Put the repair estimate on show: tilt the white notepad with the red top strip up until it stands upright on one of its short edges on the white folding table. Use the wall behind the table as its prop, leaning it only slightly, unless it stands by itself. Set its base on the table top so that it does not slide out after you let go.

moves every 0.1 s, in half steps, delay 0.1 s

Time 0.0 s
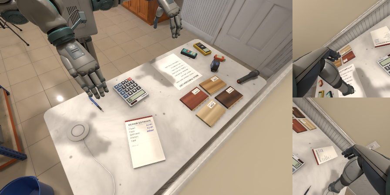C553 R461589328500600500572500431093t515490622i521603619m504605623r487605619l472601598e373518390 L526584404500600500427500569093t515510622i521397619m504395623r487394619l472398598e511574500

hold
Lt507496501i500497499m500499500
Lt534477501i501491496m500490498r500496499
Lt556447489i503477487m500481494r498486493l497496497
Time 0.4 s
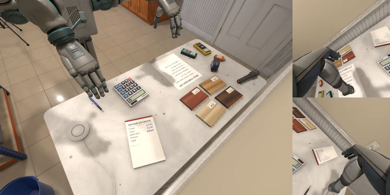C553 R461589328500600500572500431093t515490622i521603619m504605623r487605619l472601598e373518390 L526584404500600500427500569093t515510622i521396619m504395623r487394619l472398598e511574500

Lt551422469i505471479m500465482r497476485l494491493
Lt514414455i504474478m500470481r496471477l491485487
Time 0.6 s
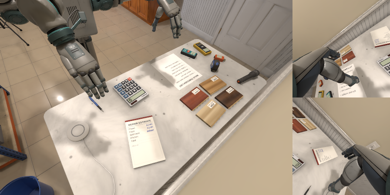C553 R461589328500600500572500431093t515490622i521603619m504605623r487605619l472601598e373518390 L526584404500600500427500569088t550488623i522386614m504385621r487389617l471397598e511574500

Lt485435462r497479481l492486485
Lt481468481i501497497m501491491r498494494l495494494
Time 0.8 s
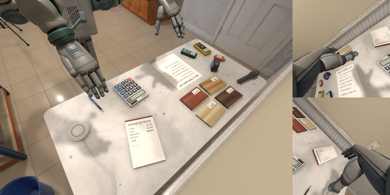C553 R461589328500600500572500431093t515490622i521603619m504605623r487605619l472601598e373518390 L526584404500600500427500569064t579447604i525370603m504367612r485375609l467392594e511574500

Lt488490496r499498498l498498497
Lt493503506i501508508m500515512r500507507l499502502
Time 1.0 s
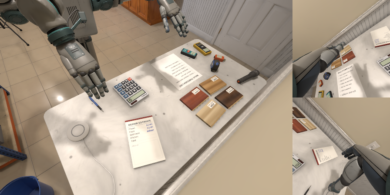C553 R461589328500600500572500431093t515490622i521603619m504605623r487605619l472601598e373518390 L526584404500600500427500569028t563401576i526361594m504355602r483361596l462382584e511574500

Lt490511513i503512511m500570523r503550522l501519514
Lt483517515i502522516m501608490r507596502l511561516
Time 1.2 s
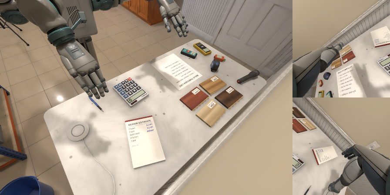C553 R461589328500600500572500431093t515490622i521603619m504605623r487605619l472601598e373518390 L526584404500600500427500569025t559400578i527364597m505356603r483363598l461382584e511574500

Lt476518511m501594459r508596472l518580490
Lt484511506m501547458r507559456l515565468
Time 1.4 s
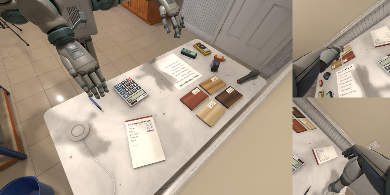C553 R461589328500600500572500431093t515490622i521603619m504605623r487605619l472601598e373518390 L526584404500600500427500569000t550410589i529375607m504422623r484414619l465406600e511574500

Lt491505501i500506504r503520469l511529467
Lt498503501i500505503m500503491r501506483l506507481
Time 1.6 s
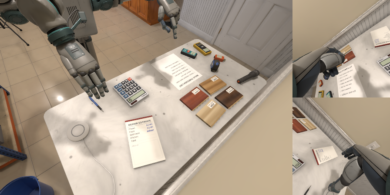C553 R461589328500600500572500431093t515490622i521603619m504605623r487605619l472601598e373518390 L526584404500600500427500569000t535419594i529385613m505468584r491468587l476464584e511574500

Lm500502493r500502491
Rt507504501i500503499m500501500 Lr500501497
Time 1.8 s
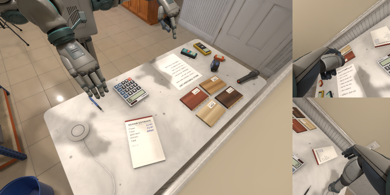C553 R461589328500600500572500431093t515490622i521603619m504605623r487605619l472601598e373518390 L526584404500600500427500569000t533421594i529388615m505470580r492473575l480470569e511574500

Rt534523501i501509496m500510498r500504498 Lt500501500r500500497l501501498
Rt556553489i503523487m500522492r498514493l497504497 Lm500500499
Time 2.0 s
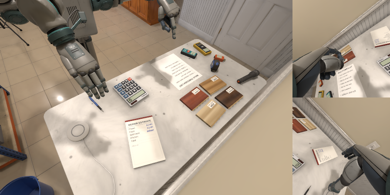C553 R461589328500600500572500431093t516491622i521604619m504605623r487605619l472601598e373518390 L526584404500600500427500569000t533422595i529390616m505471575r492474571l481471566e511574500

Rt551578469i505529479m500531485r497523486l494509493
Rt515586455i504526478m501534477r496529478l491515487
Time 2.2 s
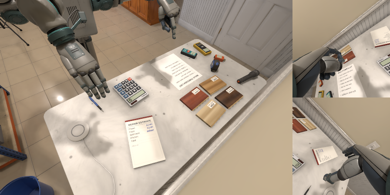C553 R461589328500600500572500431093t537502624i522610617m504611622r487608618l472602598e373518390 L526584404500600500427500569000t533422595i529390616m505471574r492474570l481471565e511574500

Rt485565462r497520483l492515485
Rt480532482i501503497m500509492l495506494
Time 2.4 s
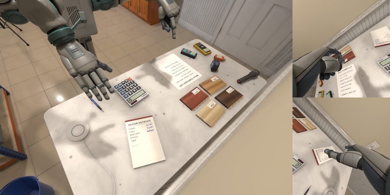C553 R461589328500600500572500431053t581568595i526634599m504638608r485629606l466611592e373518390 L526584404500600500427500569000t533422595i529390616m505471574r492474569l481472564e511574500

Rt488509497m500501498r499505495l498502498
Rt493498506i501492508m500474519r500493506l499499501
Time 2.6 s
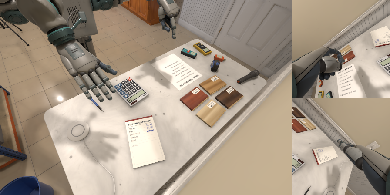C553 R461589328500600500572500431030t563599577i526639594m505648599r483638596l461619584e373518390 L526584404500600500427500569000t533422595i529390616m505471574r492474569l481472564e511574500

Rt490489513i503488511m500423521r502450524l502478515
Rt482483515i502478516m501393487r507404505l511438515
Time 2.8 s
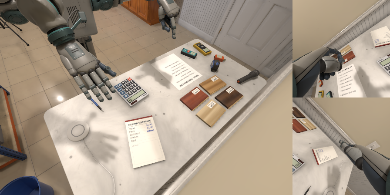C553 R461589328500600500572500431025t559600579i527636597m504642605r483639596l461618584e373518390 L526584404500600500427500569000t533422595i529390616m505471574r492474569l481472564e511574500

Rt477482511i502483512m501412457r508404471l518420490
Rt484489505i500489507r512440454l515437469
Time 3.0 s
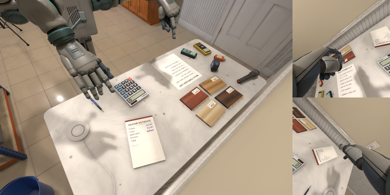C553 R461589328500600500572500431004t553594587i529629604m504596624r482609615l462605595e373518390 L526584404500600500427500569000t533422595i529390616m505471574r492474569l481472564e511574500

Rt491494502i500493504r505479465l511472467
Rt498497501m500497491l506492481
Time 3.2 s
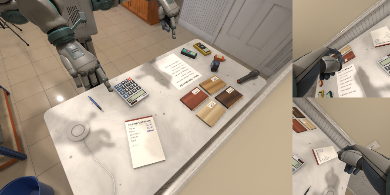C553 R461589328500600500572500431000t535581594i529615613m505531583r492532585l476537585e373518390 L526584404500600500427500569000t533422595i529390616m505471574r492474569l481472564e511574500

Rr500498493l503498491
R500504500 L500504500
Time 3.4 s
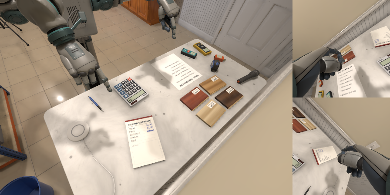C553 R461589328500600500572500431000t533579595i529612615m505529577r492527572l480530569e373518390 L526584404500600500427500569000t533422595i529390616m505471574r492474569l481472564e511574500

R500514500t500499500i500499500m500500499e500514500 L500514500e500514500
R500530500e500532500 L500530500e500530500
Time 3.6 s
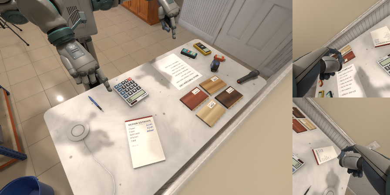C553 R461590328500600500572500431000t533579595i529611616m505529574r492526569l481529565e373518390 L526584404500600500427500569000t533422595i529390616m505471574r492474569l481472564e511575500

R500542500e500542500 L500542500e500542500
R500550500e503544499 L501550498e499546502
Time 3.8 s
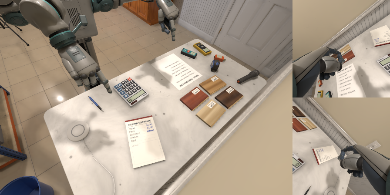C553 R461593328500600500572500431000t533578595i529610616m505529574r492526569l481529565e374521390 L526588404500600500427500569000t533422595i529390616m505471574r492474569l481472564e511578500

R500550500e503544499 L500550500e499546502
R500546500e501542498 L500546500e499544502
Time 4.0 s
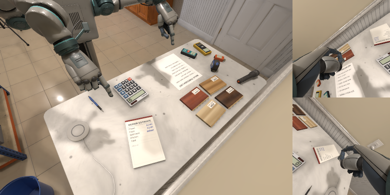C553 R461598328500600500572500431000t533578595i529610615m505529574r492526569l481529565e374526390 L526593404500600500427500569000t533422595i529390616m505471574r492474569l481472564e511583501

R500542500e500542500 L500542500e500542500
R500538500e500540500 L500538500e500540500
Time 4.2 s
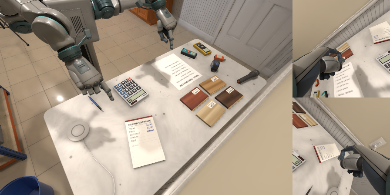C553 R461604328500600500572500431000t533578595i529610615m505529574r492526569l481529565e374531390 L526599404500600500427500569000t533422595i529390616m505471574r492474569l481472564e511588501

R500542500e500542500 L500540500e500542500
R500542500e500542500 L500542500e500542500
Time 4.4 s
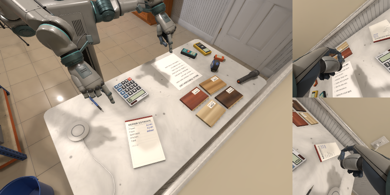C553 R461608328500600500572500431000t533578595i529610615m505529574r492526569l481529565e374535390 L526603404500600500427500569000t533422595i529390616m505471574r492474569l481472564e511592501

R500542500e500542500 L500542500e500542500
R500538500e500540500 L500540500e500540500
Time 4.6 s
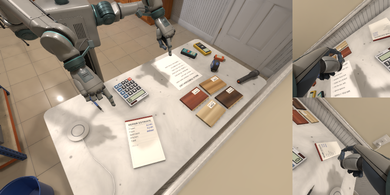C553 R461612328500600500572500431000t533578595i529610615m505529574r492526569l481529565e374540390 L526606404500600500427500569000t533422595i529390616m505471574r492474569l481472564e511597501

R500534500e499540502 L500534500e501538498
R500526500e497538501 L500526500e501532496
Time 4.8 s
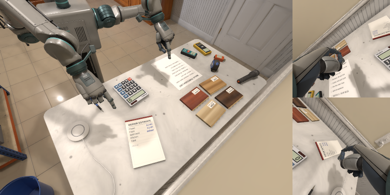C553 R461617328500600500572500431000t533578595i529610615m505529574r492526569l481529565e374544390 L526612404500600500427500569000t533422595i529390616m505471574r492474569l481472564e511601501

L500510500
R500502500
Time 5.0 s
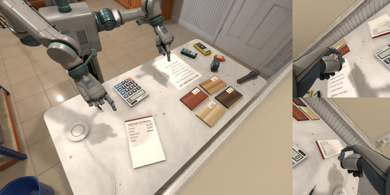C553 R461620328500600500572500431000t533578595i529610615m505529574r492526569l481529565e373549390 L527615404500600500427500569000t533422595i529390616m505471574r492474569l481472564e511605500

hold
hold
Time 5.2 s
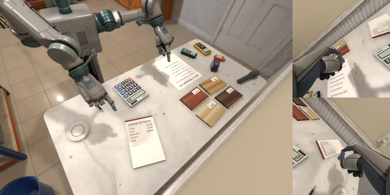C553 R461620328500600500572500431000t533578595i529610615m505529574r492526569l481529565e373549390 L526615404500600500427500569000t533422595i529390616m505471574r492474569l481472564e511605500

hold
R500498500498502499500 L491506477500504500500
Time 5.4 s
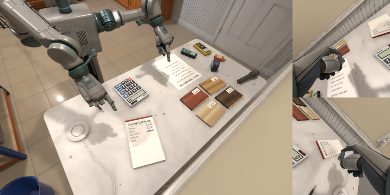C553 R461620328500600500572500431000t533578595i529610615m505529574r492526569l481529565e373549390 L526615404500600500427500569000t533422595i529390616m505471574r492474569l481472564e511605500

R499496502 L479510452500508500500
R497494498497504498500 L468514429498512499500
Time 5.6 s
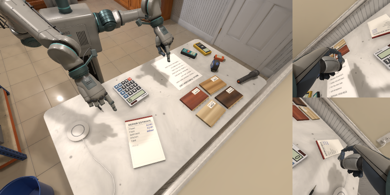C553 R461620328500600499572499431000t533578595i529610615m505529574r492526569l481529565e374549391 L526616402500600500428500569000t533422595i529390616m505471574r492474569l481472564e511604500

R494494494497504498500 L461518410498516499500
R491492492498504496500 L460522404497518501500
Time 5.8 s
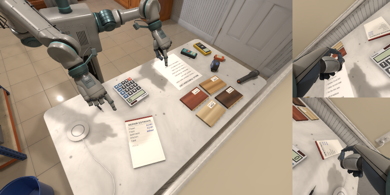C553 R461619328501600498571498430000t533578595i529610615m505529574r492526569l481529565e374548392 L522617395501600500431500572000t533422595i529390616m505471574r492474569l481472564e512599496

R488492489496506495500 L460522404496518499500
R484494487495506497500 L460524404496518499500
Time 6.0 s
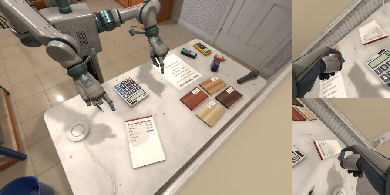C553 R460619327502600497570496429000t533578595i529610615m505529574r492526569l481529565e373548393 L518619384501600500436501577000t533422595i529390616m505471574r492474569l481472564e513592489

R483496486497504498500 L460526404496516499500
R482496483497504498500 L460530404496516499500e494474419
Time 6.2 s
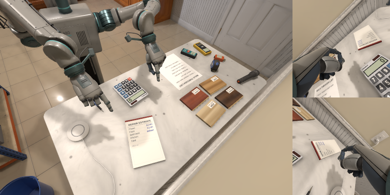C553 R459618326503600496569495427000t533578595i529610615m505529574r492526569l481529565e372547394 L515621376501600499440502580000t533422595i529390616m505471574r492474569l481472564e512586481

R479498481496506495500 L462530405496518499500e492486418
R477500480496506495500 L462532405496518499500e489490416
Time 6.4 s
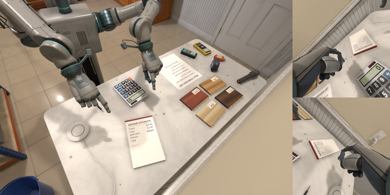C553 R457617324504600494567493426000t533578595i529610615m505529574r492526569l481529565e371546394 L510625363501600498446503584000t533422595i529390616m505471574r492474569l481472564e512583472

R478500478495504497500 L464530406496518499500e485494418
R475500476495504497500 L464534406496518499500e481502416
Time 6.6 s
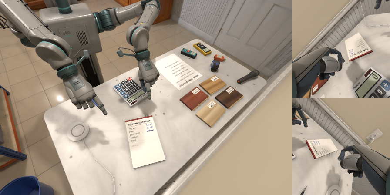C553 R454617322506600492565490425000t533578595i529610615m505529574r492526569l481529565e370546395 L506628353501600497452503588000t533422595i529390616m505471574r492474569l481472564e510581463

R475502476495506497500 L464536406496518499500e479512416
R473504475495506497500 L465536407496520499500e476520417
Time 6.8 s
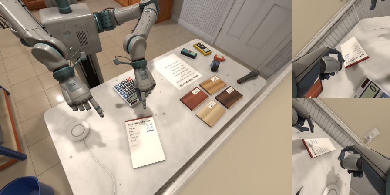C553 R453617320507599491564488424000t533578595i529610615m505529574r492526569l481529565e369546395 L503631345501600496457504590000t533422595i529390616m505471574r492474569l481472564e508581453

R473506475495506497500 L467540409496520499500e472526419
R470508473496506495500 L469542410496522499500e470534422
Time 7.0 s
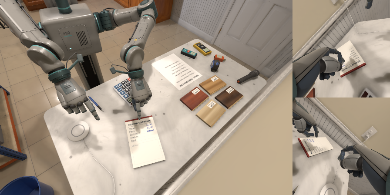C553 R449618317508599488562485423000t533578595i529610615m505529574r492526569l481529565e368545395 L498636332501600495466505594000t533422595i529390616m505471574r492474569l481472564e505583444

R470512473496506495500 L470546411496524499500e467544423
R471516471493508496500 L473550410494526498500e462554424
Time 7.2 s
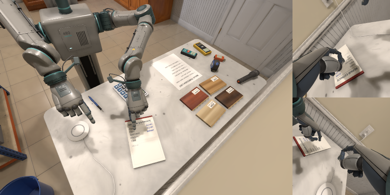C553 R446618314510599486560483422000t533578595i529610615m505529574r492526569l481529565e367545395 L494641322501600494473506596000t533422595i529390616m505471574r492474569l481472564e502587435

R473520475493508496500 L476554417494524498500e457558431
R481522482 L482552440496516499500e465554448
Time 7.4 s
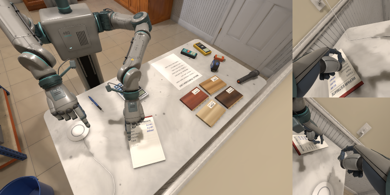C553 R442620310511598484557480420000t533578595i529610615m505529574r492526569l481529565e368545395 L491646313501600493483507598000t533422595i529390616m505471574r492474569l481472564e497592427

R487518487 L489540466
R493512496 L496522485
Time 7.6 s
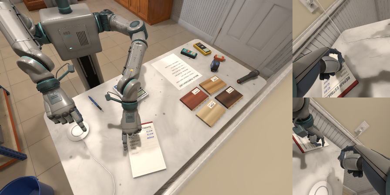C553 R440622308512598482555478420000t533578595i529610615m505529574r492526569l481529565e368545395 L489652306501600492490508599000t533422595i529390616m505471574r492474569l481472564e493598420

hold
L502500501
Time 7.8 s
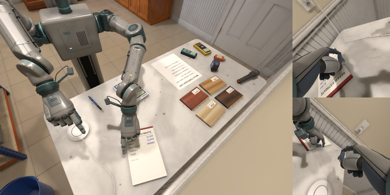C553 R439624307512598482556479420000t533578595i529610615m505529574r492526569l481529565e368546394 L488654304501600492490508599000t533422595i529390616m505471574r492474569l481472564e492600418

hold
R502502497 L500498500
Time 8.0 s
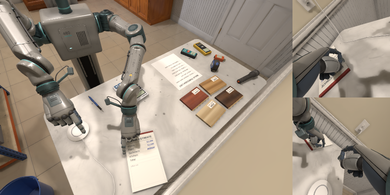C553 R439624308512598482556478420000t533578595i529610615m505529574r492526569l481529565e368546394 L488655304501600491490509599000t533422595i529390616m505471574r492474569l481472564e492600418

R518506488502496501500 L504492501500496500500
R536514478503490502500 L511484502500490500500
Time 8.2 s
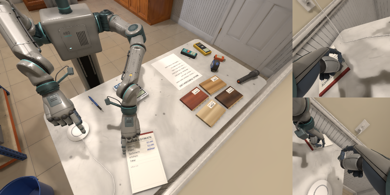C553 R440624307512598482555478420000t533578595i529610615m505529574r492526569l481529565e368546394 L488655304501600491490509599000t533422595i529390616m505471574r492474569l481472564e492600419

R554528466503486502500 L532480507500486500500
R565540459504484505500 L554480509500484500500
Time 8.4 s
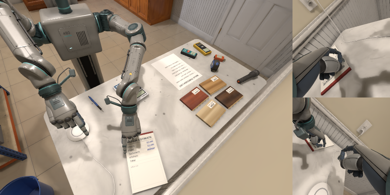C553 R442625306512598483557479421000t533578595i529610615m505529574r492526569l481529565e369549389 L489653304501600491488509599000t533422595i529390616m505471574r492474569l481472564e492599419

R568546459504482505500 L573484513500482500500
R567550460505482503500 L585488513500482500500
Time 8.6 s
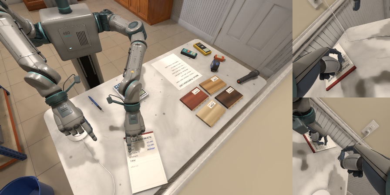C553 R450629301511598486563483425000t533578595i529610615m505529574r492526569l481529565e371555381 L495651305502600491481509598000t533422595i529390616m505471574r492474569l481472564e493597420

R559552462505482503500 L588496515500484500500
R554556466505482503500 L591504515500484500500e510514507
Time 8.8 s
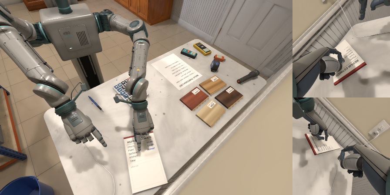C553 R457635297510599489569485429000t533578595i529610615m505529574r492526569l481529565e374563373 L504649307502600491474509596000t533422595i529390616m505471574r492474569l481472564e494597421

R549562465504480505500 L591514515501482498500e506522502
R541566467502482504500 L583520512500482500500e501522496
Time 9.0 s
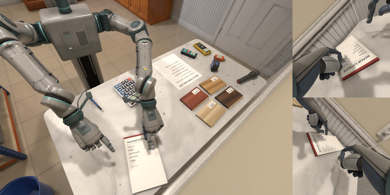C553 R462639294509599491573488432000t533578595i529610615m505529574r492526569l481529565e378573366 L511649308503600491469509595000t533422595i529390616m505471574r492474569l481472564e495598422

R525558481502488501500 L558524507500488500500e497522493
R513544492 L531520504
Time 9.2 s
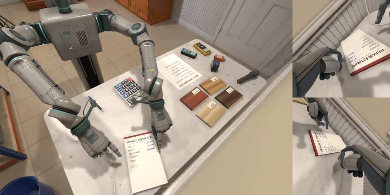C553 R468648289507600494579491439000t533578595i529610615m505529574r492526569l481529565e382585362 L523652310503600491461509592000t533422595i529390616m505471574r492474569l481472564e495601422

R507520497 L511512502
hold
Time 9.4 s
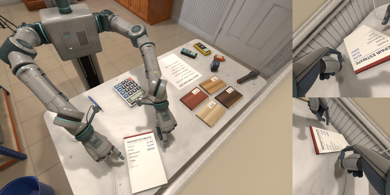C553 R469653288507600495580491441000t533578595i529610615m505529574r492526569l481529565e384590361 L527654311503600492460509591000t533422595i529390616m505471574r492474569l481472564e495603421

hold
hold
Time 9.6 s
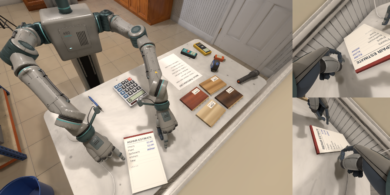C553 R470654288507600494580491441000t533578595i529610615m505529574r492526569l481529565e384591361 L528654311504600492460509591000t533422595i529390616m505471574r492474569l481472564e495603421

R498502499 L497502501
R498504499 L494506501
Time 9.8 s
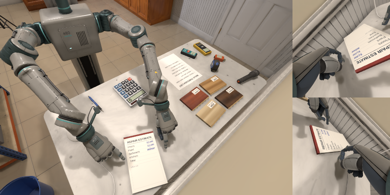C553 R470654288507600494580491441000t533578595i529610615m505529574r492526569l481529565e384591361 L527654311504600492460509591000t533422595i529390616m505471574r492474569l481472564e495603421

R498508499 L493508500
R498510499 L494508498
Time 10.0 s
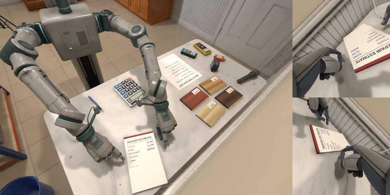C553 R470655288507600494580491441000t533578595i529610615m505529574r492526569l481529565e384591361 L527655311504600492460509591000t533422595i529390616m505471574r492474569l481472564e495603421

R499508497 L494508498
R501508498 L494510498
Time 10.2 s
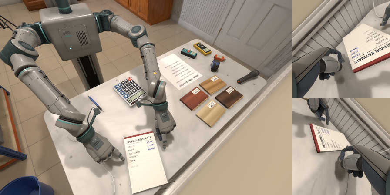C553 R469656288507600494580491441000t533578595i529610615m505529574r492526569l481529565e384592361 L526656311504600492460509591000t533422595i529390616m505471574r492474569l481472564e495603421

R502508501 L497510501
R500510500 L499512502
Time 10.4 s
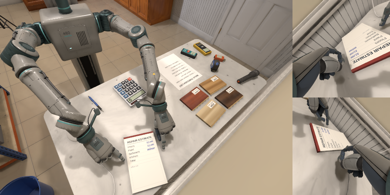C553 R470657288507600494580491441000t533578595i529610615m505529574r492526569l481529565e384592361 L526657310504600492460509591000t533422595i529390616m505471574r492474569l481472564e495603421

R500512500 L500512500
R500512500 L500512500
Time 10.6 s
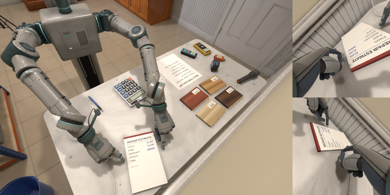C553 R469658288507600494580491441000t533578595i529610615m505529574r492526569l481529565e384593361 L525658311504600492460509591000t533422595i529390616m505471574r492474569l481472564e495604421

R500512500 L500510500
R500510500 L500510500
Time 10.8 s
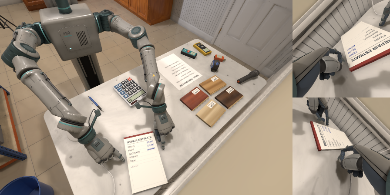C553 R469659288507600494580491441000t533578595i529610615m505529574r492526569l481529565e384594361 L525660311504600492460509591000t533422595i529390616m505471574r492474569l481472564e495604421

R500510500 L500510500
R500500500 L500500500
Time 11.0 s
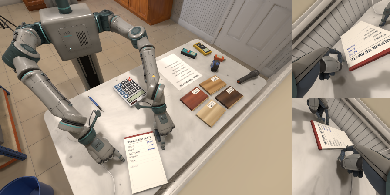C553 R469660288507600494580491441000t533578595i529610615m505529574r492526569l481529565e384594361 L526660311504600491460509591000t533422595i529389616m505471574r492474569l481472564e495605421

hold
hold
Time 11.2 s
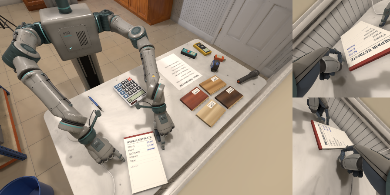C553 R469660288507600494580491441000t533578595i529610615m505529574r492526569l481529565e384594361 L526660311504600491460510591000t533422595i529389616m505471574r492474569l481472564e495605421

hold
hold
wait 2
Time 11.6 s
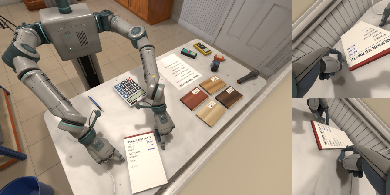C553 R469660288507600494580491441000t533578595i529610615m505529574r492526569l481529565e384594361 L526660311504600491460509591000t533422595i529389616m505471574r492474569l481472564e495604421

R500504500 Li500501500
R500508500
R500510500502500501500
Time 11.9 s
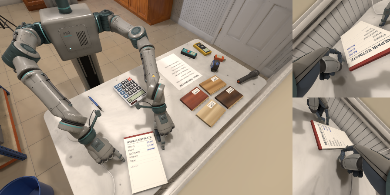C553 R469660288507600494580491441000t533578595i529610615m505529574r492526569l481529565e384594361 L526660311504600491460509591000t533422595i529389616m505471574r492474569l481472564e495604421

R500500500500500500500
R500500500500500500500
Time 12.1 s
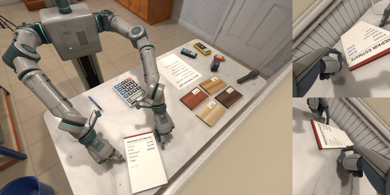C553 R469661288508600494580491441000t533578595i529611615m505529574r492526569l481529565e384595360 L526660311504600491460509591000t533422595i529390615m505471574r492474569l481472564e495605421

hold
Ri500499501 Li500501501
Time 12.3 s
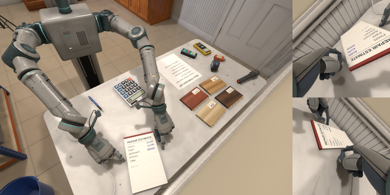C553 R469661288508600494580490441000t533578595i529611615m505529574r492526569l481529565e384594360 L526660311504600491460509591000t533422595i529390615m505471574r492474569l481472564e495605421

hold
Ri499499501
hold
R509502501502500501500i499500500 L492502497
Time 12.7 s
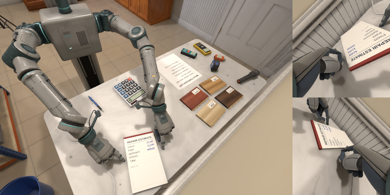C553 R469660288508600494580490441000t533578595i529610616m505529574r492526569l481529565e384594360 L525660311504600491460509591000t533422595i529390616m505471574r492474569l481472564e495604421

R517500504i500499500 L482502495i500500499
R520502506 L477502492
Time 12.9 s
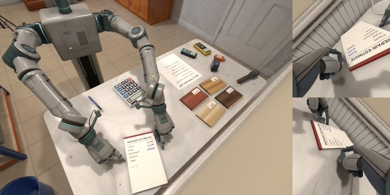C553 R470660288508600495580491441000t533578595i528610616m505529574r492526569l481529565e385595361 L525660310504600491460509591000t533422595i529390616m505471574r492474569l481472564e495604421

R517502507i501500500 L480502494i501501500
R511502505 L485500497i501502501
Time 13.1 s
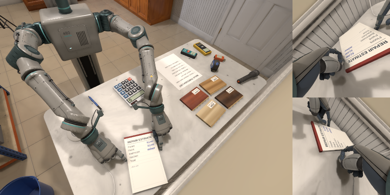C553 R472660288508600495580491441000t533578595i528610616m505529574r492526569l481529565e387596361 L523660310504600491460509591000t533422595i529390615m505471574r492474569l481472564e495604421

R509502504 L489500498i502500500
R506504502i503502499 Li503502501
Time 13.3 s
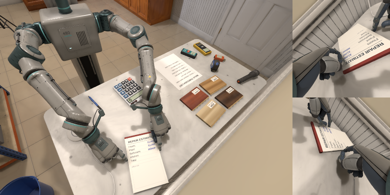C553 R473660289508600495580491440000t533578595i526608617m505529574r492526569l481529565e388597362 L521660309504600491459509591000t533422595i527389615m505471574r492474569l481472564e495603421

R503504502
L497500498
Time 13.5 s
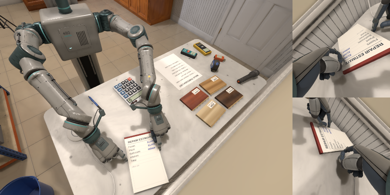C553 R473660289508600495579491440000t533578595i526607617m505529574r492526569l481529565e388597362 L521660309504600491459509591000t533422595i526389615m505471574r492474569l481472564e495603421

Ri505504498 Li504502501
Ri505505498 L497502498i505501500
Ri506505497
Ri506505497 Li506501500
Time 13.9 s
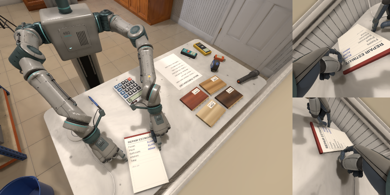C553 R473660289508600495579491440000t533578595i526608617m505529574r492526569l481529565e388597362 L521660309504600491459509591000t533422595i527390616m505471574r492474569l481472564e495603421

R502502508i507506497 L496502499
R500502519 L497500501500504500500i506502501
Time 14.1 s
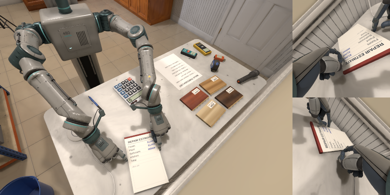C553 R473660289508600495579491440000t533578595i527608616m505529574r492526569l481529565e388597362 L521660309504600491459509591000t533422595i527390615m505471574r492474569l481472564e495603421

R500500536i507505497 L499500504500506500500i506502501
R500498550 L499498509500508500500
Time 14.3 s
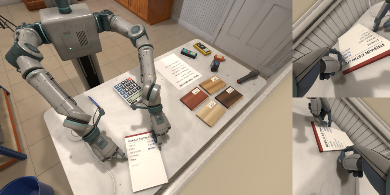C553 R472660291508600495579491440000t533578595i527610616m505529574r492526569l481529565e387594362 L522660310504600491459510591000t533422595i528390616m505471574r492474569l481472564e495603421

R497498558i508504498 L498498511500510500500i506502500
R499500559 L496500509500510500500i506501500
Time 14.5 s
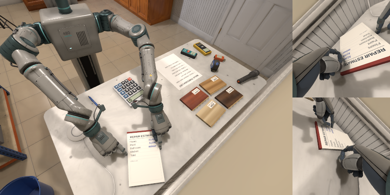C553 R472660296507600495579491440000t533578595i528608616m505529574r492526569l481529565e385588363 L522660311504600491461510591000t533422595i528390616m505471574r492474569l481472564e496602422

R499500559 L493500507500510500500i506501500
R501500560 L492500509500510500500
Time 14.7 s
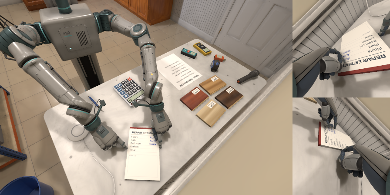C553 R471660302508600495579491440000t533578595i529608617m505529574r492526569l481529565e384582365 L523660312504600491463510592000t533422595i528389615m505471574r492474569l481472564e497602424

R504500560 L490500508500510500500
R505500558 L490500508499510502500
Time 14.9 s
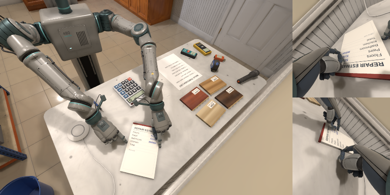C553 R471660307508600495579491440000t533578595i530608617m505529574r492526569l481529565e385577368 L523660313504600491465510593000t533422595i529388615m505471574r492474569l481472564e499602425

R505500558 L490500508499510502500i506504501
R505500558 L487498508500510500500i505505501
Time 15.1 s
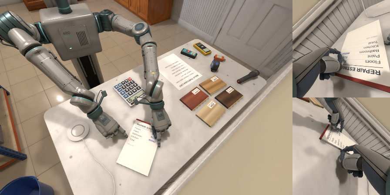C553 R471660314508600495579491440000t533578595i531607617m505529574r492526569l481529565e386572372 L522660314503600491467510594000t533422595i530387615m505471574r492474569l481472564e499602426

R507500558i503507496 L486498510500510500500i504504501
R508500556i503508496 L486500510500510500500i503505502
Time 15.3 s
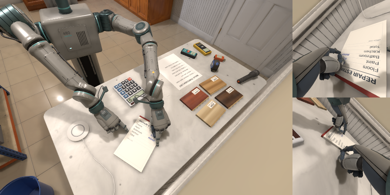C553 R471660320508600495580491440000t533578595i532607617m505529574r492526569l481529565e387568376 L521660315503600491470509595000t533422595i531388614m505471574r492474569l481472564e500602427

R507500548 L487500508500510500500i503505502
R506500535i502509495 L488498507i502506502
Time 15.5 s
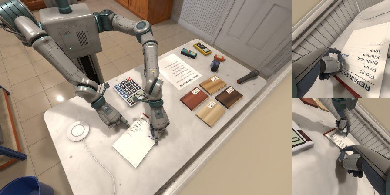C553 R472660326508600495580491440000t533578595i532609616m505529574r492526569l481529565e389566380 L520660316503600491472509596000t533422595i531387614m505471574r492474569l481472564e501601429

R505500518500498500500 Li502506502
Ri501508496 L494500501500504500500i501506502
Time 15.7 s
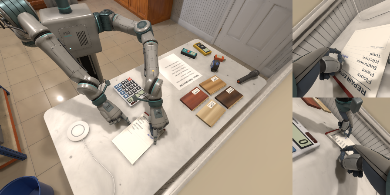C553 R472660329507600495580491441000t533578595i533610615m505529574r492526569l481529565e391564383 L519660317503600491473509596000t533422595i531388615m505471574r492474569l481472564e502601430

R502498501i500507497
Li501506503
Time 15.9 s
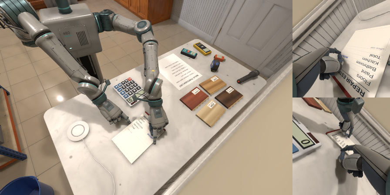C553 R472660330507600495580491441000t533578595i533610615m505529574r492526569l481529565e391564383 L519660317503600491474509596000t533422595i531389615m505471574r492474569l481472564e502601430

Ri499507497 Li501506503
Ri499506497 Li500506503
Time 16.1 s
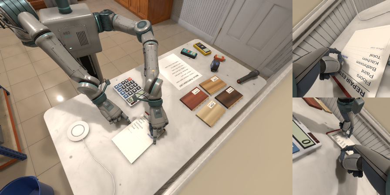C553 R472660330507600495580491441000t533578595i532611615m505529574r492526569l481529565e391564383 L519660317502600491474509596000t533422595i531389615m505471574r492474569l481472564e502601430

R500498500i498506497 L501500498
R496496502i497507497 L506500494i500507502
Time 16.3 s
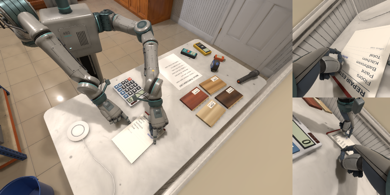C553 R472660330507600495580491441000t533578595i531611615m505529574r492526569l481529565e391564383 L519660317502600491474509596000t533422595i530389616m505471574r492474569l481472564e502601430

R491488503i497505497 L510492492
R489478505i498504498 L511482495i500504501
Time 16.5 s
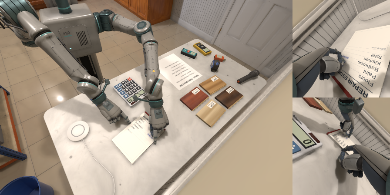C553 R471660330507600495580491441000t533578595i530614614m505529574r492526569l481529565e390563384 L520660316502600491475509596000t533422595i530393617m505471574r492474569l481472564e502601429

R489464495500496500500i499500499 L510470514i500499500
R491452477500488500500i500495502 L508462542500498500500i499496499
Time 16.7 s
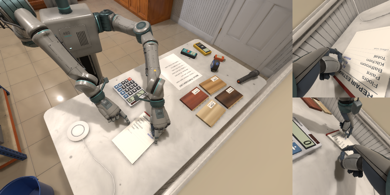C553 R470657331508600495580491441000t533578595i528617612m505529574r492526569l481529565e389561384 L521657316502600491475509596000t533422595i530395617m505471574r492474569l481472564e501601428

R489456445500486500500i501494503 L510468569i499495498
R484474415502486501500 L510480586500498500500e544476589
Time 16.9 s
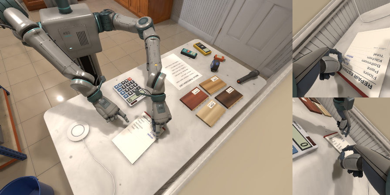C553 R469652327508600495583491446000t533578595i528613614m505529574r492526569l481529565e384560381 L522653321503600491474509596000t533422595i529392617m505471574r492474569l481472564e504598433

R484494398502488501500 L510494586e540492589
R483504392501490498500 L508502575
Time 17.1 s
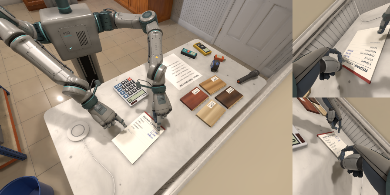C553 R468650317507600496586492450000t533578595i529611615m505529574r492526569l481529565e377565372 L523651331503599490473510596000t533422595i529390616m505471574r492474569l481472564e509595443

R481512394499492497500 L506510567
R481518394498492499500 L505514558502498501500
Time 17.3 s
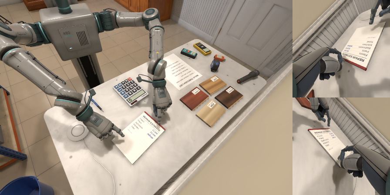C553 R466650305508600497588492453000t533578595i529611615m505529574r492526569l481529565e373574364 L524652339503599490473510596000t533422595i529390615m505471574r492474569l481472564e512595451

R486526419 L504518541
R489530445 L504522527
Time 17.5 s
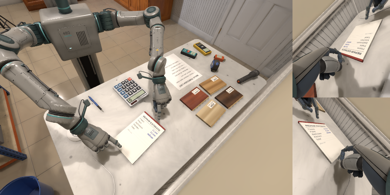C553 R464653295508600497589492456000t533578595i529611615m505529574r492526569l481529565e373584359 L524653345503600491472510596000t533422595i529390615m505471574r492474569l481472564e514595458

R496520473 L501514513
hold
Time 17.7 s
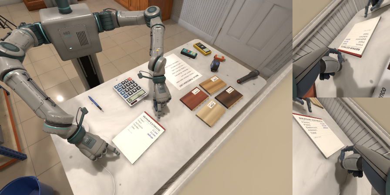C553 R463656290508600497589492456000t533578595i529611615m505529574r492526569l481529565e374591357 L524656347503600491472509596000t533422595i529390615m505471574r492474569l481472564e514596460

R501500498
R500500500500500500500
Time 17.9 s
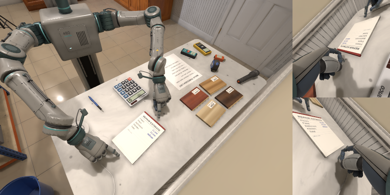C553 R463656290508600496589491456000t533578595i529611615m505529574r492526569l481529565e374592357 L524656347503600491472509596000t533422595i529390615m505471574r492474569l481472564e514596461

hold
hold
R503502499 L499502502
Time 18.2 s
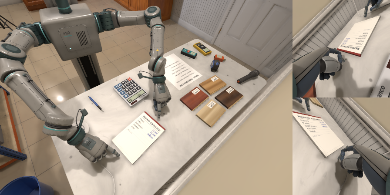C553 R463656290508600497589491456000t533578595i529611615m505529574r492526569l481529565e374593357 L524656347502600491472509596000t533422595i529390615m505471574r492474569l481472564e514596461

R505504496 L497506505
R505508496500498500500 L496508507500498500500
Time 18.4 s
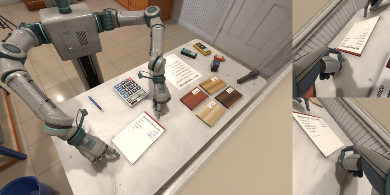C553 R463657289508600497589491456000t533578595i529611615m505529574r492526569l481529565e375593357 L524656347503600491473509596000t533422595i529390615m505471574r492474569l481472564e515596461

R505508496 L496508507
R505508496 L494508506
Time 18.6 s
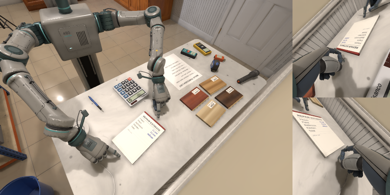C553 R463658289508600497590491456000t533578595i529611615m505529574r492526569l481529565e376594357 L524657348503600491472509595000t533422595i529390615m505471574r492474569l481472564e515596461

R505508496 L495508504
R504510498 L499510502
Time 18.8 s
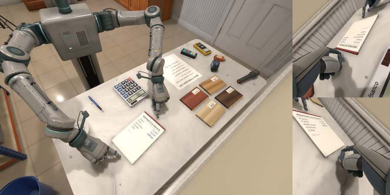C553 R464658288508600497590491457000t533578595i529611615m505529574r492526569l481529565e376595357 L523658349503600491472509595000t533422595i529390615m505471574r492474569l481472564e515596462

R501510498 L499512502
R500510500 L500510500
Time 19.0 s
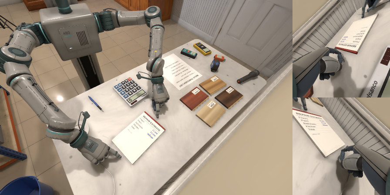C553 R464659288508600497590491457000t533578595i529611615m505529574r492526569l481529565e377597357 L523659349503600491472509595000t533422595i529390615m505471574r492474569l481472564e515596462

R500510500 L500510500
R500512500 L500512500
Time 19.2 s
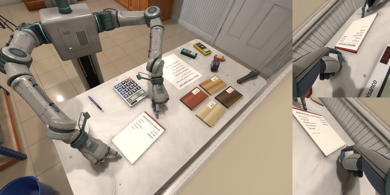C553 R464660288508600497590491457000t533578595i529611615m505529574r492526569l481529565e377597357 L523660349503600491472509595000t533422595i529390615m505471574r492474569l481472564e515597462

R500500500 L500500500
Ri499499501 Li500501501
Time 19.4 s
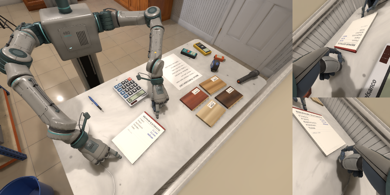C553 R464661288509600496590491456000t533578595i529612615m505529574r492526569l481529565e377598357 L523661349503600491472510595000t533422595i529389615m505471574r492474569l481472564e515597462

Ri499498501
hold
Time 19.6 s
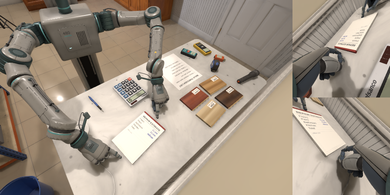C553 R464661288508600497590491457000t533578595i529611615m505529574r492526569l481529565e377597357 L523661349503600491472509595000t533422595i529389616m505471574r492474569l481472564e515597462

Ri500500499
Ri500499500 Li500500499
hold
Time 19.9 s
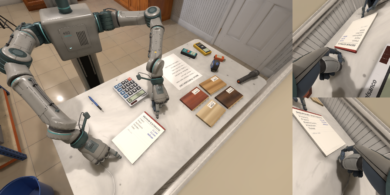C553 R464660288508600496590491457000t533578595i529611616m505529574r492526569l481529565e377597357 L523660349503600491472509595000t533422595i529390616m505471574r492474569l481472564e515597462

R504500505i500498501 L493500496i500501500
R511502512 L486502488i500500501
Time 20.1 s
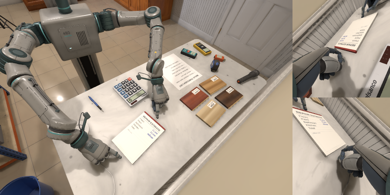C553 R464661288508600497590491457000t533578595i529611615m505529574r492526569l481529565e377597357 L523660349503600491472509595000t533422595i529389615m505471574r492474569l481472564e515597462

R514502514i500498501 L486502486i500501501
R513502513 L487502487
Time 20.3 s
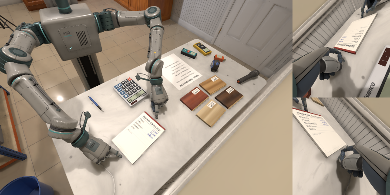C553 R465660289508600497590491456000t533578595i529610615m505529574r492526569l481529565e378597357 L521660348503600491472509595000t533422595i529390615m505471574r492474569l481472564e515596461

R511502509 L491502489i500499500
R506502506 L494502494i501500500
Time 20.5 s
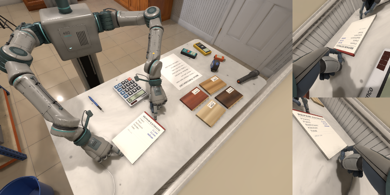C553 R467660291508600496589491456000t533578595i528610616m505529574r492526569l481529565e378596357 L520660346503600491472509595000t533422595i528390616m505471574r492474569l481472564e514596459

Ri503500500 L497502498
L498502499
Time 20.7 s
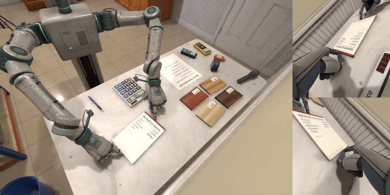C553 R467660291508600496589491456000t533578595i526609616m505529574r492526569l481529565e378596357 L520660346503600491471510595000t533422595i527391617m505471574r492474569l481472564e514596459

Ri504501500 Li503498499
Li504498498
Ri505501500 Li504497498
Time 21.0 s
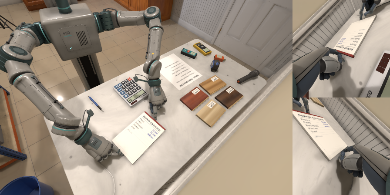C553 R467660291509600496589491456000t533578595i526609616m505529574r492526569l481529565e378595357 L520660346503600491471510595000t533422595i527391616m505471574r492474569l481472564e514596459

Ri505501499 Li504497498
Ri505500500 Li504499499
R498502506i506502499 L499502494
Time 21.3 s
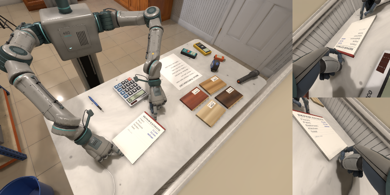C553 R467660291509600496589491456000t533578595i527609617m505529574r492526569l481529565e378595357 L520660346503600491471510595000t533422595i527391616m505471574r492474569l481472564e514596459

R491502511 L503500488i504499500
R480502523i506502498 L507500478502502501500i504498500
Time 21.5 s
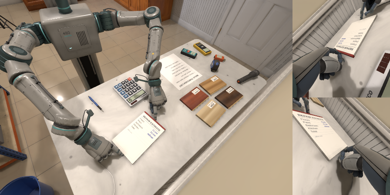C553 R467660291509600496589491456000t533578595i527609617m505529574r492526569l481529565e378595357 L520660346503600491471510595000t533422595i528392616m505471574r492474569l481472564e514596458

R471500533i506501499 L509502468
R466500540i507501498 L508502459i505494498
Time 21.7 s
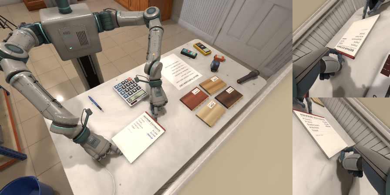C553 R464660293508600496589491455000t533578595i527611616m505529574r492526569l481529565e375592357 L521660344503600491471509595000t533422595i528395617m505471574r492474569l481472564e514596456

R470502542500496500500i507502498 L505504456i505493497
R475502546i507502498 L502504451
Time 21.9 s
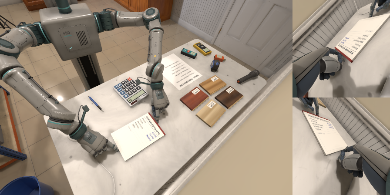C553 R461660296508600496589491455000t533578595i527609617m505529574r492526569l481529565e370586357 L522660341503600491471509595000t533422595i527395618m505471574r492474569l481472564e513596453

R475502548i507503498 L497504450i506494497
R479502551i507505497 L492502447i507494497
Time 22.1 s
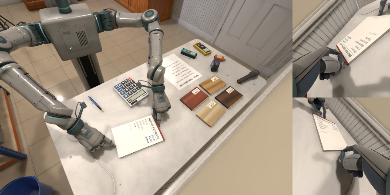C553 R457660301509600495589490455000t533578595i528607617m505529574r492526569l481529565e366582358 L524660335503600491470509595000t533422595i527392617m505471574r492474569l481472564e511596448

R482502553i507506497 L488502446i508495497
R486502553i507508497 L483500446i508496497
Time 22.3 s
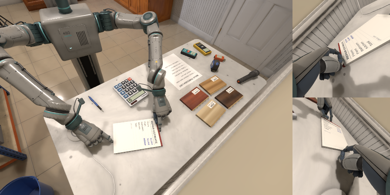C553 R454660304509599495589490455000t533578595i529606617m505529574r492526569l481529565e363577360 L524660332502600492470509595000t533422595i527389616m505471574r492474569l481472564e509597442

R491502554 L479500445i509498498
R495502552i505509496 L475500447
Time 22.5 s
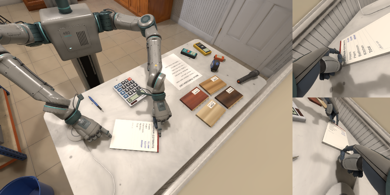C553 R452660310509599496589490456000t533578595i530605617m505529574r492526569l481529565e362573362 L524661326502600492470508595000t533422595i527385614m505471574r492474569l481472564e506598437

R498502549i504508496 L471500450i508505502
R502502547i504508496 L470498451
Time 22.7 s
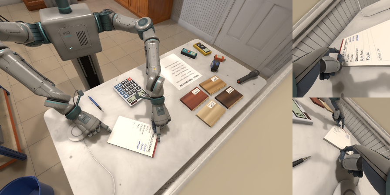C553 R451660316509599496589490456000t533578595i532606617m505529574r492526569l481529565e362569365 L522661319502600492470508595000t533422595i530381611m505471574r492474569l481472564e503599431

R505500544i504509495 L468498455i505507503
R506500535i503509495 L471502464i504508503
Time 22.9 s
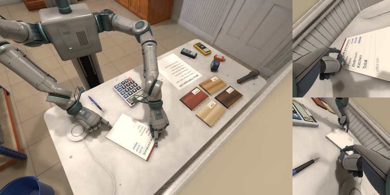C553 R450660320509599496589490456000t533578595i532607617m505529574r492526569l481529565e363566367 L520660315502600492470508595000t533422595i531382611m505471574r492474569l481472564e499600426

R505500525i499509496 L477502473i502509504
R504498512i498507497 L487502484i502509504
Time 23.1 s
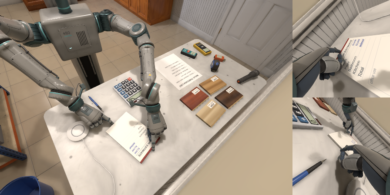C553 R451661325509600496590490457000t533578595i534608616m505529574r492526569l481529565e364563369 L517660311502600492470509595000t533422595i533383612m505471574r492474569l481472564e496601422

Ri497507497 Li501508504
Ri499506497 Li501506503
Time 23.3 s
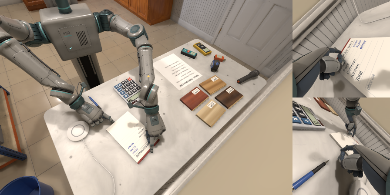C553 R451661327508600496590491457000t533578595i533611615m505529574r492526569l481529565e365563370 L515660308503600491471509595000t533422595i533386614m505471574r492474569l481472564e494602421

R504498498i499506497 Li501508503
R504498498i498506498 Li500507503
R500498500 L498504499i500507503
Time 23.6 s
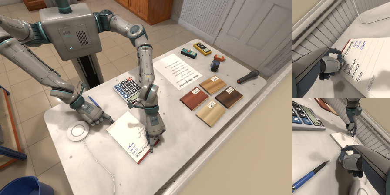C553 R451661328508600496590491457000t533578595i532611615m505529574r492526569l481529565e365563370 L515660308503600491471509595000t533422595i532387615m505471574r492474569l481472564e494602420

R495496504i497506498 L503502495i499508503
R492490504i497504498 L507496493
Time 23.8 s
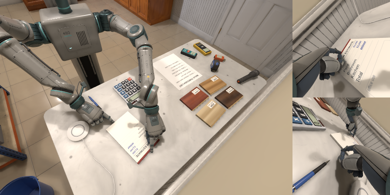C553 R451661328508600496590491457000t533578595i531611615m505529574r492526569l481529565e365562370 L515660308503600491471510595000t533422595i532388615m505471574r492474569l481472564e494602420

R491480503 L510486492i499506502
R496466495499500497500 L507474512498498499500i499503501
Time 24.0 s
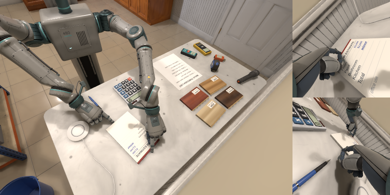C553 R450660328509600496590491457000t533578595i529615614m505529574r492526569l481529565e364561371 L516660307502600491471509595000t533422595i531393617m505471574r492474569l481472564e493603419

R505454482497498493500i500496501 L500468536492494497500i498497499
R519460460496496492500i501496502 L496476557491494496500i498495498
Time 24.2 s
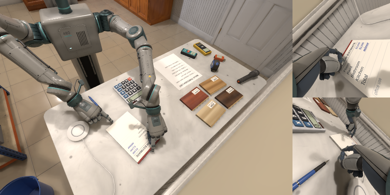C553 R449658329509600496590491457000t533578595i528616613m505529574r492526569l481529565e361560372 L517658307503600491471509595000t533422595i531395617m505471574r492474569l481472564e494601420

R533480436496496492500i501496502 L491490568492494497500i499495498e547452577
R540496418497498493500 L492500567494496498500
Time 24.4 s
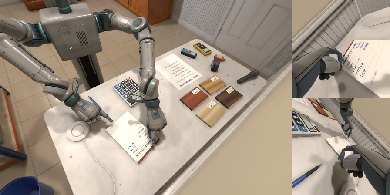C553 R450652326512599495590487458000t533578595i528613614m505529574r492526569l481529565e359562370 L516654312504599488469513594000t533422595i529394617m505471574r492474569l481472564e499595428

R542504415497498493500 L493504558496496499500
R541506419497498493500i500499500 L493506550497496498500
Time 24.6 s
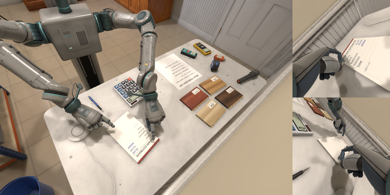C553 R454651318514599494590484459000t533578595i529611615m505529574r492526569l481529565e360569364 L515654319506599485467516593000t533422595i529391616m505471574r492474569l481472564e504591436

R540510418496498495500 L493508546497498498500
R541516419496500495500 L495512540497498501500
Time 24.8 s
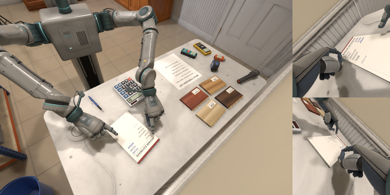C553 R460651307517598493590482461000t533578595i529611616m505529574r492526569l481529565e362577360 L515654326507598483466519592000t533422595i529390615m505471574r492474569l481472564e506588441

R541522419496500495500 L497514537497498501500
R533524440 L497516527498498499500
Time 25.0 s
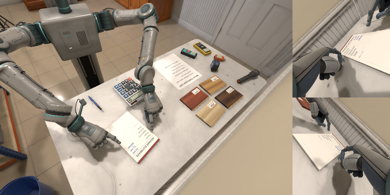C553 R465653297518598492590480461000t533578595i529610616m505529574r492526569l481529565e367586357 L514655331507598481465520592000t533422595i529390615m505471574r492474569l481472564e508587445

R521526461499500497500 L498516518
R512518479 L499510509
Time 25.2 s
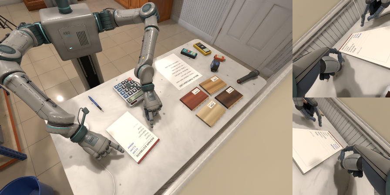C553 R467655291519598492590479461000t533578595i529610616m505529574r492526569l481529565e372595356 L514657333508598480465521591000t533422595i529390615m505471574r492474569l481472564e509588448

R504508493
L500502500
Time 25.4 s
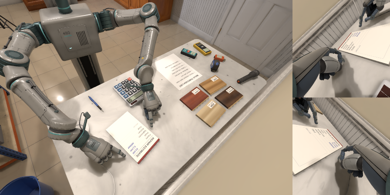C553 R469658288520598492590479461000t533578595i529610616m505529574r492526569l481529565e375599356 L514659335508598480465521591000t533422595i529390615m505471574r492474569l481472564e509588449

hold
hold
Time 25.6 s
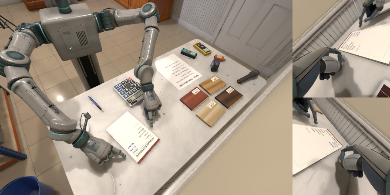C553 R470658288520598492590478462000t533578595i529610616m505529574r492526569l481529565e375600356 L514659335508598480465521591000t533422595i529390615m505471574r492474569l481472564e509588449

R500502500 L497502501500498500500
R498506499500498500500 L495504504500496500500
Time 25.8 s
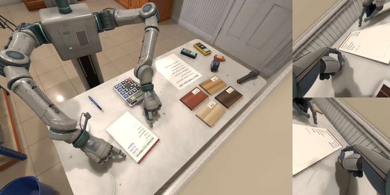C553 R470658288520598491590478462000t533578595i529610616m505529574r492526569l481529565e375599356 L514659335508598480465521591000t533422595i529390615m505471574r492474569l481472564e509588449

R498508499500496500500 L492506504500496500500
R500508500 L492508504
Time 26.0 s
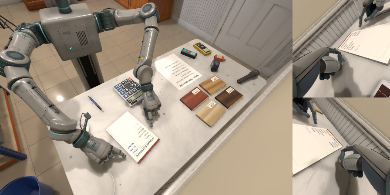C553 R470659288520598492590478462000t533578595i529610616m505529574r492526569l481529565e375600356 L513659335508598480463521591000t533422595i529390615m505471574r492474569l481472564e509588449

R501508503 L494508506500498500500
R501508503 L497508505
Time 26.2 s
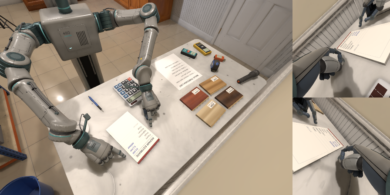C553 R469659288520598492590478463000t533578595i529610616m505529574r492526569l481529565e375601355 L512660336508598480462521590000t533422595i529390615m505471574r492474569l481472564e509588449

R500508500 L498508503
R500510500 L497510501
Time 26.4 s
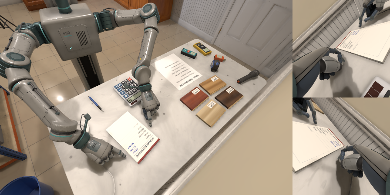C553 R469660288520598492590478463000t533578595i529610616m505529574r492526569l481529565e375601355 L512661336509598480462521590000t533422595i529390615m505471574r492474569l481472564e510589449

R500512500 L500512500
R500512500 L500510500
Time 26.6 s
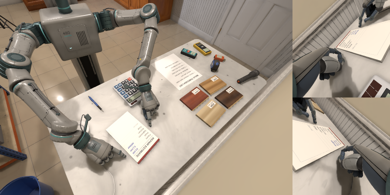C553 R470661288520598492590478463000t533578595i529610616m505529574r492526569l481529565e375602355 L512662336509598481462521590000t533422595i529390615m505471574r492474569l481472564e510589449

R500498500 L500500500i500501501
R500496500
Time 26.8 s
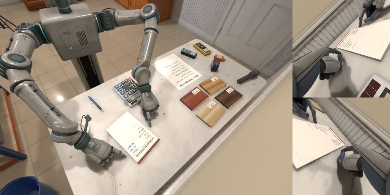C553 R469662288520598492590478463000t533578595i529611615m505529574r492526569l481529565e376603355 L512662336509598480462522590000t533422595i529389615m505471574r492474569l481472564e510589449

hold
L500500500500500500500
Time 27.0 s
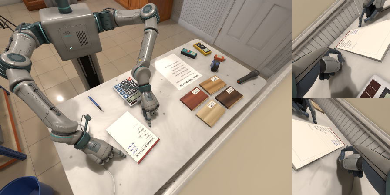C553 R469662288520598492590478463000t533578595i529610615m505529574r492526569l481529565e375602355 L512662336509598480462522590000t533422595i529390616m505471574r492474569l481472564e510589449

hold
Li499500500
L500502500i500500499
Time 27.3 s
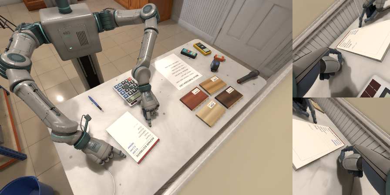C553 R469662288520598492590478463000t533578595i529610615m505529574r492526569l481529565e375602355 L512662336509598480462522590000t533422595i529390616m505471574r492474569l481472564e510589449

R500504500
R500508500500498500500
R500510500
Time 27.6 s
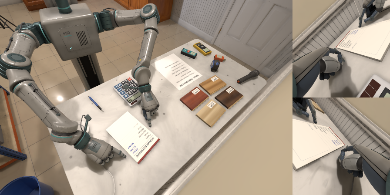C553 R469662288520598492590478463000t533578595i529610615m505529574r492526569l481529565e375602355 L512662336509598480462522590000t533422595i529390615m505471574r492474569l481472564e510589449

R500500500500500500500 Li500499500
Li500501501
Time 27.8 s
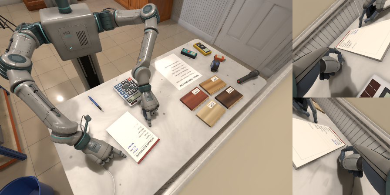C553 R469663288521597492591478464000t533578595i529611615m505529574r492526569l481529565e375603355 L512662337509598480462522590000t533422595i529389615m505471574r492474569l481472564e510589449

Li500501501
hold
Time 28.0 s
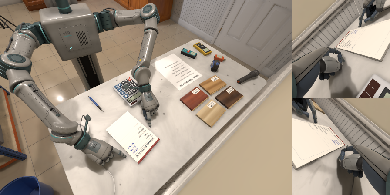C553 R469662288521597492590478464000t533578595i529611615m505529574r492526569l481529565e375603355 L512662336509598480462522590000t533422595i529389615m505471574r492474569l481472564e510589449

hold
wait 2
R506502506i500499501 L493502493
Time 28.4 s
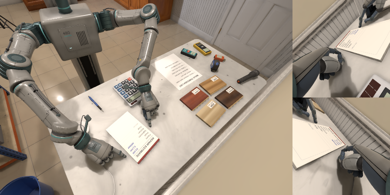C553 R469662288521598492590478464000t533578595i529611615m505529574r492526569l481529565e375603355 L512662336509598480462522590000t533422595i529389615m505471574r492474569l481472564e510589449

R512502515 L487502484
R515502517 L483502482
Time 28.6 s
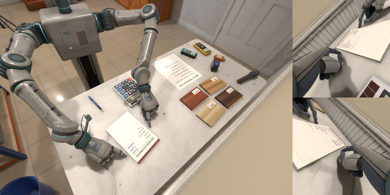C553 R470663289521598492590478464000t533578595i529611616m505529574r492526569l481529565e375602355 L511662335509598480462522590000t533422595i529389615m505471574r492474569l481472564e509589448

R514502514i500499500 L486500486
R509502511i500501500 L491500489i500501501
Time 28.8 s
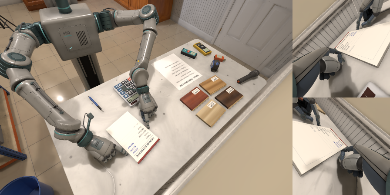C553 R472662290521597492590478463000t533578595i528610616m505529574r492526569l481529565e376601356 L509662334509598480462522590000t533422595i528390616m505471574r492474569l481472564e509589446

Ri502500500
hold
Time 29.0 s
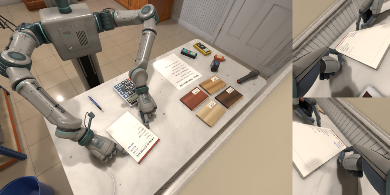C553 R472662291521597491590477463000t533578595i525610616m505529574r492526569l481529565e376601356 L508662333509598480461522589000t533422595i525392617m505471574r492474569l481472564e508589445

R503502502i504502499 Li504497498
Ri504501499
Li505496498
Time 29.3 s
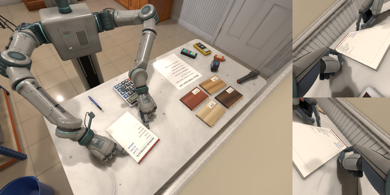C553 R472662291521597491590477463000t533578595i525610616m505529574r492526569l481529565e376600356 L508662333509597480461522589000t533422595i525392617m505471574r492474569l481472564e508589445

Ri505501499 Li505497499
hold
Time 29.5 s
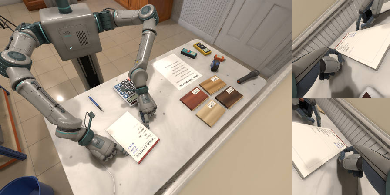C553 R472662291521597491590478463000t533578595i525610616m505529574r492526569l481529565e376600356 L508662333509598480461522589000t533422595i525392616m505471574r492474569l481472564e508589445

Ri506501499 Li506497498
R505500503i506501499 L498500496500502500500i506497498
R506494502498498499500i507501499 L502496494498504499500i507497498
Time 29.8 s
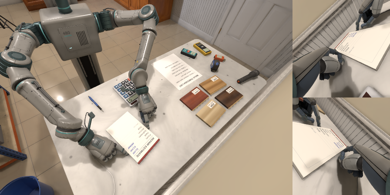C553 R472662291521597491590478463000t533578595i526609616m505529574r492526569l481529565e376600356 L508662333509597480461522589000t533422595i526392616m505471574r492474569l481472564e508589445

R507486500498498496500i507501499 L504486491497506498500i507496498
R508476498497498493500i508501499 L505474489494506498500i507496498
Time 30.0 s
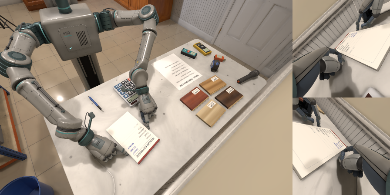C553 R472662290521597491590477462000t533578595i527608616m505529574r492526569l481529565e376600356 L509662332509597479462523589000t533422595i527393617m505471574r492474569l481472564e508589445

R511468498497498491500 L507466486491506496500i507495497
R512464496495498489500 L512462482489508495500i507494497
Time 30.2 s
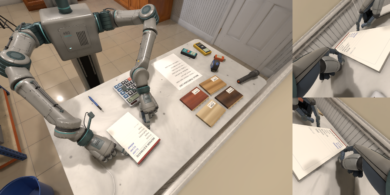C553 R473659289524597489589474462000t533578595i527607616m505529574r492526569l481529565e376600356 L510659331510597476463526589000t533422595i528394617m505471574r492474569l481472564e508589446

R513462494495500489500i507503499 L515462477488510497500i507492496
R516460494494500487500 L520458473486512496500i507491496
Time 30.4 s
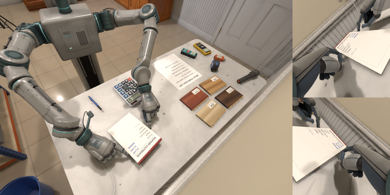C553 R474655288527595487587470462000t533578595i528606617m505529574r492526569l481529565e375599356 L512655329511595472465530589000t533422595i528394617m505471574r492474569l481472564e508588446

R518458495494500487500i508504498 L520456473486514496500i507490496
R518460495494502487500i508507497 L519456474486514496500
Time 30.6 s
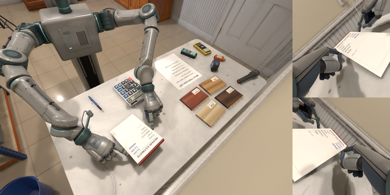C553 R475651287532594485585465461000t533578595i528605617m505529574r492526569l481529565e374598355 L515651327512594468469534589000t533422595i528393617m505471574r492474569l481472564e509588447

R516460498493502486500 L518456476484514494500i508491495
R514462504493500486500i509508496 L515460481484514494500i508491494
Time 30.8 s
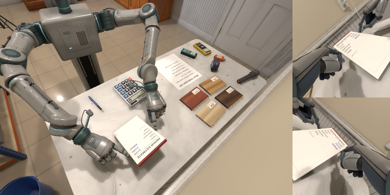C553 R477647285536592482583460460000t533578595i528607617m505529574r492526569l481529565e374597356 L518646324512592463473539588000t533422595i528390617m505471574r492474569l481472564e509588447

R509462511493500486500 L508462488483514496500i508492495
R504466519493498486500i509506496 L501464496483512496500i508492495
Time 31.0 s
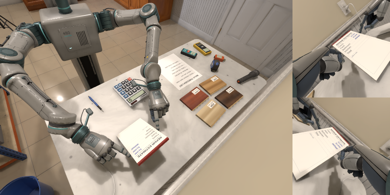C553 R477642285541589480579454460000t533578595i528608617m505529574r492526569l481529565e372596355 L520642322512590457476544586000t533422595i528389615m505471574r492474569l481472564e509588448

R495468530491498484500i509507496 L489468509482510495500i508495496
R485470538491498484500i509507496 L476470525482508495500i508496497
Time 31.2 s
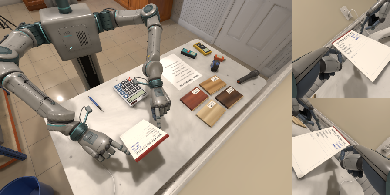C553 R477639286545586477576449460000t533578595i528609616m505529574r492526569l481529565e369594355 L521639323512587451479550584000t533422595i529387615m505471574r492474569l481472564e510590450

R476474547490496486500i509507496 L466474537482506495500i508497497
R471480551490494486500 L461478541483506493500
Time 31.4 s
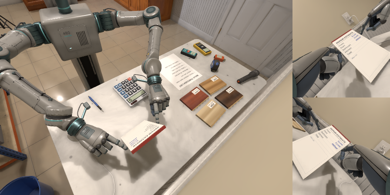C553 R475637289549583475574445461000t533578595i529611615m505529574r492526569l481529565e363591354 L520637325512584447480554582000t533422595i529387614m505471574r492474569l481472564e513594456

R470488552491496484500i508505496 L460488543483506493500i507497498
R469494551493496486500i507503497 L458494542483504496500i507495497
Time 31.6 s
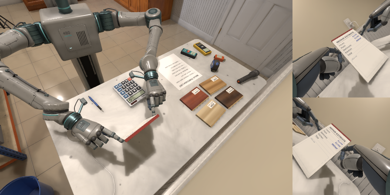C553 R471634295555578471569438464000t533578595i530613615m505529574r492526569l481529564e356589354 L515634331513579440483561577000t533422595i530388614m505471574r492474569l481472564e515599462

R476498544492496490500 L464498536488504497500
R483500532494496494500i506502498 L473498526491504496500i506497498
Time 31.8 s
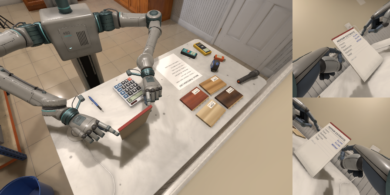C553 R467634299559575470566433465000t533578595i531614613m505529574r492526569l481529564e348590354 L512634335514575435483566573000t533422595i531387614m505471574r492474569l481472564e516604468

R492502519497496498500i506503498 L484502513i505497498
R499506509i505502498 L492506504
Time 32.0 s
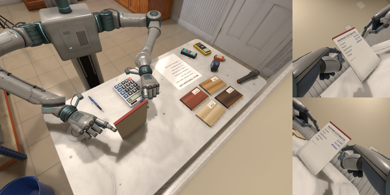C553 R466634302561573469564431466000t533578595i531614613m505529574r492526569l481529564e345590354 L510634338514573433484568571000t533422595i531387614m505471574r492474569l481472564e517606471

R504508505i505502499 L496508499i504498499
R502508504i504500500 L495508497
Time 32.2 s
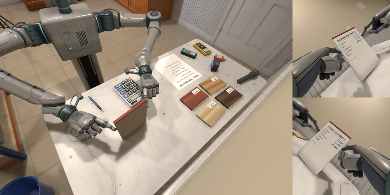C553 R465635302561572469564431467000t533578595i531616612m505529574r492526569l481529564e344591354 L510634338514573433484569571000t533422595i531386613m505471574r492474569l481472564e517606472

R502510504 L495508497i504499500
R502512501i503497501 L494510498501502498500i504501501
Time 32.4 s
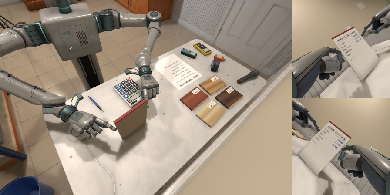C553 R465635302562572469564431467000t533578595i532617612m505529574r492526569l481529564e344592354 L510635338514573433484569571000t533422595i530386614m505471574r492474569l481472564e517607472

R502510501i503497502 L496510499i503503501
R503508502i502496502 L497508498i503503501
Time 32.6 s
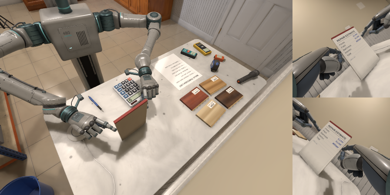C553 R465636302562572469564431467000t533578595i531616613m505529574r492526569l481529564e343593354 L509636338514573433484569571000t533422595i530386614m505471574r492474569l481472564e517608472

Ri501495503 Li503503501
R502502501i501492503 L497504498i503501500
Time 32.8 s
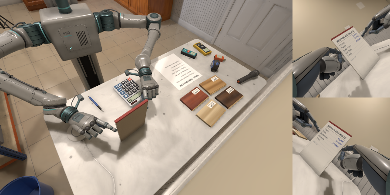C553 R465637303562572469564431467000t533578595i531615614m505529574r492526569l481529564e343593354 L509636338514573433484569571000t533422595i530388615m505471574r492474569l481472564e517609472

Ri501493503 Li503502500
Ri500494502
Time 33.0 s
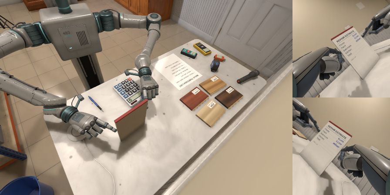C553 R465637303561573469565431467000t533578595i531610616m505529574r492526569l481529564e344593354 L509636338514572433484569571000t533422595i530388615m505471574r492474569l481472564e517610472

Ri500498500e500500500 Li502501500e500516500
Ri500499500 Li502501500
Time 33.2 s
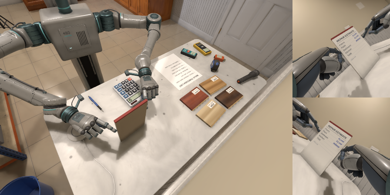C553 R466637303561573469565431467000t533578595i530607617m505529574r492526569l481529564e344593354 L509636338514573433485569571000t533422595i530389615m505471574r492474569l481472564e517610472

Ri501501499 Li501501501
Ri501500500
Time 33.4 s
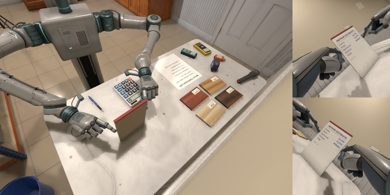C553 R466637303561573469565431467000t533578595i529607617m505529574r492526569l481529564e344593354 L509637338514573433485569571000t533422595i530389615m505471574r492474569l481472564e517612472

R499502502i501501500 L498502503
R496502502 Li500501500
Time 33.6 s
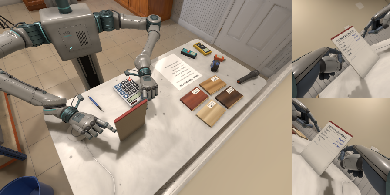C553 R466637303561573469565431467000t533578595i529607617m505529574r492526569l481529564e344593354 L509637338514573433485569571000t533422595i530389616m505471574r492474569l481472564e517612472

R496502502i500502499 L498502503
R499502502i500503499
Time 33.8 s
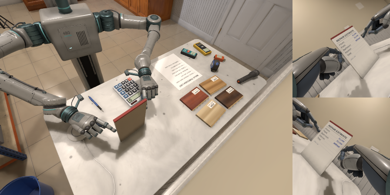C553 R465637303561573469565431468000t533578595i530608617m505529574r492526569l481529564e343593354 L509637338514573433485569571000t533422595i530390616m505471574r492474569l481472564e517612473

R499500502 Li499500500
Ri499501500 L500500500i499499500
hold
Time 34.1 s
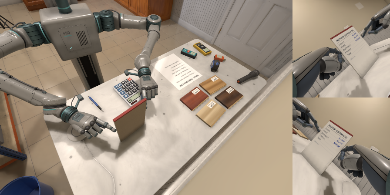C553 R465638303561573469565431468000t533578595i529610616m505529574r492526569l481529564e343593354 L509637339514573433485568571000t533422595i530391616m505471574r492474569l481472564e517612473

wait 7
L502500501
R498500499
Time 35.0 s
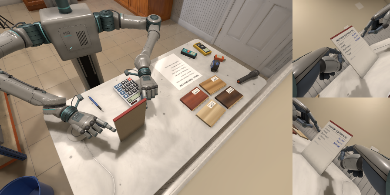C553 R465637303561573469565431468000t533578595i529610616m505529574r492526569l481529564e343593354 L509637339514573433485568571000t533422595i529389616m505471574r492474569l481472564e517612473

R497500498 L501500503
R498500496 L502500504
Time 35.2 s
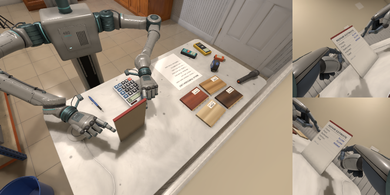C553 R465637303561573469565431468000t533578595i529610616m505529574r492526569l481529564e343593354 L509637339514573433485568571000t533422595i529389616m505471574r492474569l481472564e517612473

R494500494 L507500504
R488500492 L511500509
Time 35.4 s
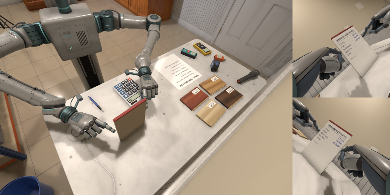C553 R464637303561573469565431468000t533578595i529610616m505529574r492526569l481529564e342593354 L509637339514573433485568571000t533422595i529389616m505471574r492474569l481472564e517612474

R476496486502500504500 L518496519504500501500
R462488482505500511500 L528488530511500502500
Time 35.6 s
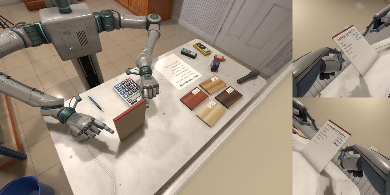C553 R463637302561573469565431468000t533578595i529610616m505529574r492526569l481529564e341594354 L510637340514573433485568571000t533422595i529389616m505471574r492474569l481472564e517612475

R446474481507500514500 L533476544517500504500
R431464485508500517500 L535466556519500503500
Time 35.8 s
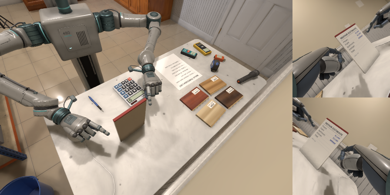C553 R458636299557576471569436466000t533578595i529610616m505529574r492526569l481529564e339592355 L514635345513577437484564575000t533422595i529389616m505471574r492474569l481472564e517610478

R422456494509500518500 L528454562521500504500
R421450500509500518500 L522452560521500504500
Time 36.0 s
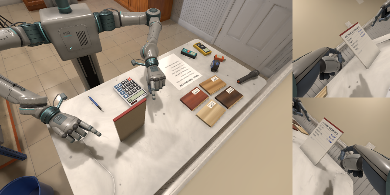C553 R449632298552581473572441464000t533578595i529610616m505529574r492526569l481529564e335587357 L518631351512581443483559579000t533422595i529390616m505471574r492474569l481472564e516607483

R438458507509500516500 L512460547518502502500
R457470507507500512500 L505472532513502502500
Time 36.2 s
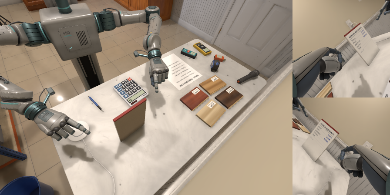C553 R441626299548585476576447462000t533578595i529610616m505529574r492526569l481529564e330580362 L520626358511585448482553583000t533422595i529390616m505471574r492474569l481472564e515605489

R479486503 L502486516
R493496500501500503500 L501496506503500502500
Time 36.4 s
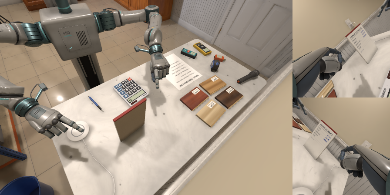C553 R437624300545587478578450461000t533578595i529610616m505529574r492526569l481529564e328575365 L520623361511587452482549585000t533422595i529390616m505471574r492474569l481472564e514605491

hold
hold
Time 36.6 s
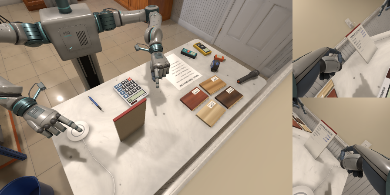C553 R436624300544587478578451461000t533578595i529610616m505529574r492526569l481529564e327575365 L520623361510587452482549586000t533422595i529390616m505471574r492474569l481472564e514605491

hold
hold
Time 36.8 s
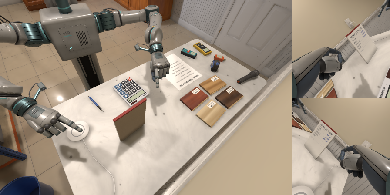C553 R437624300544587478578451461000t533578595i529610616m505529574r492526569l481529564e327575365 L520623361510587452482549586000t533422595i529390616m505471574r492474569l481472564e514605491

hold
hold
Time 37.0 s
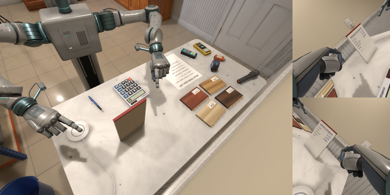C553 R437624300544587478578451461000t533578595i529610616m505529574r492526569l481529564e327575365 L520623361510587452482549586000t533422595i529390616m505471574r492474569l481472564e514605491

hold
hold
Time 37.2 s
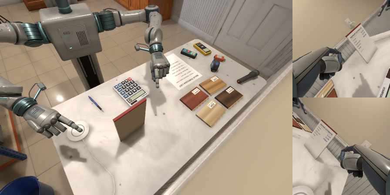C553 R437624300544587478578451461000t533578595i529610616m505529574r492526569l481529564e327575365 L520623361510587452482548586000t533422595i529390616m505471574r492474569l481472564e514605491

hold
hold
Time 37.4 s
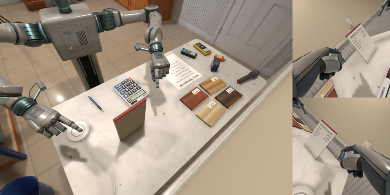C553 R437624300544587478578451461000t533578595i529610616m505529574r492526569l481529564e327575365 L520623361510587452482549586000t533422595i529390616m505471574r492474569l481472564e514605491

done
